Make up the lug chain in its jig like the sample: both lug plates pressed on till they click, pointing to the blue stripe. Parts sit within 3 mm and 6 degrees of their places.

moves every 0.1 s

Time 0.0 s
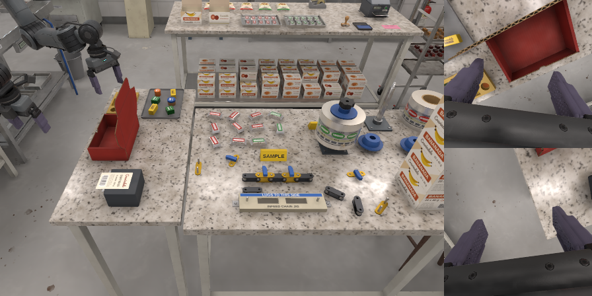C542 R342660447505599515598498480094e253620429 L390659510509599492441499419094e310625555

hold
R503497497500500498500 L494493500
R507493491499500495500 L486483500
R511489486498501493500 L481477500500503497500
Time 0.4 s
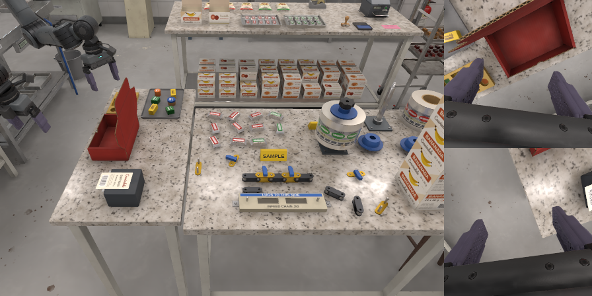C542 R345658444510598514598493480094e252620430 L386654510510599492441500419094e310625558

R515485481498501491500 L481475499499508493500
R517483478498501489500 L483477499498511490500
R519481477498501488500 L486479499498511489500
R519481477498501488500 L487481499499511489500
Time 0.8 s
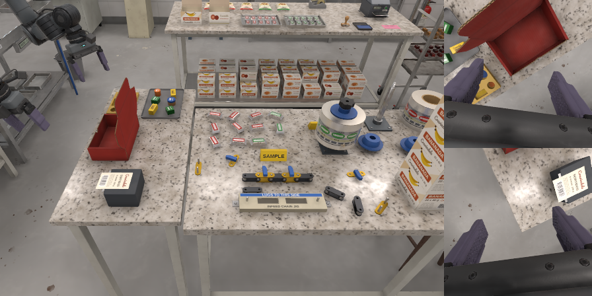C542 R353650434526596512595477479094e253621436 L378644510524596488430509430094e305625567

R518482478497501488500 L488482499500511488500
R515484481497501490500 L486481500500511489500
R512487485498501492500 L485480499500510490500
R508492490499501495500 L490485499500506493500
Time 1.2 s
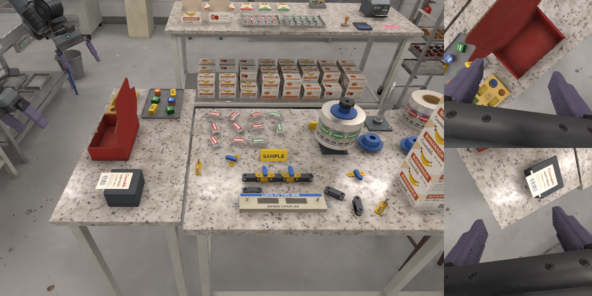C542 R359644427540591509590463478094e257621447 L372636509537591483422521441094e301624578

L496494500
L499499499
R500500500
hold
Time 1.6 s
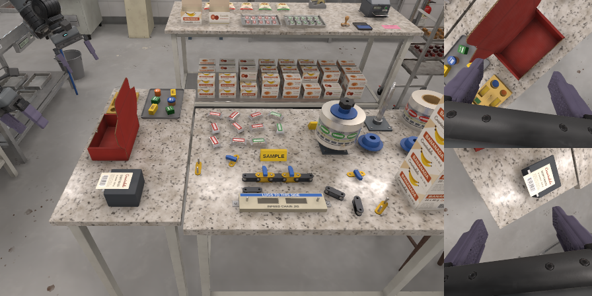C542 R359644426540591509590462478094e258621448 L372635509538591483422522442094e301624580

R501500500e500501497
Re500502489
Re500503481
Re500502485
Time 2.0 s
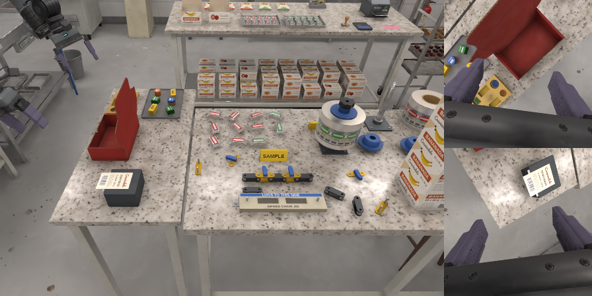C542 R359644426540591509590462478094e258622443 L372635509538591483422522442094e301624580

Re500500494
Re500500499
Re500500500
hold
hold
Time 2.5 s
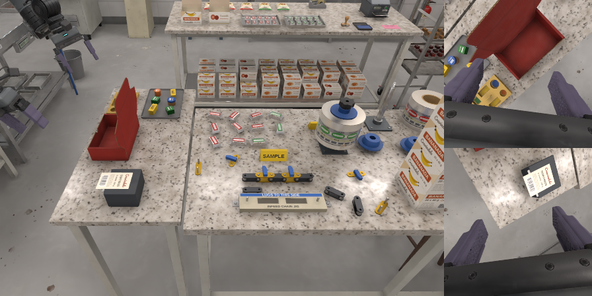C542 R359644426540591509590462478094e258622441 L372635509538591483422522442094e301624579

B501501499
B503503496
B506506491
B510510485
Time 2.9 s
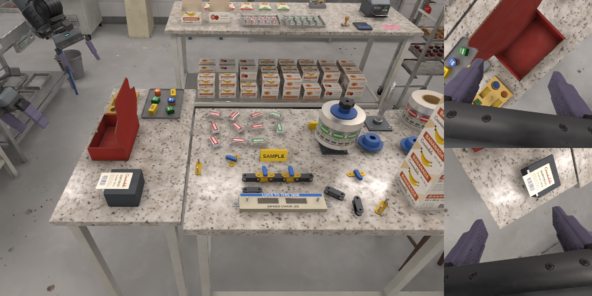C542 R360644427540591508590462476094e259622443 L374635509538591482421522443094e304624581

B515514480
B519517475
B523520470
B526524465
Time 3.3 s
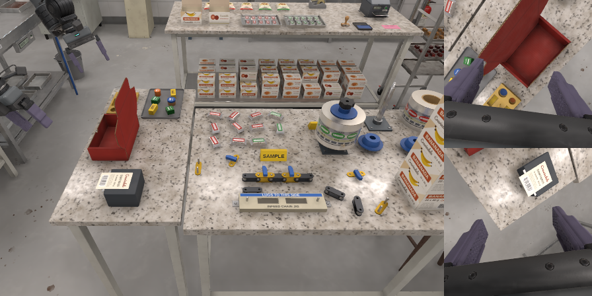C542 R363644428541591504587462469094e263622452 L383635509536591479416522450094e318624586

B529527460
B533529456
B536532452
B539535448
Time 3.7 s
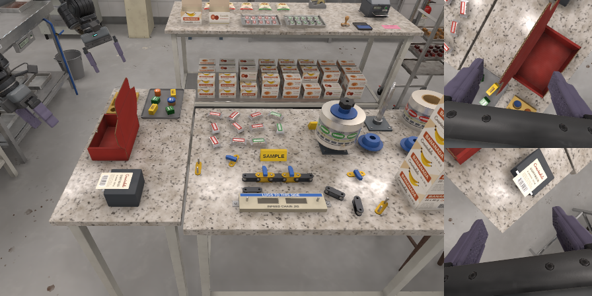C542 R367644430541591500583462459094e272622467 L397635508533591475411522461094e345624592

B542537444
B545539440
B547540437
B549542435
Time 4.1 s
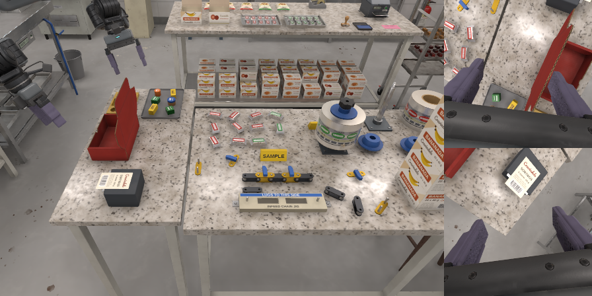C542 R374644432540591491572462442094e287622486 L420635502527591469405522480094e381624595

B550544433
B552545431
B554545430
B555546428
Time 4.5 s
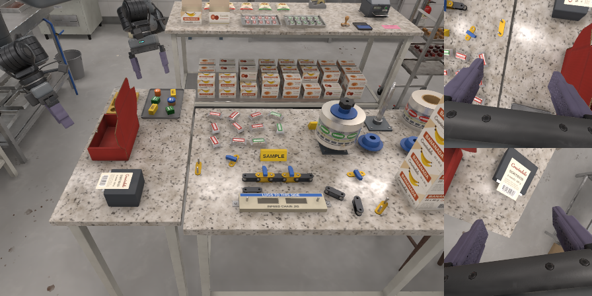C542 R382644432537591483558462428094e308622503 L442635490520591464402522501094e424624590

B555547428
B555547427
B555547427
B555547428
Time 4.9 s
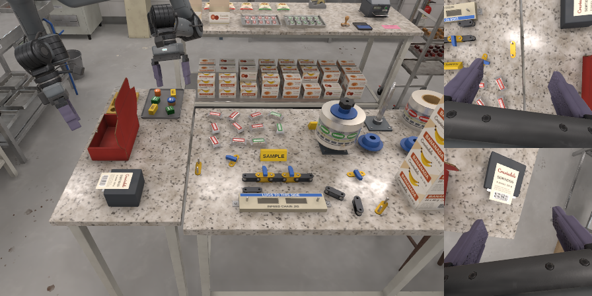C542 R391644430533591475541462417094e334622517 L462635474511591460405522523094e466624575

B554546429
B553545430
B552544432
B550543434
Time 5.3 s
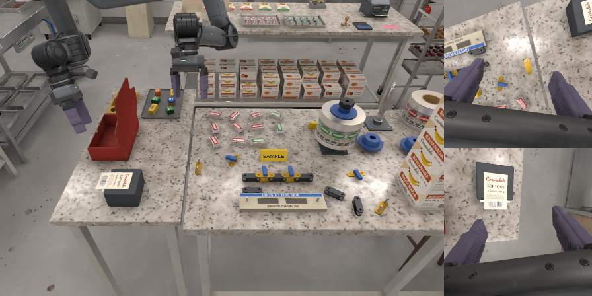C542 R398644427526591468522462410094e362622523 L477635454503591459412522543094e504624552

B548541436
B546540439
B543538442
B541536445
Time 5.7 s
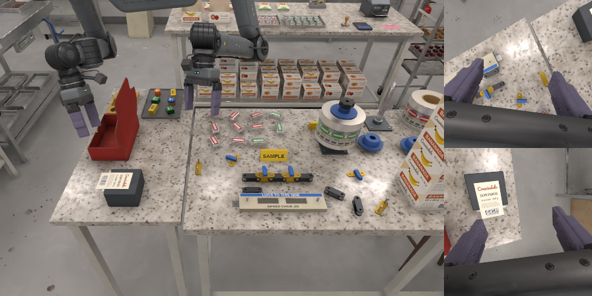C542 R403644423521591464506462408094e387622524 L486635437496591459421522557094e531624525

B538533449
B535531453
B531528458
B528525462
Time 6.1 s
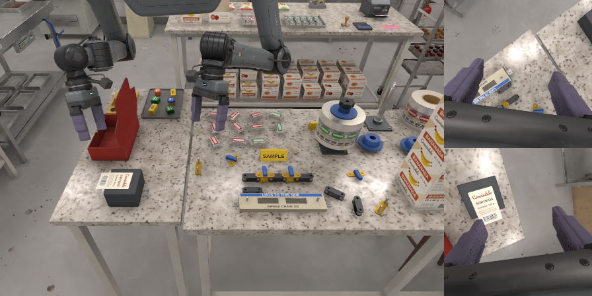C542 R407644419515591462493462408094e406622522 L491635420490591460430522568094e549624501

B524523467
B521520472
B517516477
B513512482
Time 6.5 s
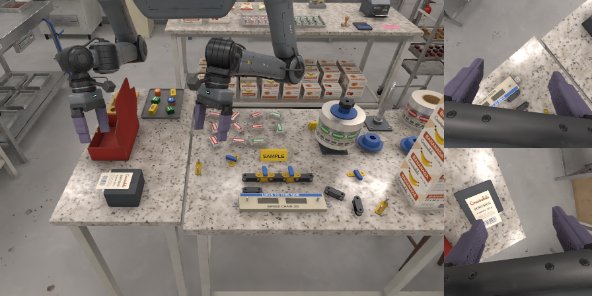C542 R409644416511591460484462409094e417622519 L493635409486591461437522574094e558624485

B509508487
B505505492
hold
hold
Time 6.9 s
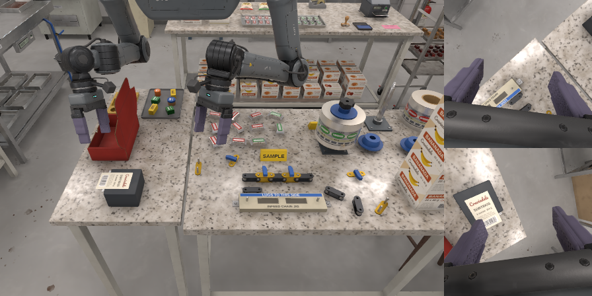C542 R410644416510591460482462409094e420622518 L493635407485591461438522576094e560624481

hold
hold
L498512511501501500460
L495526523502501500460
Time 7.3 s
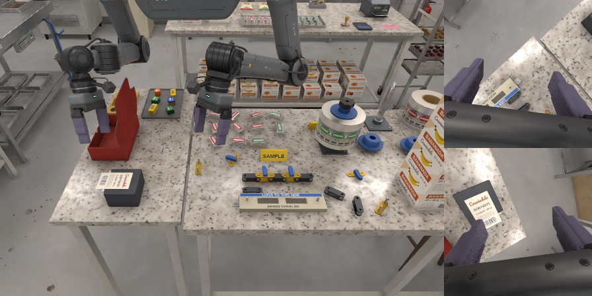C542 R409644416510591460482462409094e420622518 L492639411485591462439521576094e560624483

L494535532503502500460
L494538535504503500500
L493540537504503500460
L492540537505503500464
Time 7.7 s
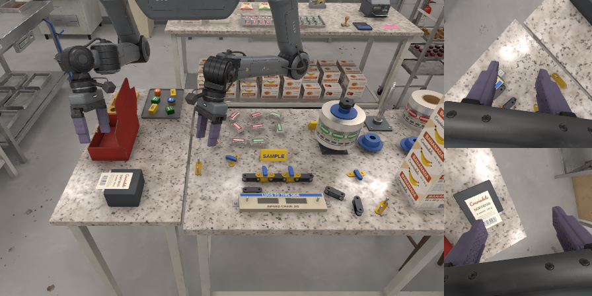C542 R409644416510591460482462409094e420622518 L489654424483593467441517579054e564624496

L493540536505503500500
L492539537505504501500
L493539537506504501500
L493540538506503501500
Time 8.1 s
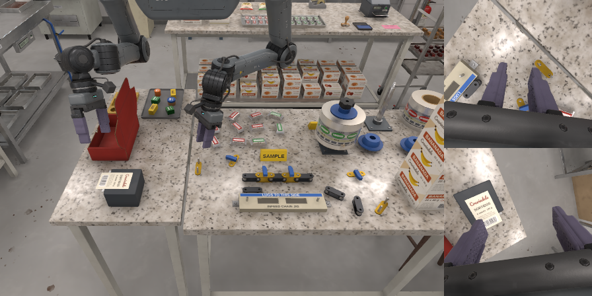C542 R409644416510591460482462409094e420622518 L485674443481596478446509584032e556623517

L493540536505503500500e479490545
L493540537505504500500e483488536
L494539535504503501500e485488531
L493537535503502501500e487489525
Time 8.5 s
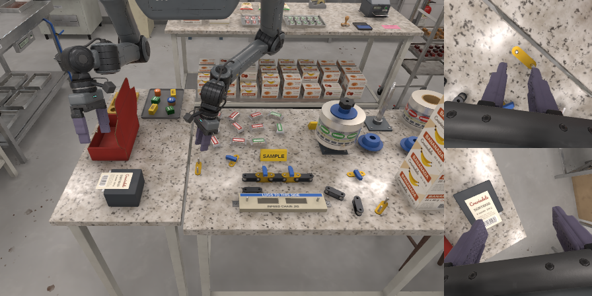C542 R409644416510591460482462409094e420622518 L482692459479597486450502587032e547618534

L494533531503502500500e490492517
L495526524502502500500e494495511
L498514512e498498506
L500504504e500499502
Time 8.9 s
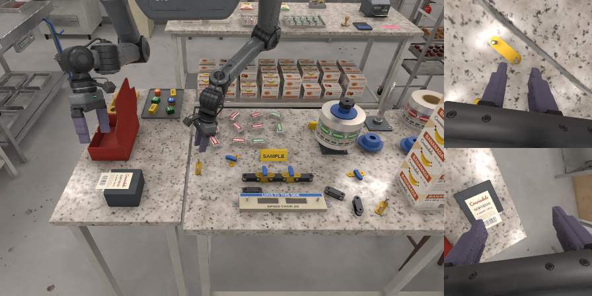C542 R409644416510591460482462409094e420622518 L480701467479597488452500588032e544616539

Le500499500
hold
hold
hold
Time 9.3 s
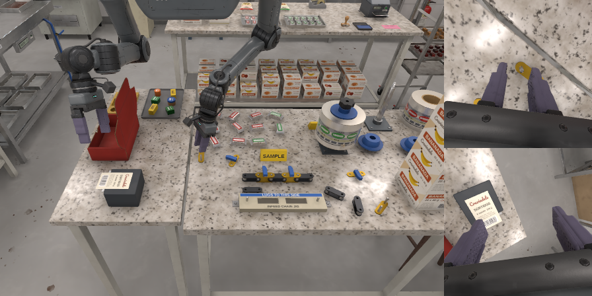C542 R409644416510591460482462409094e420622518 L480701467479597488452500588032e544616540

hold
hold
L504499511500502502500
L508499523499504504500
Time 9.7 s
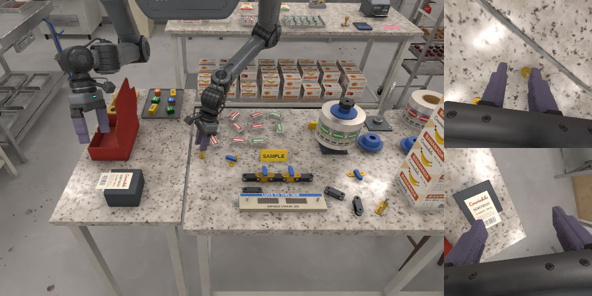C542 R409644416510591460482462409094e420622518 L481700470476596488454500589032e545614541

L511500532497507506500e518479526
L511499533496508508500e523477524
L510498530497507507500e521479519
L508499525498505505500e517484512
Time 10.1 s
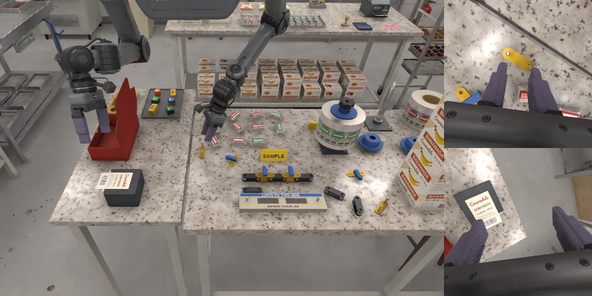C542 R410644416511591460482462409094e420622518 L485700484466593487464500593032e553605552

L504499513
L502500503500501501500
hold
L500500500
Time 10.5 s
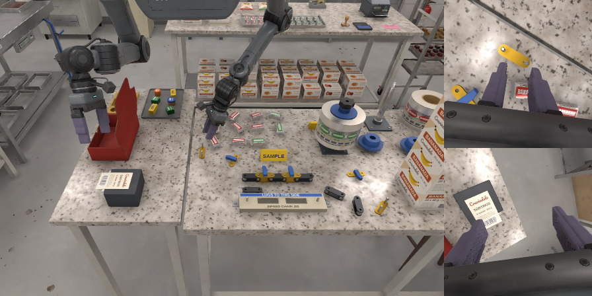C542 R409644416510591460482462409094e420622518 L486700486464592487465500594032e556603553

hold
hold
L491511503500494500500
L483522505500488500500
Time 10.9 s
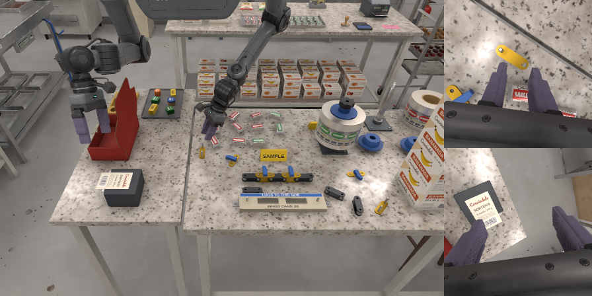C542 R410644416511591460482462409094e420622518 L484703487465592485459500591032e553603554

L483529505500488500500
L490532503500491499500
L496529501e488511491
L498521501500499500500e496509491
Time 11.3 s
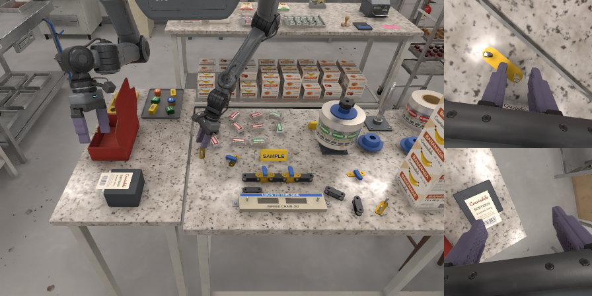C542 R409644416510591460482462409094e420622518 L479716488467593481450500586032e544607551

L501511500
hold
hold
L500500500500500500468
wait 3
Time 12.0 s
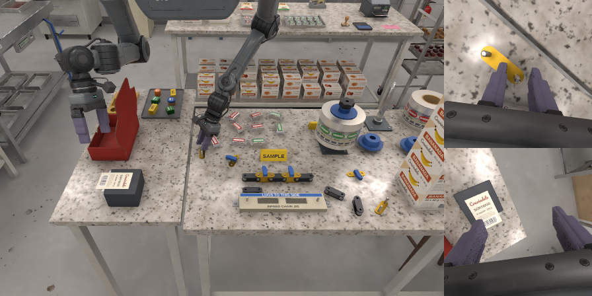C542 R409644416510591460482462409094e420622518 L480718488467593481450500586032e544608550

hold
hold
hold
hold
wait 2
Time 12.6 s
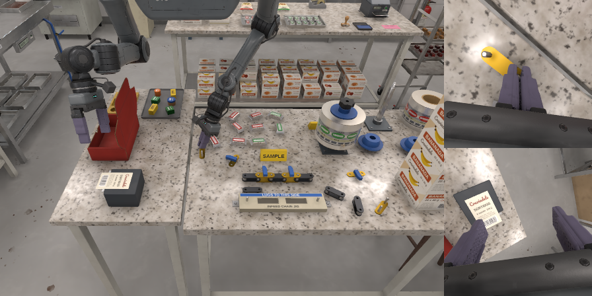C542 R409644416510591460482462409094e420622518 L480718488467593481450500586006e544608550

L500483500
L501467499499502499500
L504462496495513496500
L507466490490525492500e528498495
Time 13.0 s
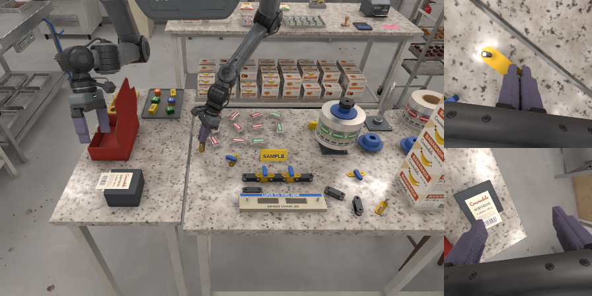C542 R409644416510591460482462409094e420622518 L480709488468593481453502588006e548604554

L511476484489530490500e531506485
L515487480489531490500e528510479
L516494478490531490500e526511475
L516498479490531489500e524511472
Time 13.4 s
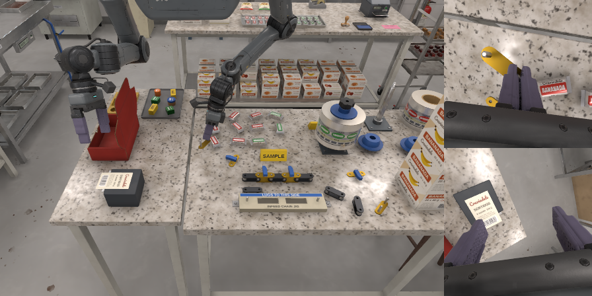C542 R409644416510591460482462409094e420622518 L487699479474594479505523597006e561608545

L515500480490532489500e523510471
L514501481491532489500e522508471
L514500482492531489500e520507471
L513500482492531489500e520505471
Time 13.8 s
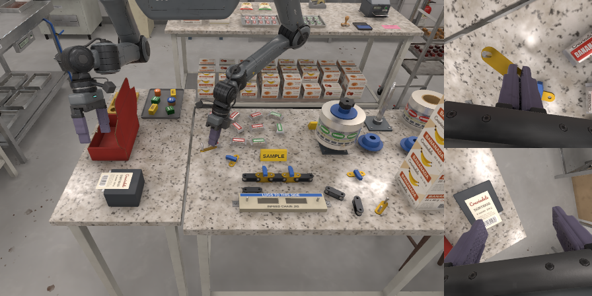C542 R409644416510591460482462409094e420622518 L493699471480595478554530579006e571612533

L513500483492532489500e519504470
L513500483493532489500e518502471
L513500483494531489500e516501471
L512500483494531489500
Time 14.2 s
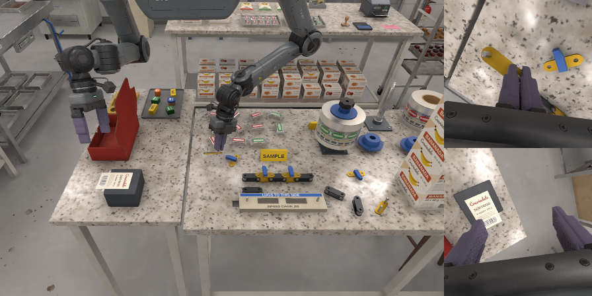C542 R410644416510591460482462409094e420622518 L499699463485596476589524540006e579613519

L512500484495532488500
L512500485495532488500
L512500484495532488500
L513500484496531488500
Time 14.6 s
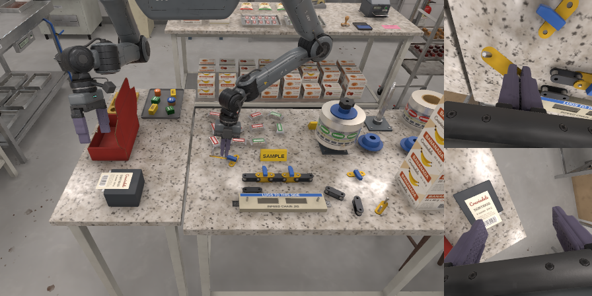C542 R410644416510591460482462409094e420622518 L505699456491596474599507490006e585612507

L512500484497531488500
L512500484497532487500
L512499484497532488500e509494471
L512499484498532488500
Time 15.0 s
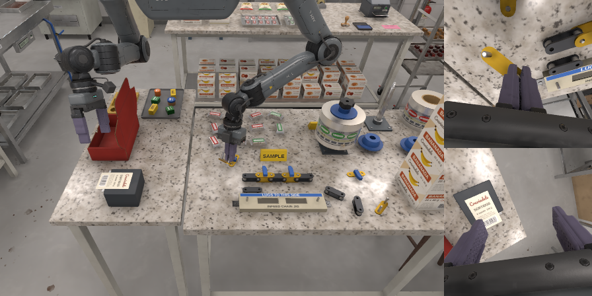C542 R409644416510591460482462409094e420622518 L509699450496596473586490450006e589610495

L513500484498532487500
L512500485499531487500
L513499484499531487500
L513500483500532487500
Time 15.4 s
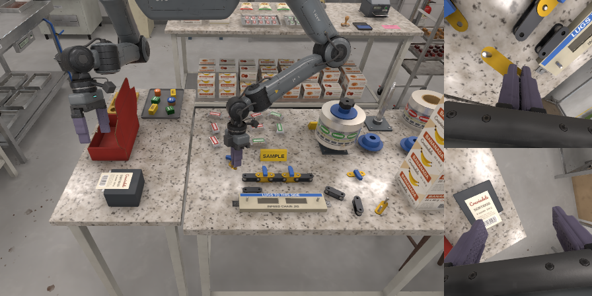C542 R409644416510591460482462409094e420622518 L516699442502596471542473414006e592607485

L513500483500531486500
L512499483501531486500
L513499482502531487500
L514500481502531487500
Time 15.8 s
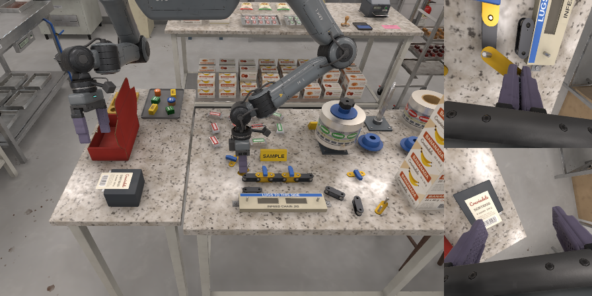C542 R409644416510591460482462409094e420622518 L522699435508595470491471405006e593604477

L515500481502531486500
L515500480502531486500
L516500478503531486500e499488475
L518500477504531486500
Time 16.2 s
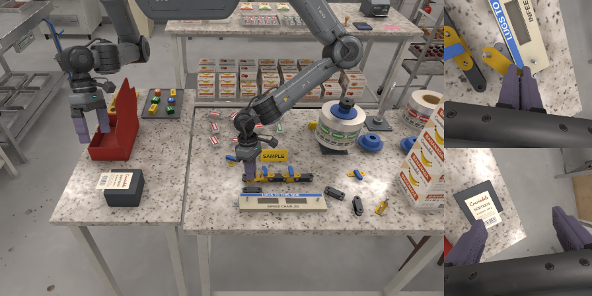C542 R409644416510591460482462409094e420622518 L529699426514594468442482421006e593600466

L519504474504531485500
L519510475504528486500
L514516482503518491500
L508519490501507497500
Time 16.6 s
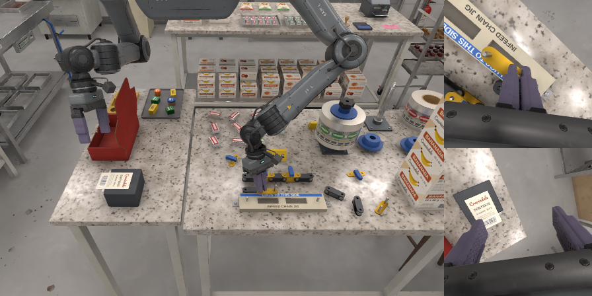C542 R409644416510591460482462409094e420622518 L537702416518593468415499448006e591596457

L503513497
L500504499500500500500
hold
hold
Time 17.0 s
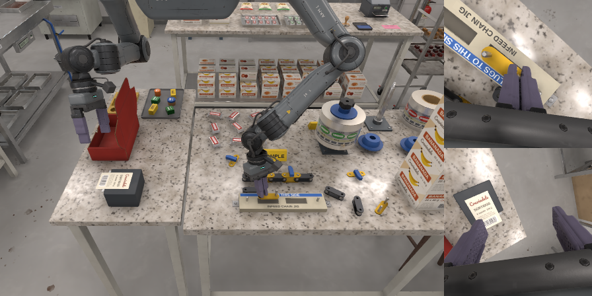C542 R409644416510591460482462409094e420622518 L538707414519593468413500451006e589597456

hold
hold
L501506500
L501512500
L500513500500501500500
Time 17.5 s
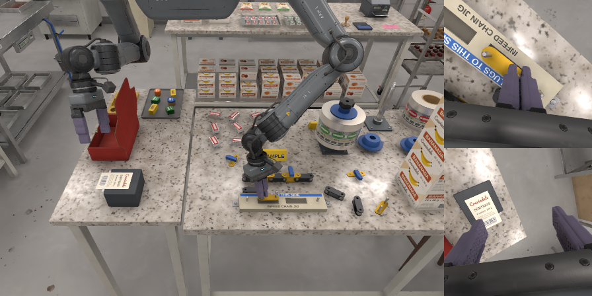C542 R410644416510591460482462409094e420622518 L538710415519593468413500450006e588598456

L500510500
L500508500
L500507500
hold
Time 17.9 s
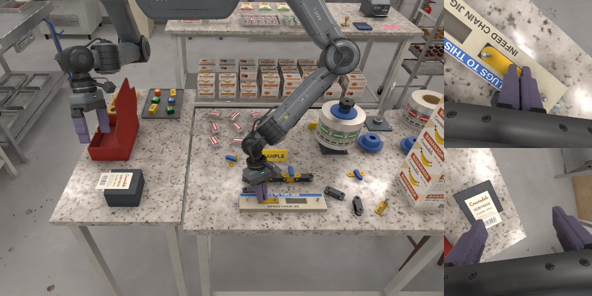C542 R409644416510591460482462409094e420622518 L538714414518593468413500451006e586599455

hold
hold
L500501500500500500517
hold
hold
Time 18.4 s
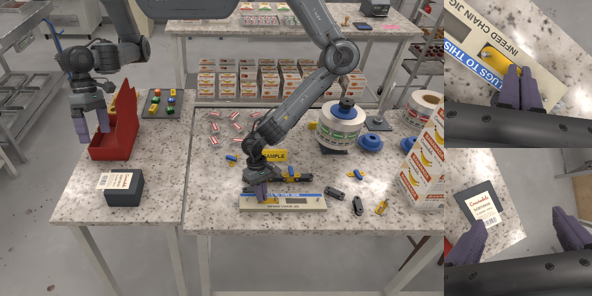C542 R410644416510591460482462409094e420622518 L538714414518593467413500451006e586599455

hold
L500500500
hold
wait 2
L501483500
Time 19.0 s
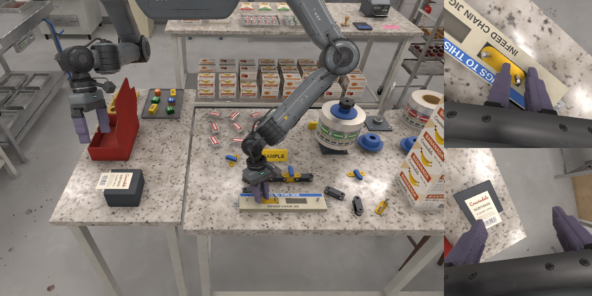C542 R409644416510591460482462409094e420622518 L538713415518593468413500451023e586599455

L504466500500500500508
L518462498499499500500
L532467498500498500500
L545480498500497499500
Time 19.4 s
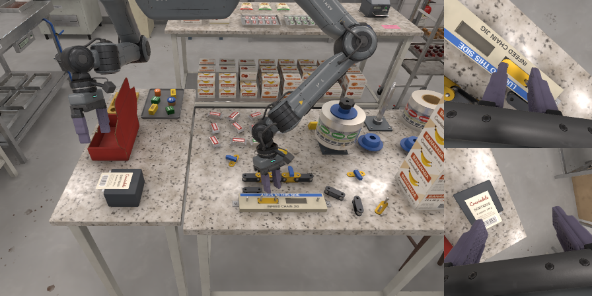C542 R409644416511591460482462409094e420622518 L545699414519593467413500450031e597591459

L551493497499496499500
L554500499500496500500
L555502498500496500500
L555502497499495499500e515483512
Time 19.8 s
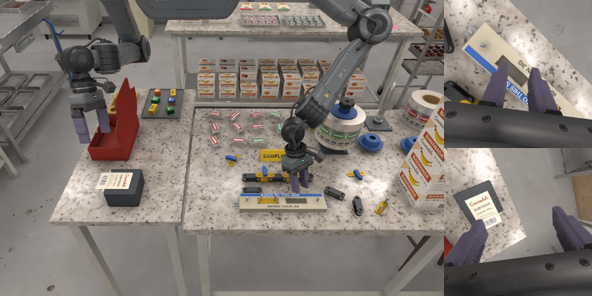C542 R410644416511591460482462409094e420622518 L569698414521592468417500445031e606582467

L554501497499495499500e513484511
L554501497499495499500e512485512
L554501498499495499500
L554502498499495499500
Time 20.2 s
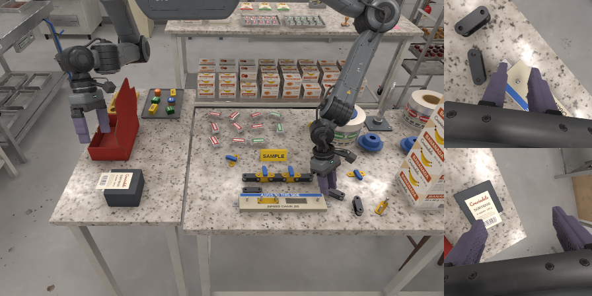C542 R409644416510591460482462409094e420622518 L596698413526591469422500438031e611575472

L554502498499495500500
L554501498499496500500
L555501498499496499500
L554501498499496499500
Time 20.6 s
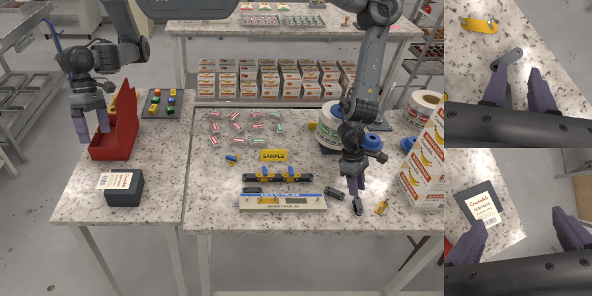C542 R410644416510591460482462409094e420622518 L620699412528591469426500432031e614573475

L552501497499497499500
L545501497499497499500
L535501498
L519500500
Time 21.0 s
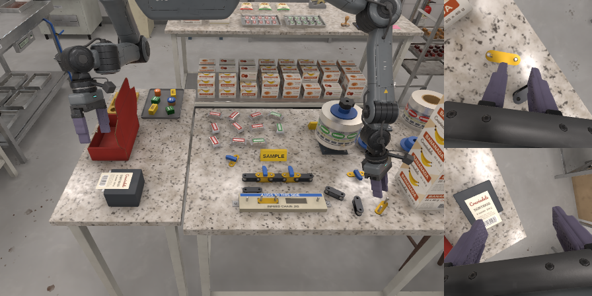C542 R409644416510591460482462409094e420622518 L639700412530590469429500430031e613573475

L506500500
hold
L499500500
L501502499
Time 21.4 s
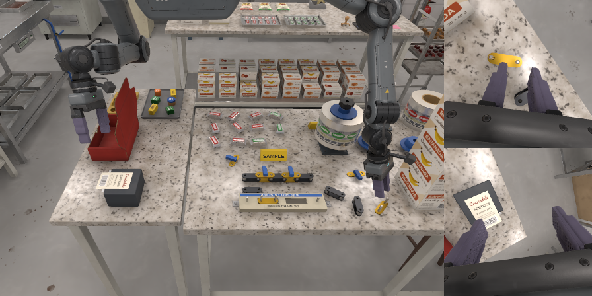C542 R409644416510591460482462409094e420622518 L639700412530590469429500430031e613573475

L506512493
L509524487e483523479
L508531488
L505532492500499500500
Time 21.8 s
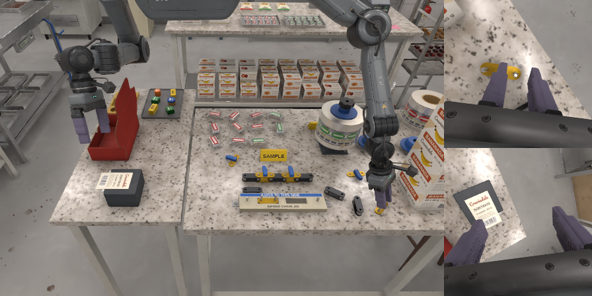C542 R409644416510591460482462409094e420623518 L643710407530590469429500430031e607582468

L502527499
L500519500500500500500
L501509500
L500503500
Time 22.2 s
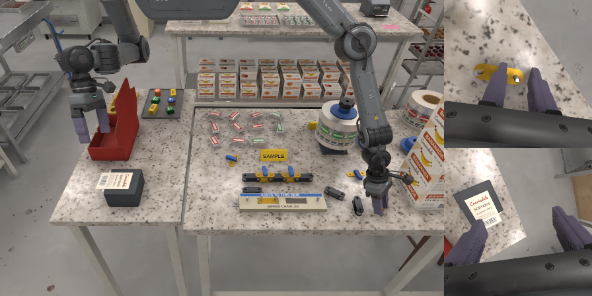C542 R409644416510591460482462409094e420622518 L643718407530590470429500430031e599592464

hold
L500500500500500500469
hold
hold
hold
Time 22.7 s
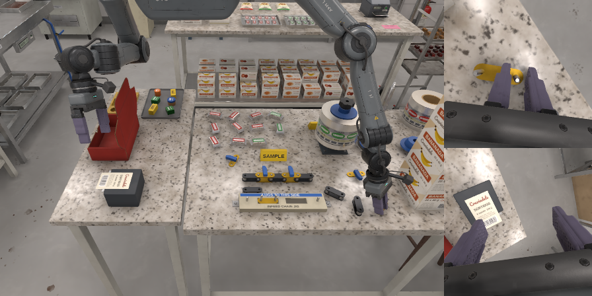C542 R409644416510591460482462409094e420622518 L643718407530590470429500430016e599592464

hold
hold
hold
hold
L500484500
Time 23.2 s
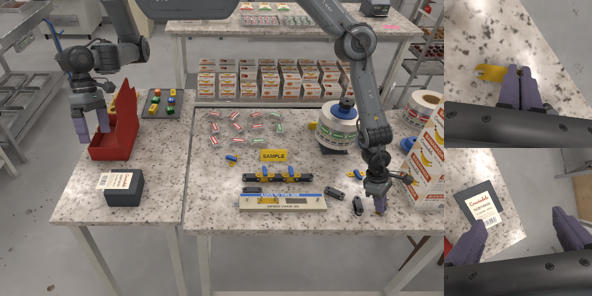C542 R409644416510591460482462409094e420622518 L642717407530591470429500430006e599592464

L497468501
L485464502500504500500
L466470503501509501500
L454483504502512501500
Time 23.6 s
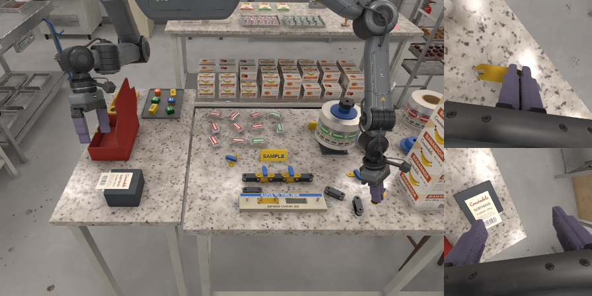C542 R409644416510591460482462409094e420623518 L633703408527591468423500436006e611577471

L450494505502513501500
L447501506501515501500
L447501506500516501500
L449500506500516501500e500498498
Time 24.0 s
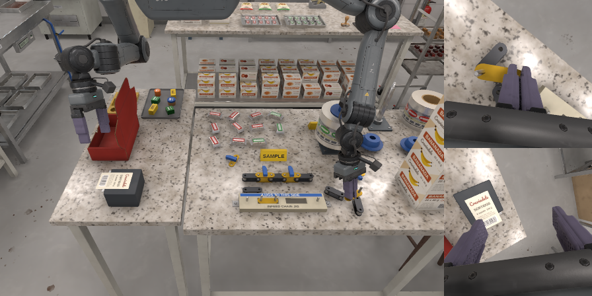C542 R409644416510591460482462409094e420623518 L609702410518592464410500456006e613574474

L450500505500516501500
L449500504500517500500
L449501506500517500500
L448500506499516500500
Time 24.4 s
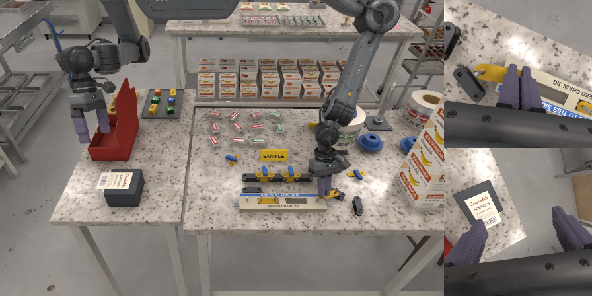C542 R409644416510591460482462409094e420622518 L590703412509592461403500477006e612575472

L447500506498514500500
L449503505498512500500
L455508505499510500500
L469514504499506500500e487515487
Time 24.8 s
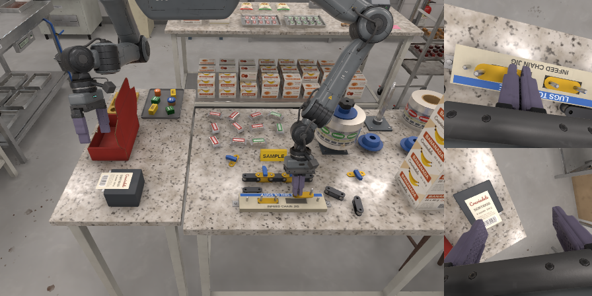C542 R409644416510591460482462409094e420622518 L565705414501591458400500497006e608580469

L483517502e488514490
L494513500500501500500
L498509501
hold
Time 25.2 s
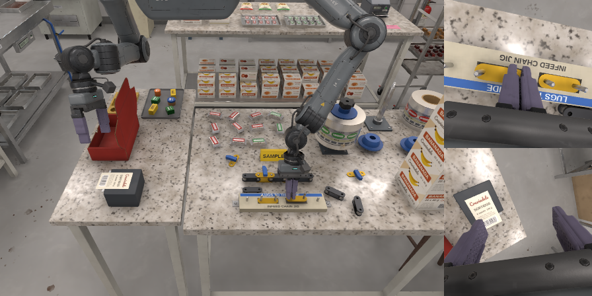C542 R410644416510591460482462409094e420622518 L562710414500590457400500499006e604585466

hold
hold
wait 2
L501503499
L502507499
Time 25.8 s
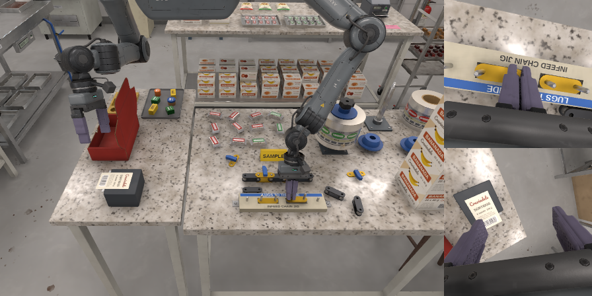C542 R410644416510591460482462409094e420622518 L563711414501590457400500498006e604586466

L501507500
L500506501
hold
L500501500
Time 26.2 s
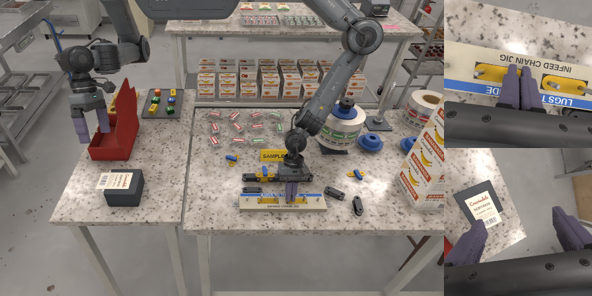C542 R409644416510591460482462409094e420622518 L563714414501590457400500498006e603587465

hold
hold
L500500500500500500517
hold
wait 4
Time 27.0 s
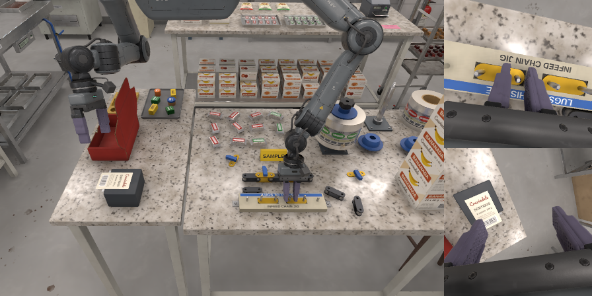C542 R409644416510591460482462409094e420622518 L563714414501590457400500498023e603587465

hold
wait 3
L499484500
L497469502500500500540
L488465508500500500540
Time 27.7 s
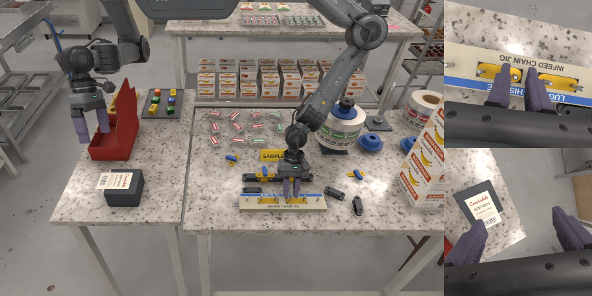C542 R410644416510591460482462409094e420622518 L562707414501590457400500498023e606583467

L474470516500500501540
L463483523501500500540
L459497526501500500540
L455505528500500500536e485520492
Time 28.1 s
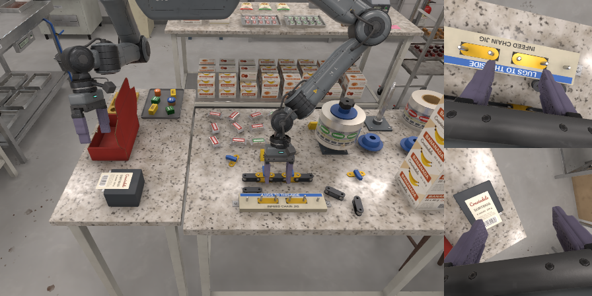C542 R410644416511591460482462409094e420622518 L550698422500591458400500498063e606583468

L458506527500499500500
L464505523
L472504518
L484502510
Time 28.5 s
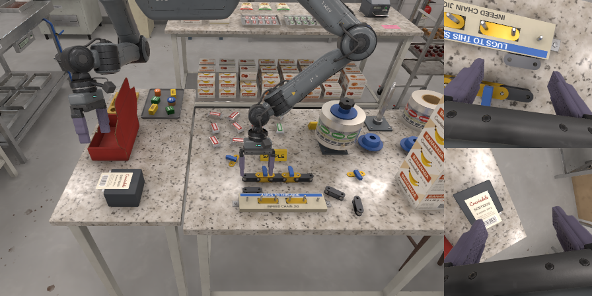C542 R409644416510591460482462409094e420622518 L533701433501591458400500497092e599592465

hold
L500500500
hold
hold
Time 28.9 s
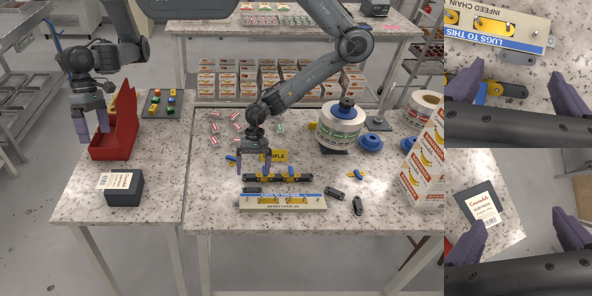C542 R410644416510591460482462409094e420622518 L530701434501591458400500497092e598593465

hold
L500513491
L500526484
L499531486
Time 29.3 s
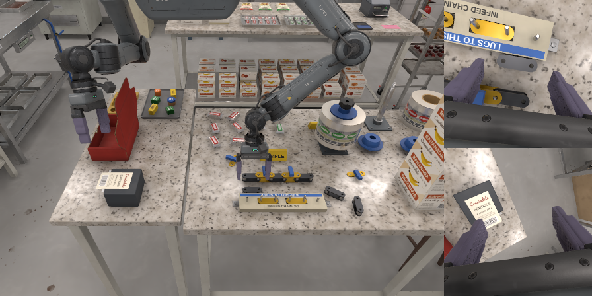C542 R410644416510591460482462409094e420622518 L530705431501591458400500497092e596595464

L500531493
L500526497
L500519499
L500510500
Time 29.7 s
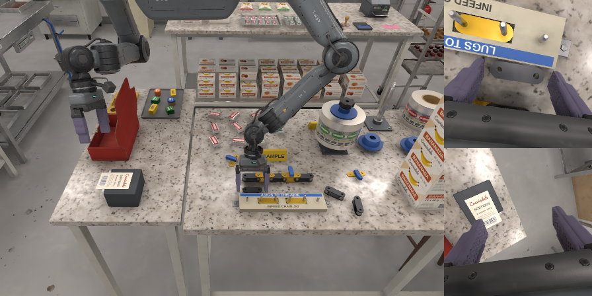C542 R409644416510591460482462409094e420622518 L530717428501591458400499497092e589601463

hold
hold
L501500500501500499460
L501500500500500499460
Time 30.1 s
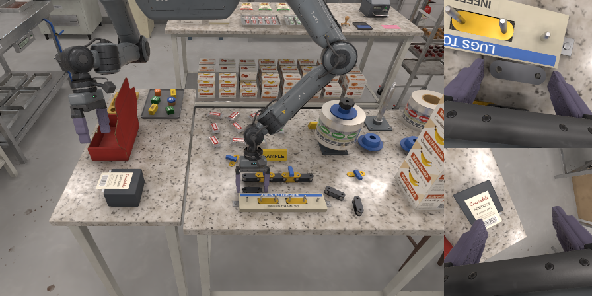C542 R410644416510591460482462409094e420622518 L530719428501591459400500497092e589602463

L500500500500500500460
L500500500500501500460
L500499499500500500460
L500499500500500500490
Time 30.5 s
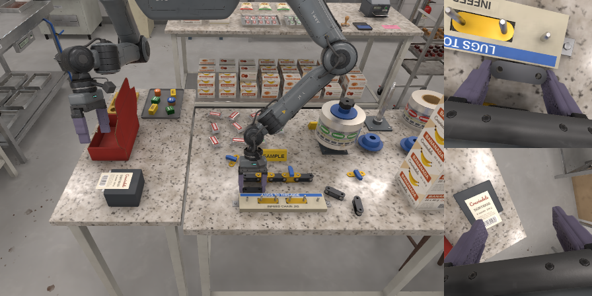C542 R410644416510591460482462409094e420622518 L530719428501591458400500498073e589602463

L500500500500500500490
L500500500500500500490
hold
hold
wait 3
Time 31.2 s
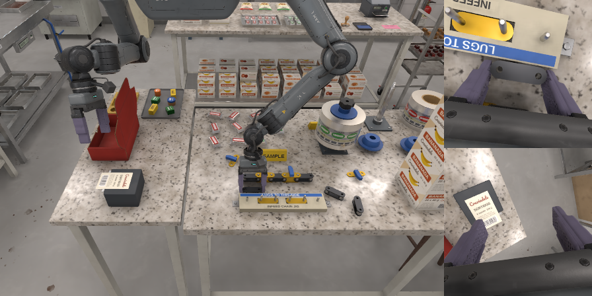C542 R409644416510591460482462409094e420622518 L530719428501591458400500498072e589602463

L500483500
L500467498
L502462488
L501466478500501500500
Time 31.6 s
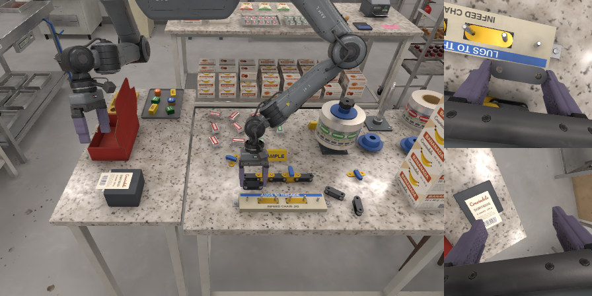C542 R410644416511591460482462409094e420622518 L530710428501591459400500498072e595596463

L501481474
L502497476e497497491
L500504484
L500504492
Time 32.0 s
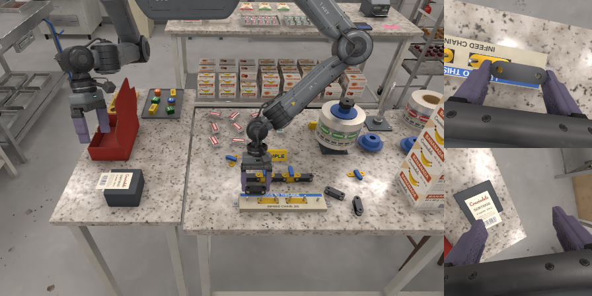C542 R409644416510591460482462409094e420622518 L531703417501591458400500499072e595593460

L500503498
hold
L500500500
hold
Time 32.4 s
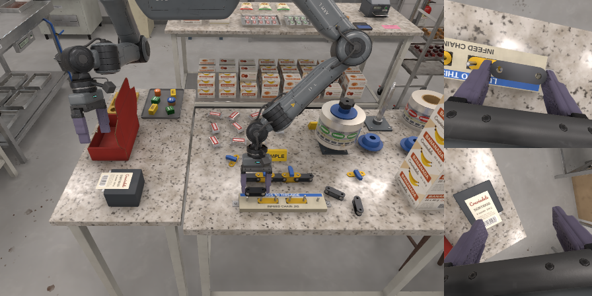C542 R409644416510591460482462409094e420622518 L531704416501591458400500499072e595594460

L500501501
L500505501
L499509500
L499511500
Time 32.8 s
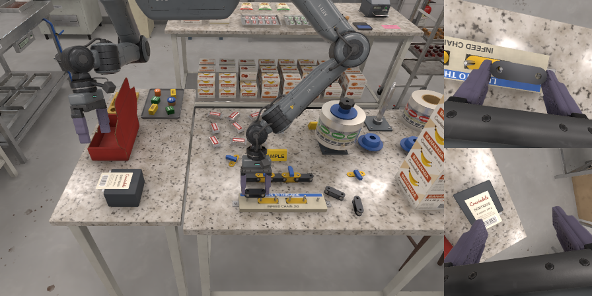C542 R410644416510591460482462409094e420622518 L531707416501591459400500499072e594595460

L499511500500499500500
L500510500
L500510500
L500511500
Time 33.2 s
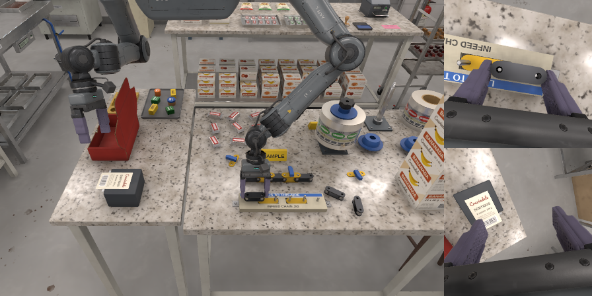C542 R410644416510591460482462409094e420622518 L531712416501591459400500498072e591597459

L500510500
L500506500
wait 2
L500500500500500500510
hold
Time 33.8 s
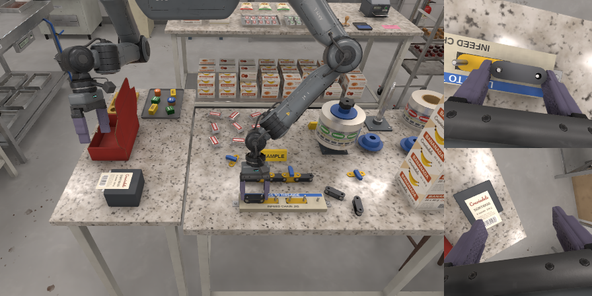C542 R409644416510591460482462409094e420622518 L531714416501591458400500498072e590599459

hold
hold
hold
hold
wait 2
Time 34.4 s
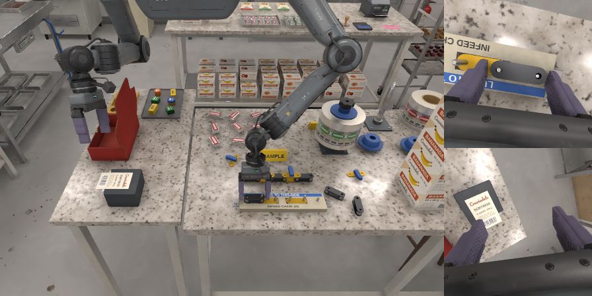C542 R409644416510591460482462409094e420622518 L531714416501591458400500498082e590599459

L501485500
L503469500500500500460
L516463499500501500460
L528467500500501500460
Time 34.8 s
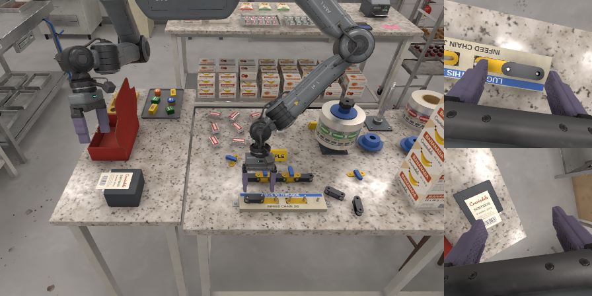C542 R409644416510591460482462409094e420622518 L535701416501591458400500499082e597592461

L540479499500501500500
L547493499500502500500
L550500500500502500464
L551502500500502500500
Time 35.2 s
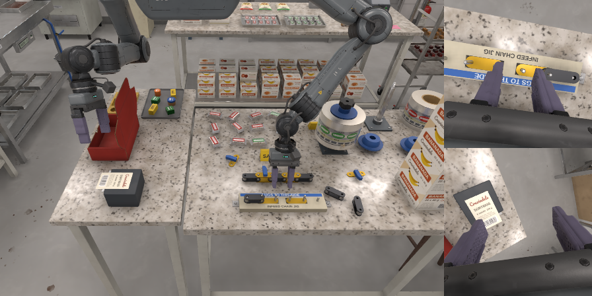C542 R410644416511591460482462409094e420622518 L556698416500591459400500501036e607581468

L551503499500502500500
L551503499500503500500
L551502500500503500500
L551502500500502500500
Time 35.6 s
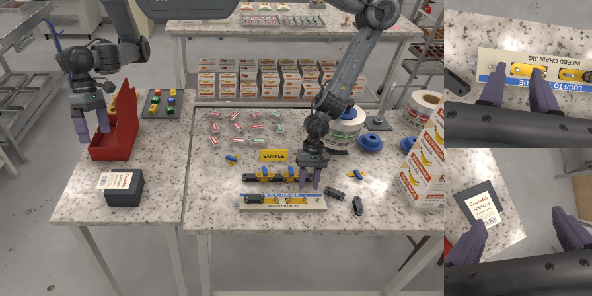C542 R410644416511591460482462409094e420622518 L579699417498591459400500505035e613574475

L551502499500502500500e507487506
L551502499500502500500
L551502499500502500500
L550503500501502500500
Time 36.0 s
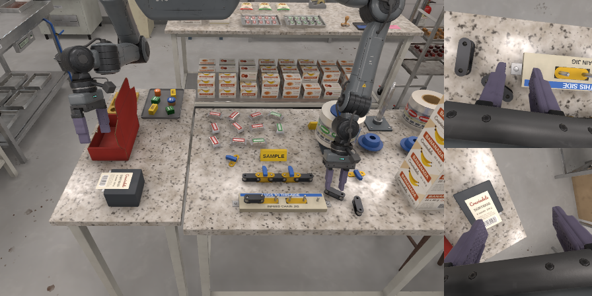C542 R410644416510591460482462409094e420623518 L602700417496591459400500508035e616570478

L550502499500502500500
L549502499500502500500
L542502500
L532501499500501500500
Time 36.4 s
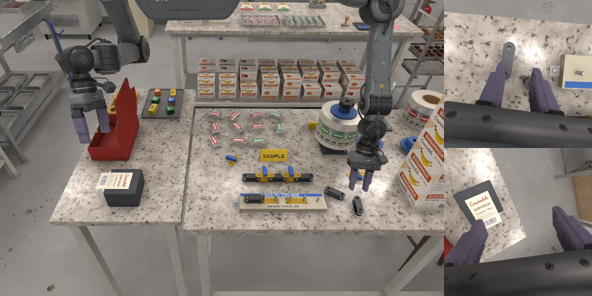C542 R410644416510591460482462409094e420623518 L622701416495591459401499511035e616570479

L518501500
hold
hold
L500500500
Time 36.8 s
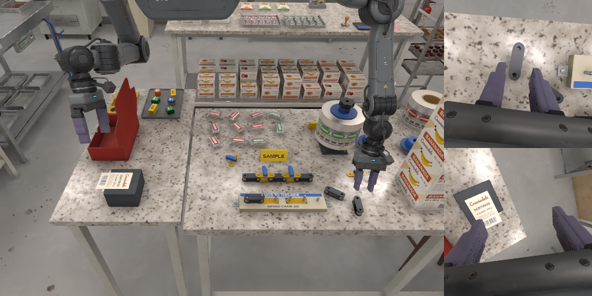C542 R409644416510591460482462409094e420623518 L624701417495591459401500511035e615570479

L500502499
L499512492
L497524485
L497531486
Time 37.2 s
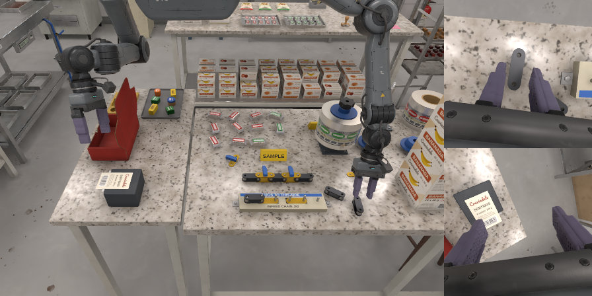C542 R409644416510591460482462409094e420623518 L624708412495591459401499512035e612576475

L498532492
L500527497
L500519499
L501510500
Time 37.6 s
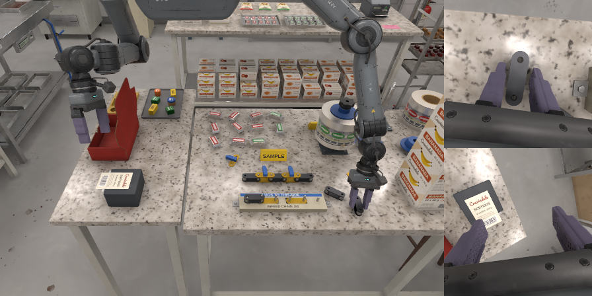C542 R409644416510591460482462409094e419623518 L624719411495591459401499511035e604588470

L500503500
hold
L500499500500500499465
hold
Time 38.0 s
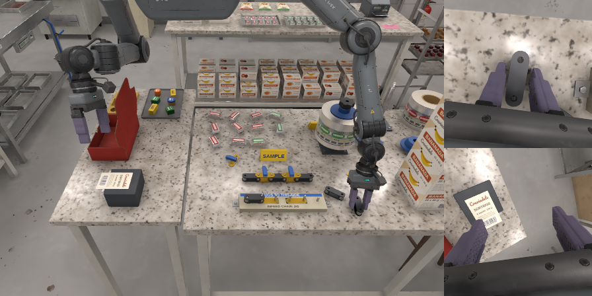C542 R409644416510591460482462409094e420623518 L624719411496591459401500511035e603589470

hold
hold
hold
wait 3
L501484500
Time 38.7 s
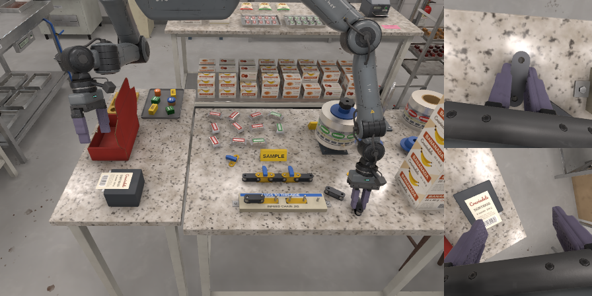C542 R409644416510591460482462409094e420623518 L624719411496591459401500511022e603589470

L499469500500498500500
L495464501503487502500
L485469502506476503500
L479480502507472503500e509480502
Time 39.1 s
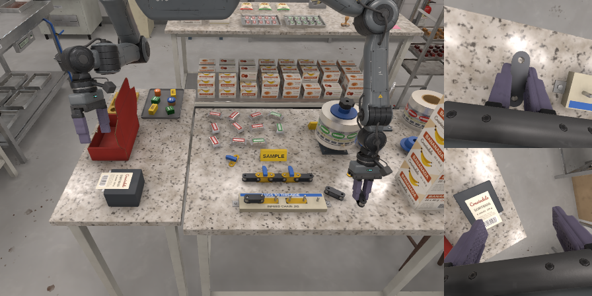C542 R410644416511591460482462409094e420623518 L621705412501593463400498492022e613575474

L478491502507470502500e501492494
L478497503506469501500
L478500503504469500500
L480501503503469499500
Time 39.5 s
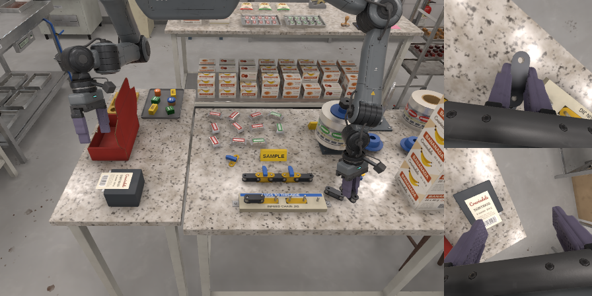C542 R409644416510591460482462409094e420622518 L612703413513596473412498453022e612574472

L480500503502469499500
L479500503501469498500
L480500503501469496500
L478500503499469495500
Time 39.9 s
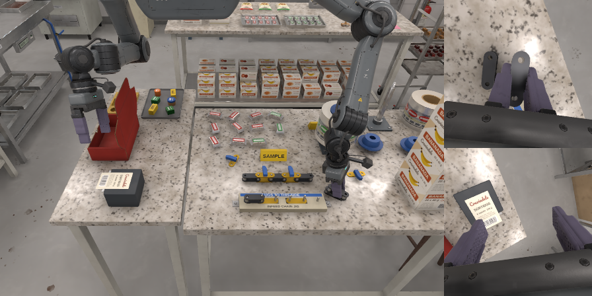C542 R410644416510591460482462409094e420622518 L603703414525596485444502417022e608579468

L477499503498469495500
L474500504497469494500
L471500503497471493500
L472502502498481495500e478518484
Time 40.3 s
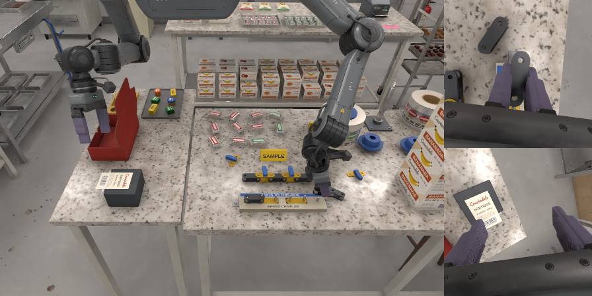C542 R410644416510591460482462409094e420622518 L592703415538592497487501401022e600589461

L477503502499491498500
L486504501499496499500
L493504501
L497503500
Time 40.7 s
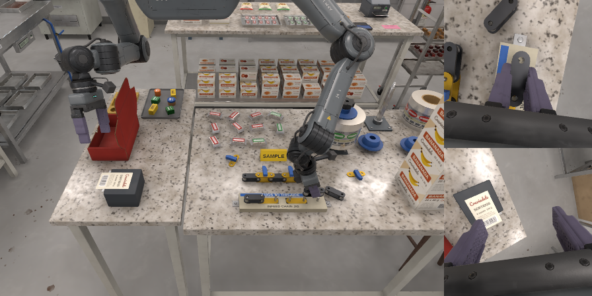C542 R409644416510591460482462409094e420622518 L584704416542591500501500400022e595592458

hold
hold
hold
L501506500
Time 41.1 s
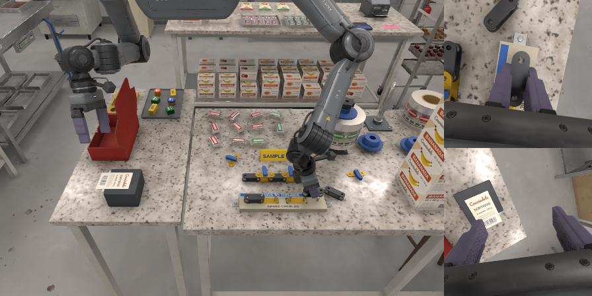C542 R410644416510591460482462409094e420622518 L583705416541591500501500400022e595593458

L501512500
L500514500
L499514500
L500514500
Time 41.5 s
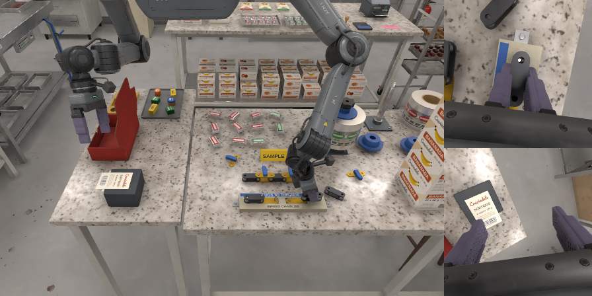C542 R409644416510591460482462409094e420622518 L583711416541591500501500400022e592595457

L500514500500501501500
L500508500
L500502500500500500500
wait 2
L500501500500500500515
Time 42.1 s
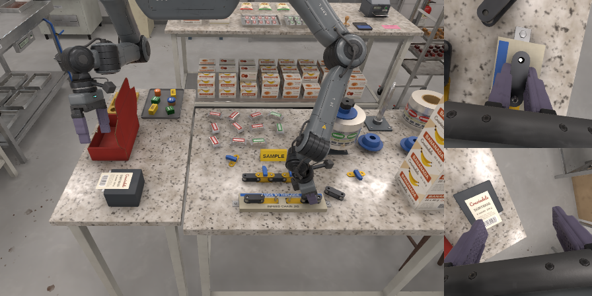C542 R410644416510591460482462409094e420622518 L583714416541591500501500400022e590597457

hold
hold
hold
hold
hold
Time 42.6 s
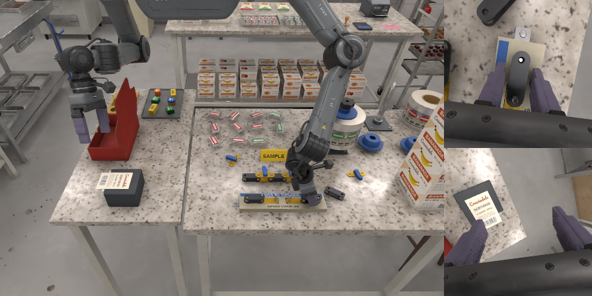C542 R409644416510591460482462409094e420622518 L583714416541591500501500400037e590597457

hold
hold
L501484500
L502469501500501500497
L509466503501506502500
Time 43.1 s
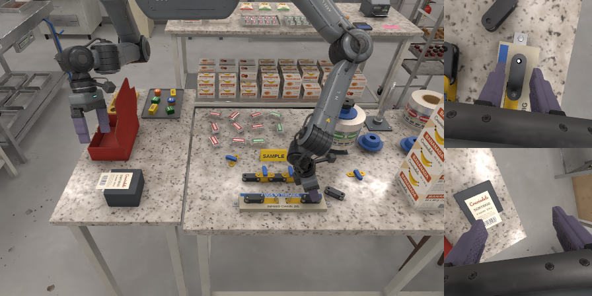C542 R410644416511591460482462409094e420622518 L584706416540591499499500400037e594593459

L515472508503511504500
L519482510503514505500
L519493510502515505500
L517500511502516505500
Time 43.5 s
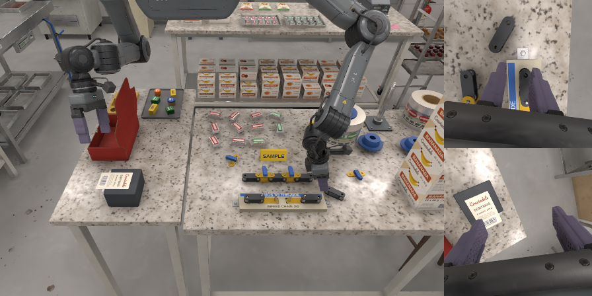C542 R410644416511591460482462409094e420622518 L591699420534594495480503402034e605583466

L517503511501516505500
L519504510501516505500
L520504511501516505500
L521504511500515504500
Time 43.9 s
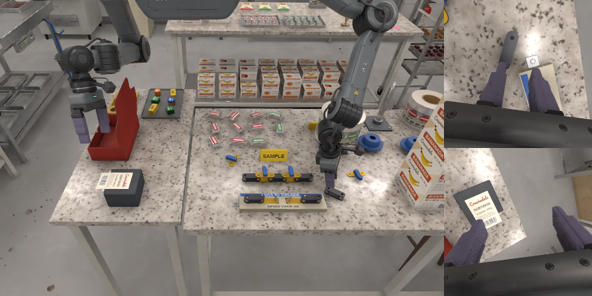C542 R409644416511591460482462409094e420622518 L600701425524596489454502411034e611577473

L521504512500514503500
L513502507500508502500
L504501502
hold
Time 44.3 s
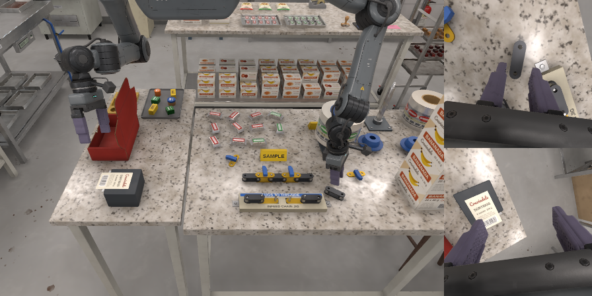C542 R410644416510591460482462409094e420622518 L605702428521597487445500416034e614573477

hold
L504513497
L508527494
L506532495
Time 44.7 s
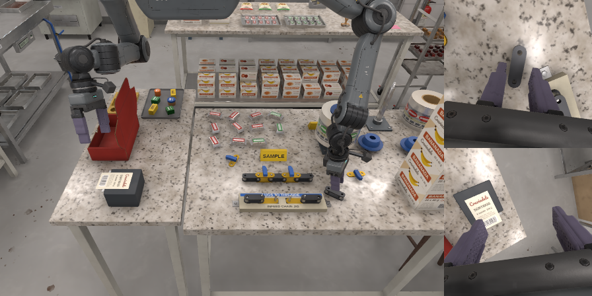C542 R409644416510591460482462409094e420622518 L607710426521597487445501416034e611578475

L503531498
L501526500e488516490
L500518500499500500500
L501508498
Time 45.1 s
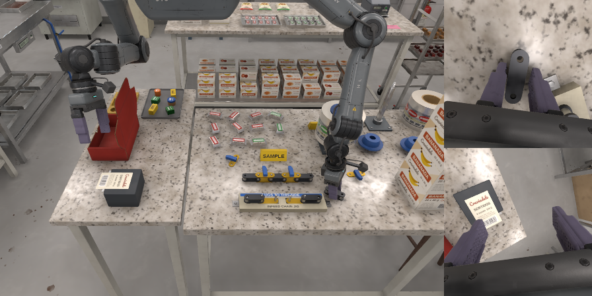C542 R409644416510591460482462409094e419623518 L608720426521597486445500416034e606585471

L501502501
hold
L500500500500500500466
hold
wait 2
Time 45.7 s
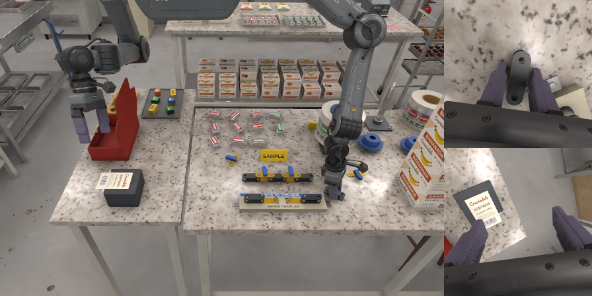C542 R409644416510591460482462409094e420623518 L608720426521597486445500416034e606586471

hold
hold
hold
hold
L499484499
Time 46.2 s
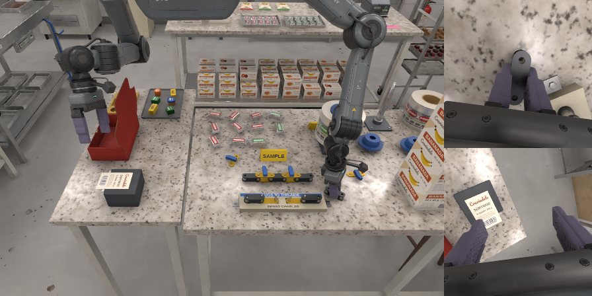C542 R409644416510591460482462409094e420623518 L608720426521597486445500416022e606586471

L497469499
L490462497500495500500
L476466496501490501500
L464479493501486501500
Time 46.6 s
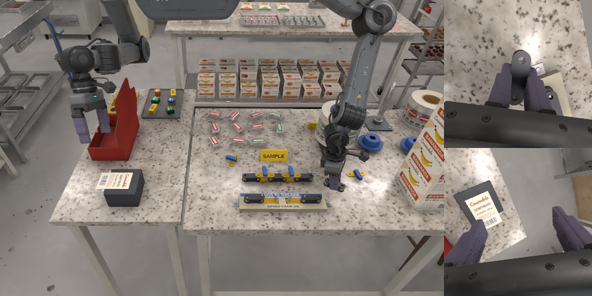C542 R410644416511591460482462409094e420623518 L602705425521597488452500412022e611577474

L459493492501484500500
L456500492500483500500
L458500493500483500500
L458500493501483500500
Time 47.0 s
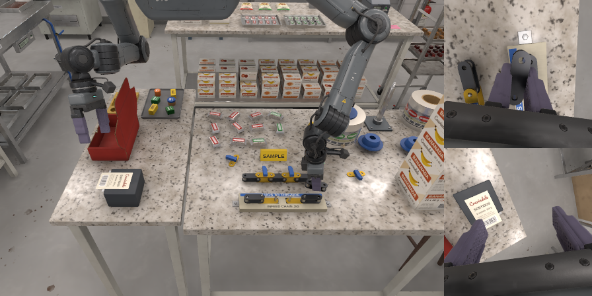C542 R409644416510591460482462409094e419623518 L586703421523597493472500404022e606584467

L456500492500483500500e476520478
L456501492500485499500e474519478
L459501492500488499500
L466502493500492500500
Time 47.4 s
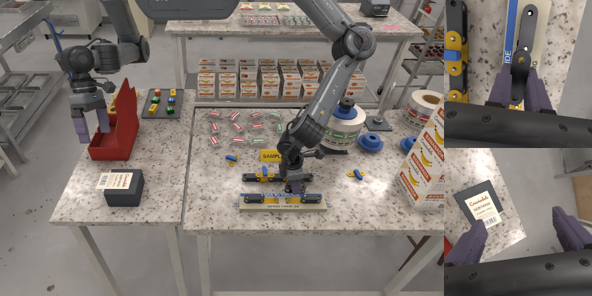C542 R409644416510591460482462409094e420622518 L567703418524597499496500400022e595593458

L476503495
L486504497
L493504498
hold
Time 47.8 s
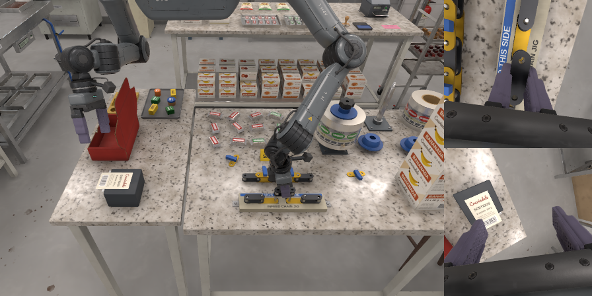C542 R409644416510591460482462409094e420622518 L557705416525597500501500400022e589596455

hold
hold
L500506500
L500513500
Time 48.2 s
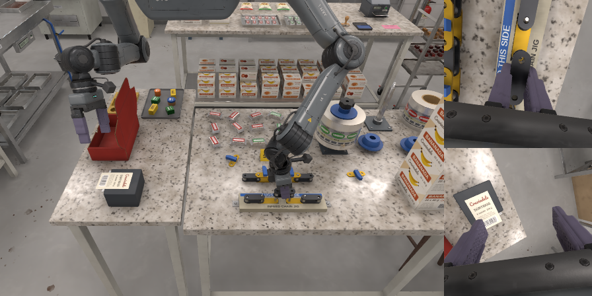C542 R410644416510591460482462409094e420622518 L557707415524597500501500400022e589597455

L500515501
L500514500500500499500
L500514500
L500513500
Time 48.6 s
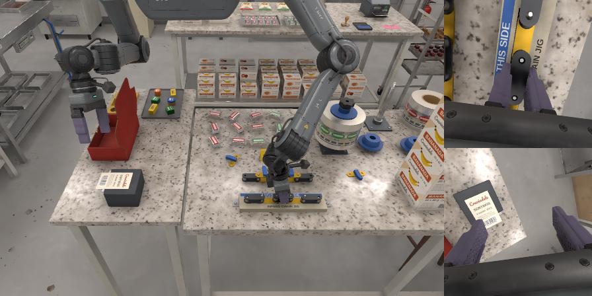C542 R409644416510591460482462409094e420622518 L557714416525597501501500400022e586599455

L500508500
hold
hold
L500501500500500500515
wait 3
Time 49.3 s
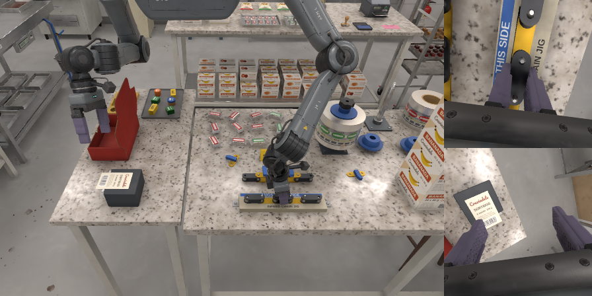C542 R410644416510591460482462409094e420622518 L557715416525597500500500400022e585600455

hold
hold
hold
hold
L500484500
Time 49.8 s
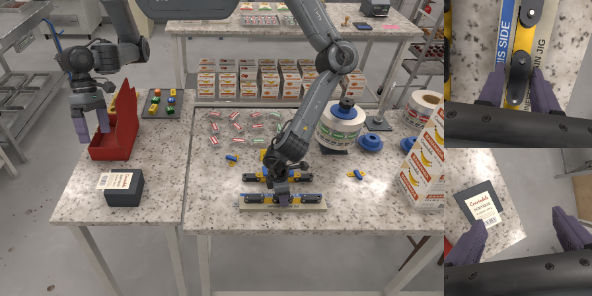C542 R410644416510591460482462409094e420622518 L557715416525597500501500400037e585600455

L498469502
L493463510501502501500
L484466521501504503500
L476480532502506504500e510495507
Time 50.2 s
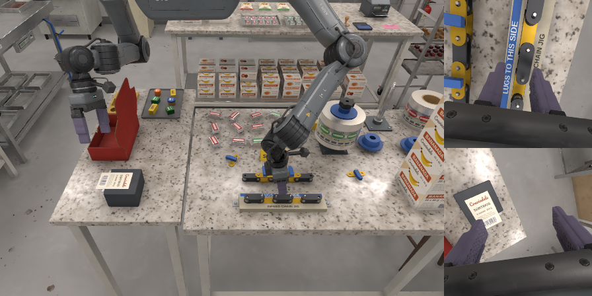C542 R410644416511591460482462409094e420622518 L554700420523597500497500400037e591596457

L471494539502508504500
L468501541502510505500
L469503542502510506500
L469503541502510506500
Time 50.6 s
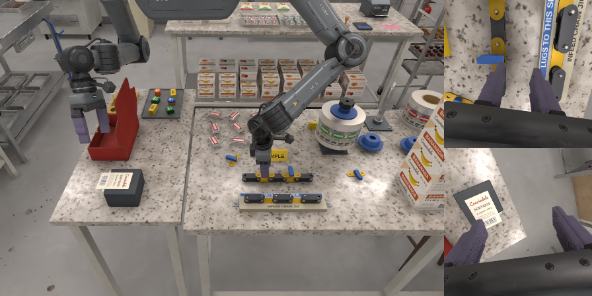C542 R409644416510591460482462409094e420622518 L540699437515599500483502401037e593597462

L468503541502511506500
L468504541502511507500
L469504541501510506500
L469503540500509505500
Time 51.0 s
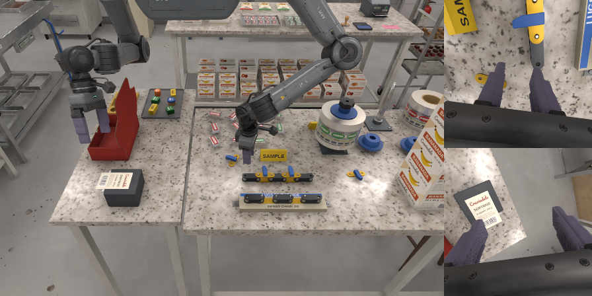C542 R409644416510591460482462409094e420622518 L527701453507600500469503405037e592601467

L469502539500508505500e494508506
L474502534501506504500
L480502526501504503500
L489501514500502502500
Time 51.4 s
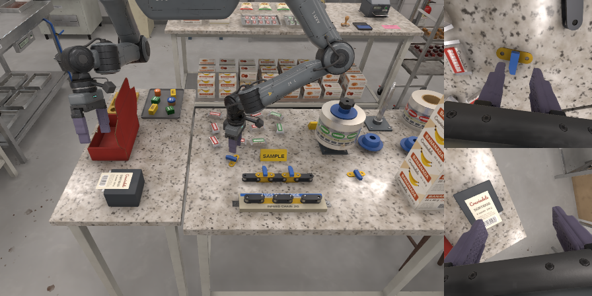C542 R409644416510591460482462409094e420622518 L514702470501600500458501409037e588605469

L497500504
hold
hold
L501515500
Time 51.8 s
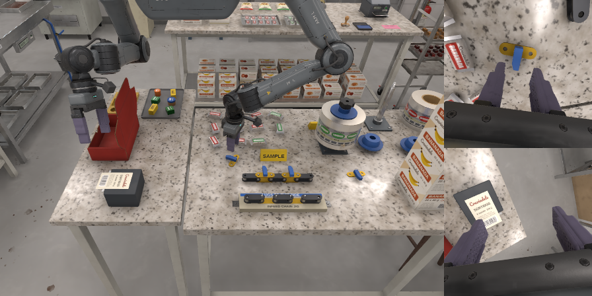C542 R409644416510591460482462409094e420622518 L513702471500600500458500409037e588605470

L501529500
L501532500
L500530500
L500525500500501500500
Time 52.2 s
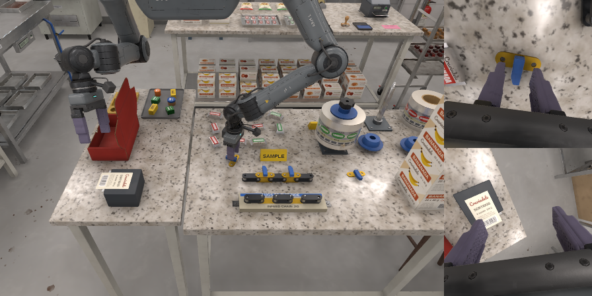C542 R410644416510591460482462409094e420622518 L513715471500600500458500409037e584608469

L500518500
L500509500
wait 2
L500500500500500500463
hold
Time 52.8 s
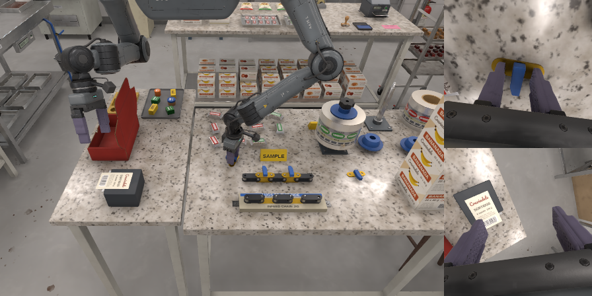C542 R409644416510591460482462409094e420622518 L513720471500600500457500410037e582610469

hold
hold
hold
hold
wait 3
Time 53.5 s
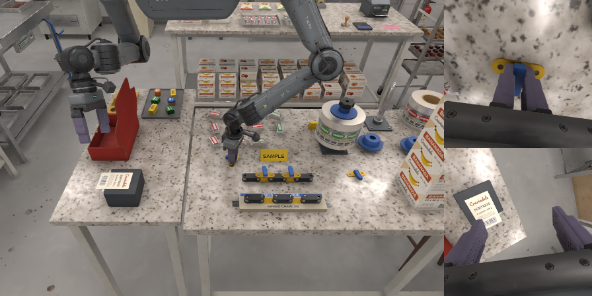C542 R410644416510591460482462409094e420622518 L513720471500600500457500410015e582610469

hold
hold
hold
L501482500
L502465497500501500500e514489498
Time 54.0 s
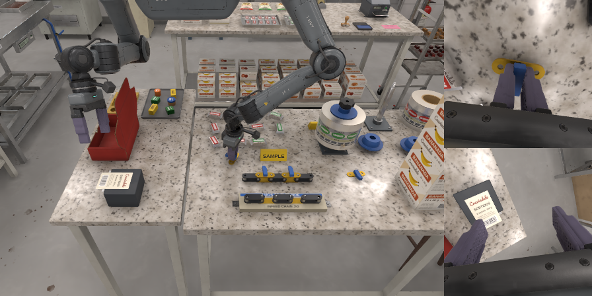C542 R409644416510591460482462409094e420622518 L513715471500600500457500410015e584609469

L509463484500509500500
L515468471500519500500
L521481460500526500500
L524494455500530499500
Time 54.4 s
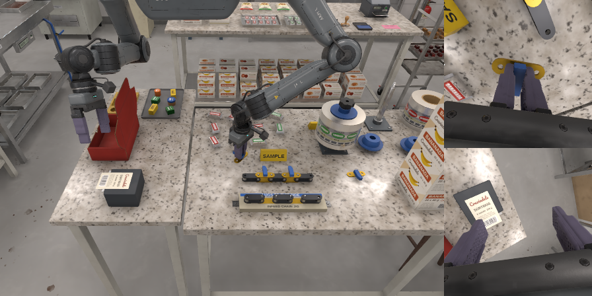C542 R410644416510591460482462409094e420622518 L521704457500600500431500427015e591600463

L525500454500532499500
L524500455500532500500
L525500454500532500500
L525500453500532500500
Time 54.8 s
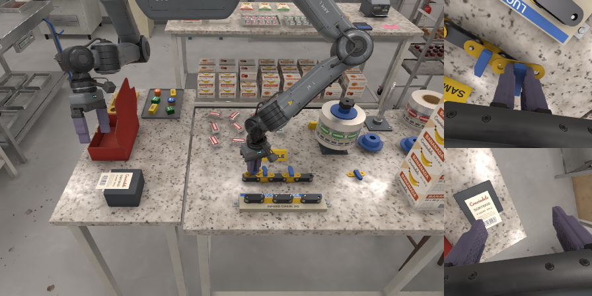C542 R410644416510591460482462409094e420622518 L531704440500600500407500463015e593592454

L524500454500529500500
L523500456500523500500e497485482
L519502464500515500500
L514503473500507500500
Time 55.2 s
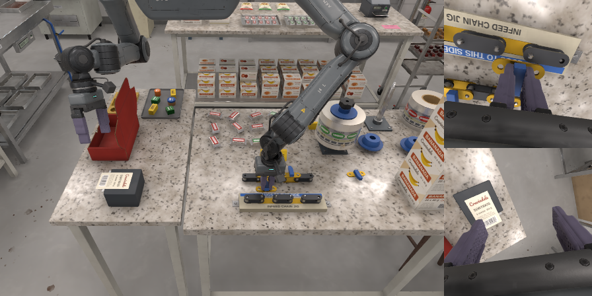C542 R410644416510591460482462409094e420622518 L542704420500600500400500499015e592585447

L508504486
L504504492
hold
hold
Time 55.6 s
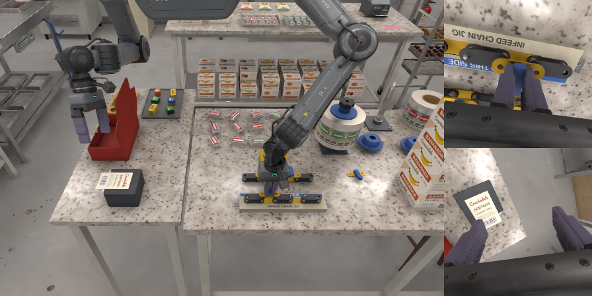C542 R409644416510591460482462409094e420622518 L544706417500600500400500499015e591585446

hold
hold
L500504500
L500507501500501499500
L500508501
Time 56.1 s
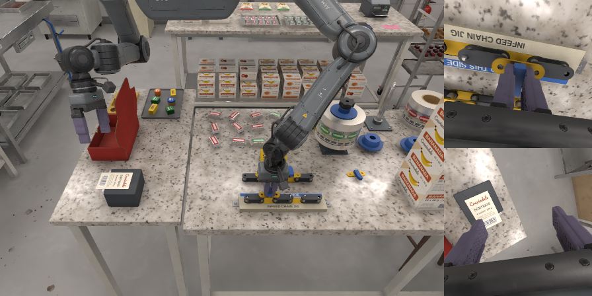C542 R410644416510591460482462409094e420622518 L544707417500600500400500499015e590586445

L501507500
hold
L500501500
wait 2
L500505500
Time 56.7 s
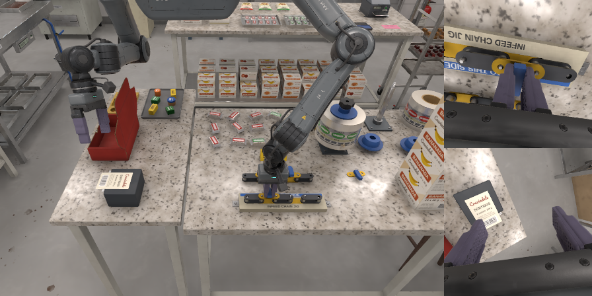C542 R410644416510591460482462409094e420622518 L544709417501600500400501500015e589587445

L500508500
L500511501
L500514501
L500514501
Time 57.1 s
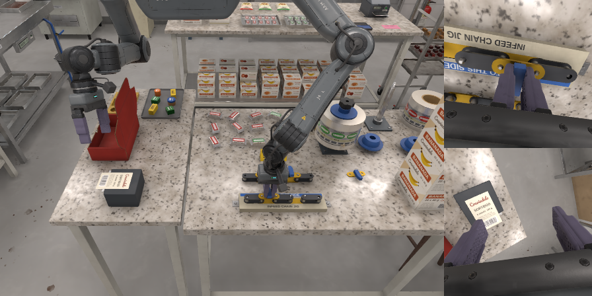C542 R410644416511591460482462409094e420622518 L544709417501600501400501500015e589587445

L500512501
L500505501
L500497501
L500495500
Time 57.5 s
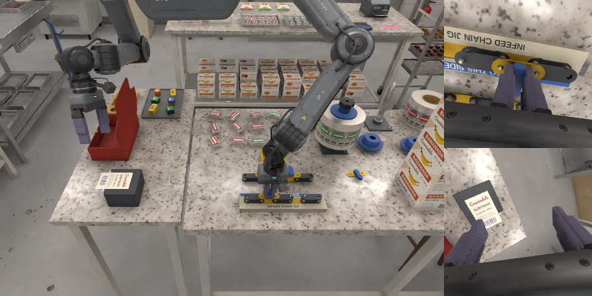C542 R409644416510591460482462409094e420623518 L544709417501600500400501500015e589587446

L500495499
hold
L500498500
hold
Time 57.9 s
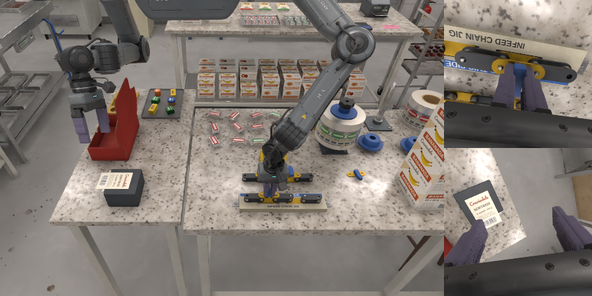C542 R409644416510591460482462409094e420622518 L544708417501600500400501500015e589587445

hold
L500502500
L500505500500500500510
L500504500500500500506
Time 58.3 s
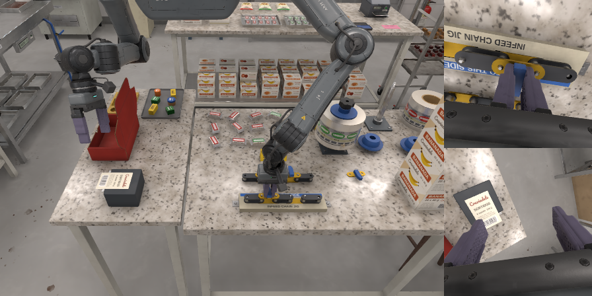C542 R409644416510591460482462409094e420622518 L544709417501600500400501500015e589588445

hold
hold
hold
hold
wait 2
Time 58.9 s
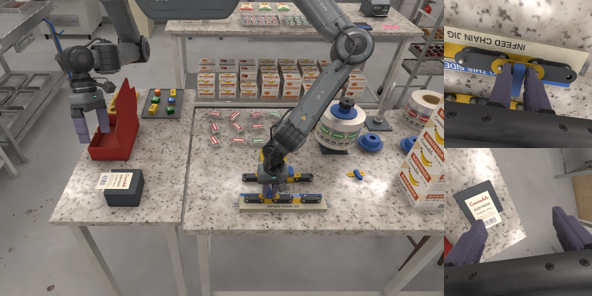C542 R409644416510591460482462409094e420622518 L544709417501600500400501500021e589588446

L504485502
L511472504500500500507
L526473508
L538482514500499501500
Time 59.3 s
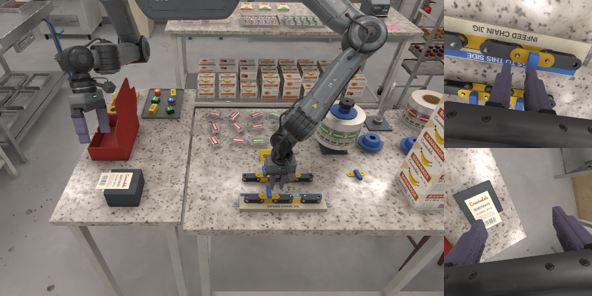C542 R409644416510591460482462409094e420622518 L551700420501600500400501500027e596581449

L545492517
L547499517500498500500
L547502517e520485523
L548503518500498500500
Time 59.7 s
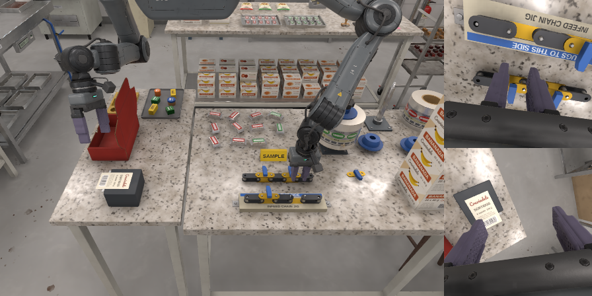C542 R409644416511591460482462409094e420622518 L572699428501600500400501497028e608574461

L549502516500498500500
L549502517500498500500
L548503517500497500500
L547503518
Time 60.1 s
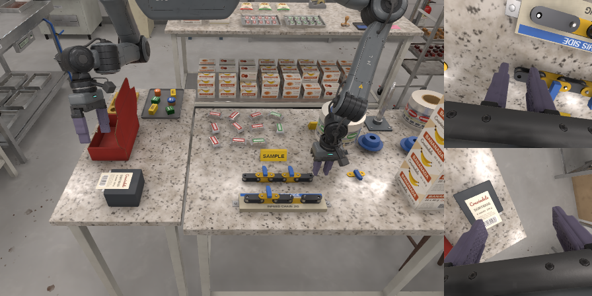C542 R410644416511591460482462409094e420622518 L594700436501600500400501493028e614569471

L548502517500498500500
L548502517500497500500
L548502517
L548502517500498500500
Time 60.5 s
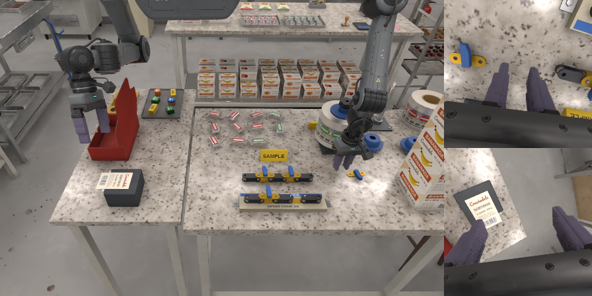C542 R409644416510591460482462409094e420622518 L615701444500600500400500490028e617565479

L548502517500498500500
L546502516
L540502515500499500500
L531501511
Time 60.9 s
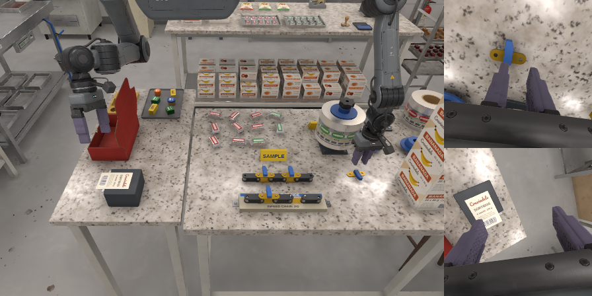C542 R410644416510591460482462409094e420622518 L634702451500600500401500488028e618565482

L517501506
hold
hold
hold
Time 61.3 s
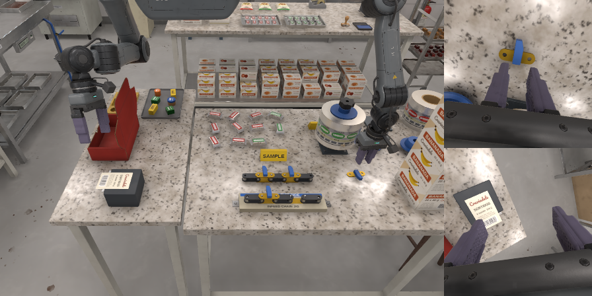C542 R409644416510591460482462409094e420622518 L637702452500600500401500488028e618565482

L500514500e495510490
L500528499
L498533498
L500531500
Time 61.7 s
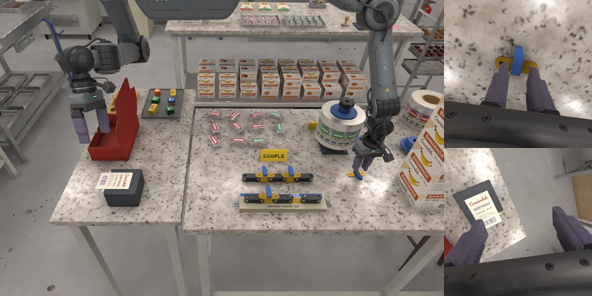C542 R409644416510591460482462409094e420622518 L636712452500600500401500488028e614574477

L500525500
L500517500
L501509500
hold
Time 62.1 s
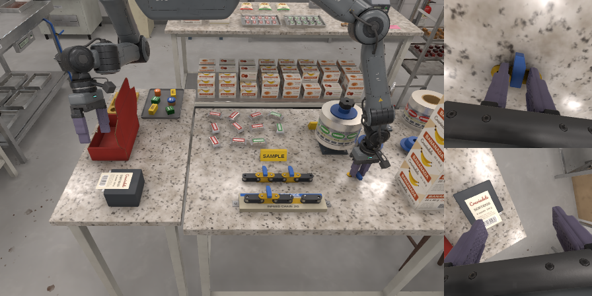C542 R409644416510591460482462409094e420622518 L637720452500600500401500488028e609582474

L500500500
L500500500500499500472
L500500500
hold
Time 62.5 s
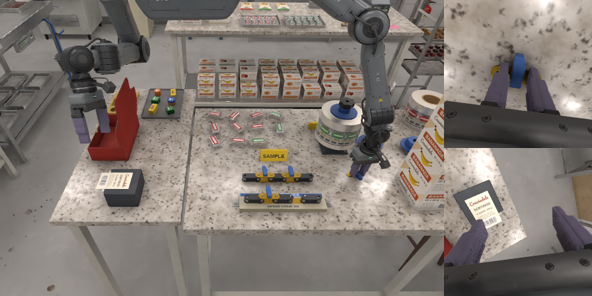C542 R409644416510591460482462409094e420622518 L636720452500600500401500487028e609582474

hold
hold
hold
hold
hold
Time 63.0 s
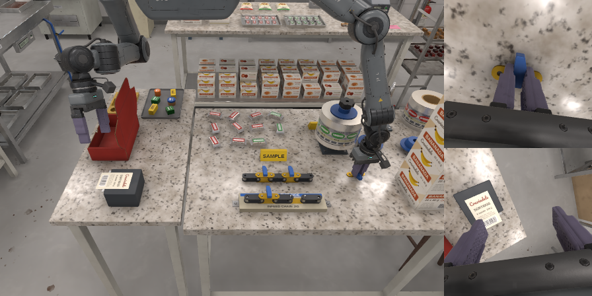C542 R409644416510591460482462409094e420622518 L636720452500600500401500487015e609582474

L500482500
L498466499500497500500
L492462495500485500500
L479468490500472500500
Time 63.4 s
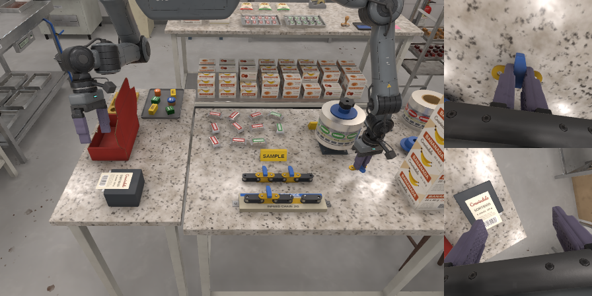C542 R410644416511591460482462409094e420622518 L635709451500600500403500477015e615571479

L473481487500466500500
L473493486500465501500
L473499487500465501500
L474500487500465500500
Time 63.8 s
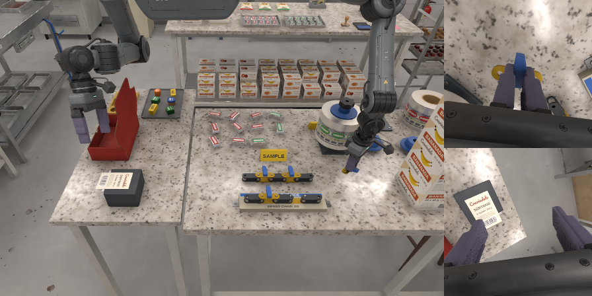C542 R409644416510591460482462409094e420622518 L621703444500600500432500426015e617568481

L476500488500465500500
L477500489500466500500e498503494
L477500489500465500500e497504493
L477500488500465500500e497505495
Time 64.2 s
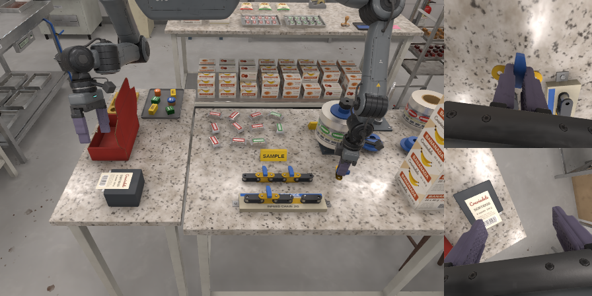C542 R409644416510591460482462409094e420622518 L611703439500600500480500402015e616569478

L479500490500465500500e497506495
L478500490500465500500
L478500489500465500500
L478500489500465500500
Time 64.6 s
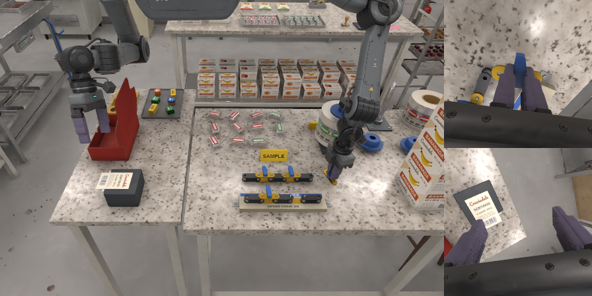C542 R409644416510591460482462409094e420623518 L602703434500600500533500405015e614572476

L478500490500465501500
L478500489500465500500
L477500489500465500500
L475500488500465500500
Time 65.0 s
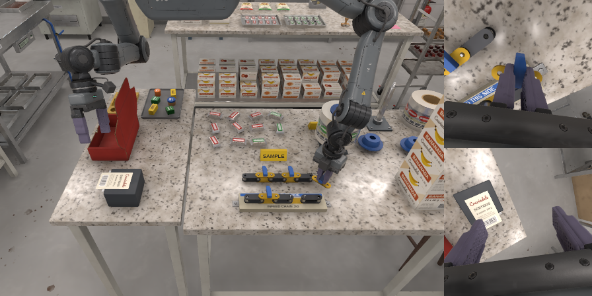C542 R409644416510591460482462409094e420623518 L592703429500600500577500436015e612577474

L475500488500465500500
L473500486500465500500
L469500484500465500500e488513487
L467500484500467500500
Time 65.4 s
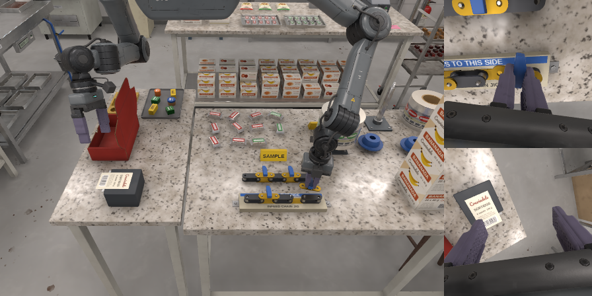C542 R409644416510591460482462409094e420622518 L579703422500600500599500484015e608582470

L470501484500477500500
L476504489500488500500
L484504492500495501500
L493504496
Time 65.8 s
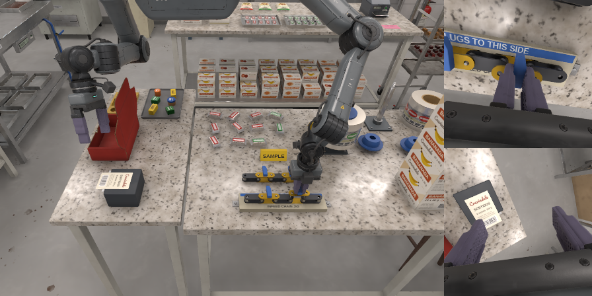C542 R409644416510591460482462409094e420622518 L569705417500600500600500501015e602588466

L498503499500500500500
hold
L500500500
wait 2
L500503500
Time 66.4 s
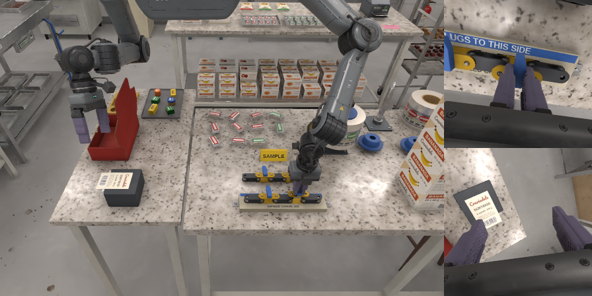C542 R409644416510591460482462409094e420622518 L569706417500600500600500501015e602589465

L501507500
L500509500
L500507500
L500504500500500499500
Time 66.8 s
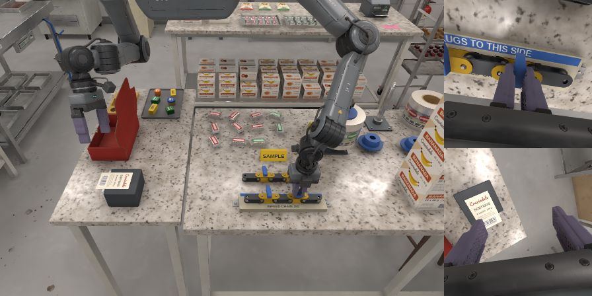C542 R409644416510591460482462409094e420622518 L569709417500600500600500501015e600590465

hold
hold
L500505500
L500508500
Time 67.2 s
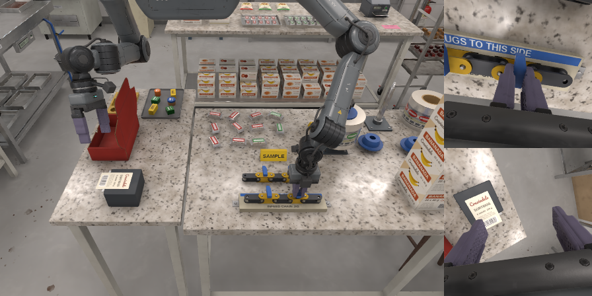C542 R410644416510591460482462409094e420622518 L569709417500600500600500501015e600590465

L500512500
L500514500
L500514500
L500513500
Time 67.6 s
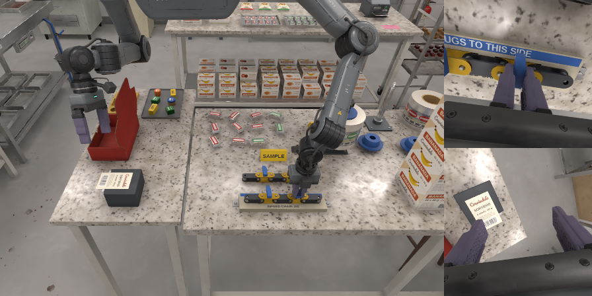C542 R410644416511591460482462409094e420622518 L569709417500600501600500501015e599591464

L500504500
L500496500
L500494500
L501494499
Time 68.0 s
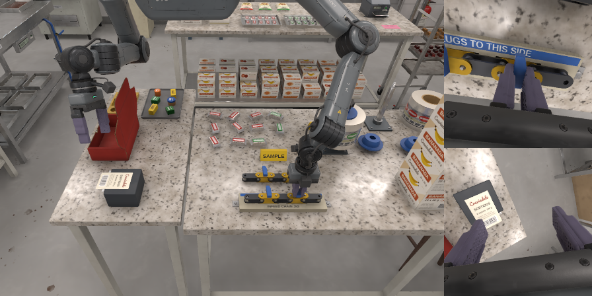C542 R409644416510591460482462409094e420623518 L569708417501600500600499501015e600590465

hold
hold
hold
L500502500
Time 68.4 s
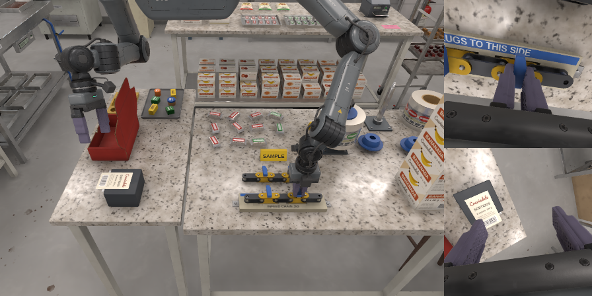C542 R409644416510591460482462409094e420622518 L569708417501600500600499501015e600590465

L500504500500500501510
L500503500500500501506
hold
hold
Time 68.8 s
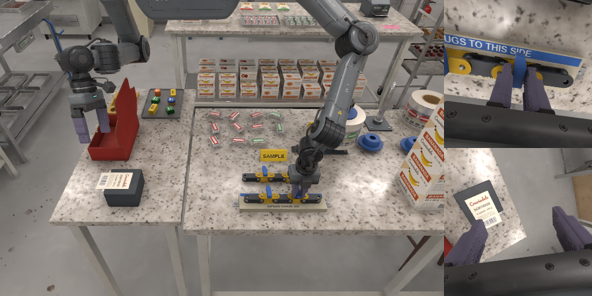C542 R409644416510591460482462409094e420622518 L569709417500600500600500501021e600591465

hold
hold
L500499501
L500492500
L500482500
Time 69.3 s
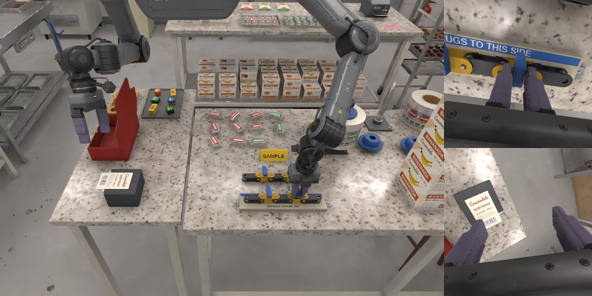C542 R409644416510591460482462409094e420622518 L569708417500600500600500501021e601590465

L501468499497500498500e516481506
L500458500493500497540e521475511
L498456506489500496540
L495459512485500494540
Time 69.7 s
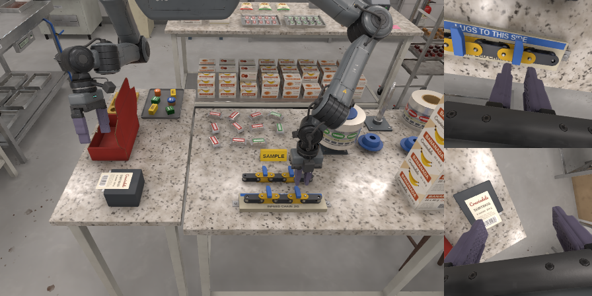C542 R410644416511591460482462409094e420622518 L569691418505599490600496501021e609580471

L492466520483500493540
L489472526482500494540
L488479530485500495540
L489486528489500496540
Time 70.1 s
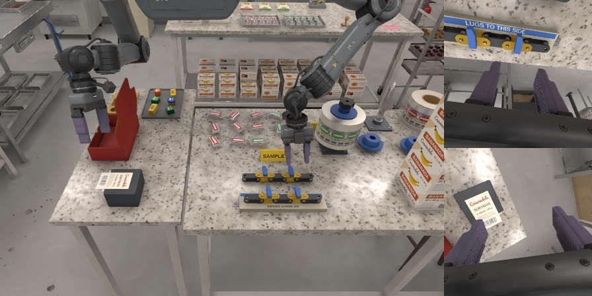C542 R410644416511591460482462409094e420622518 L565678428514593466599486503056e616571484

L493493517494500498537
hold
hold
hold
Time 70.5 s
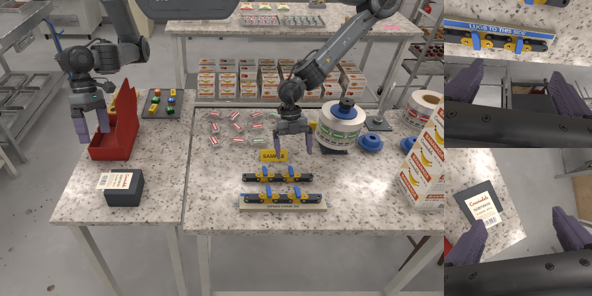C542 R409644416510591460482462409094e420622518 L563676432516591461599484504093e617570487

hold
L500500500
hold
hold
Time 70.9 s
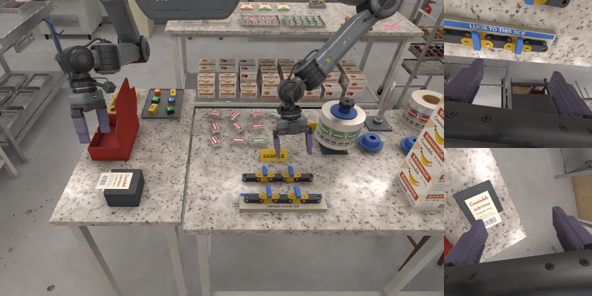C542 R409644416510591460482462409094e420622518 L563676432516591461599485504093e617570487

hold
hold
hold
hold
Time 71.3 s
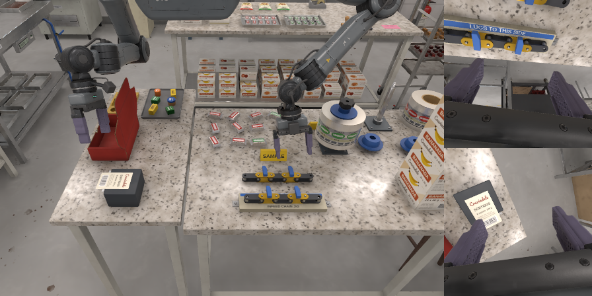C542 R409644416510591460482462409094e420622518 L563676432516591461599485504093e617570487

done
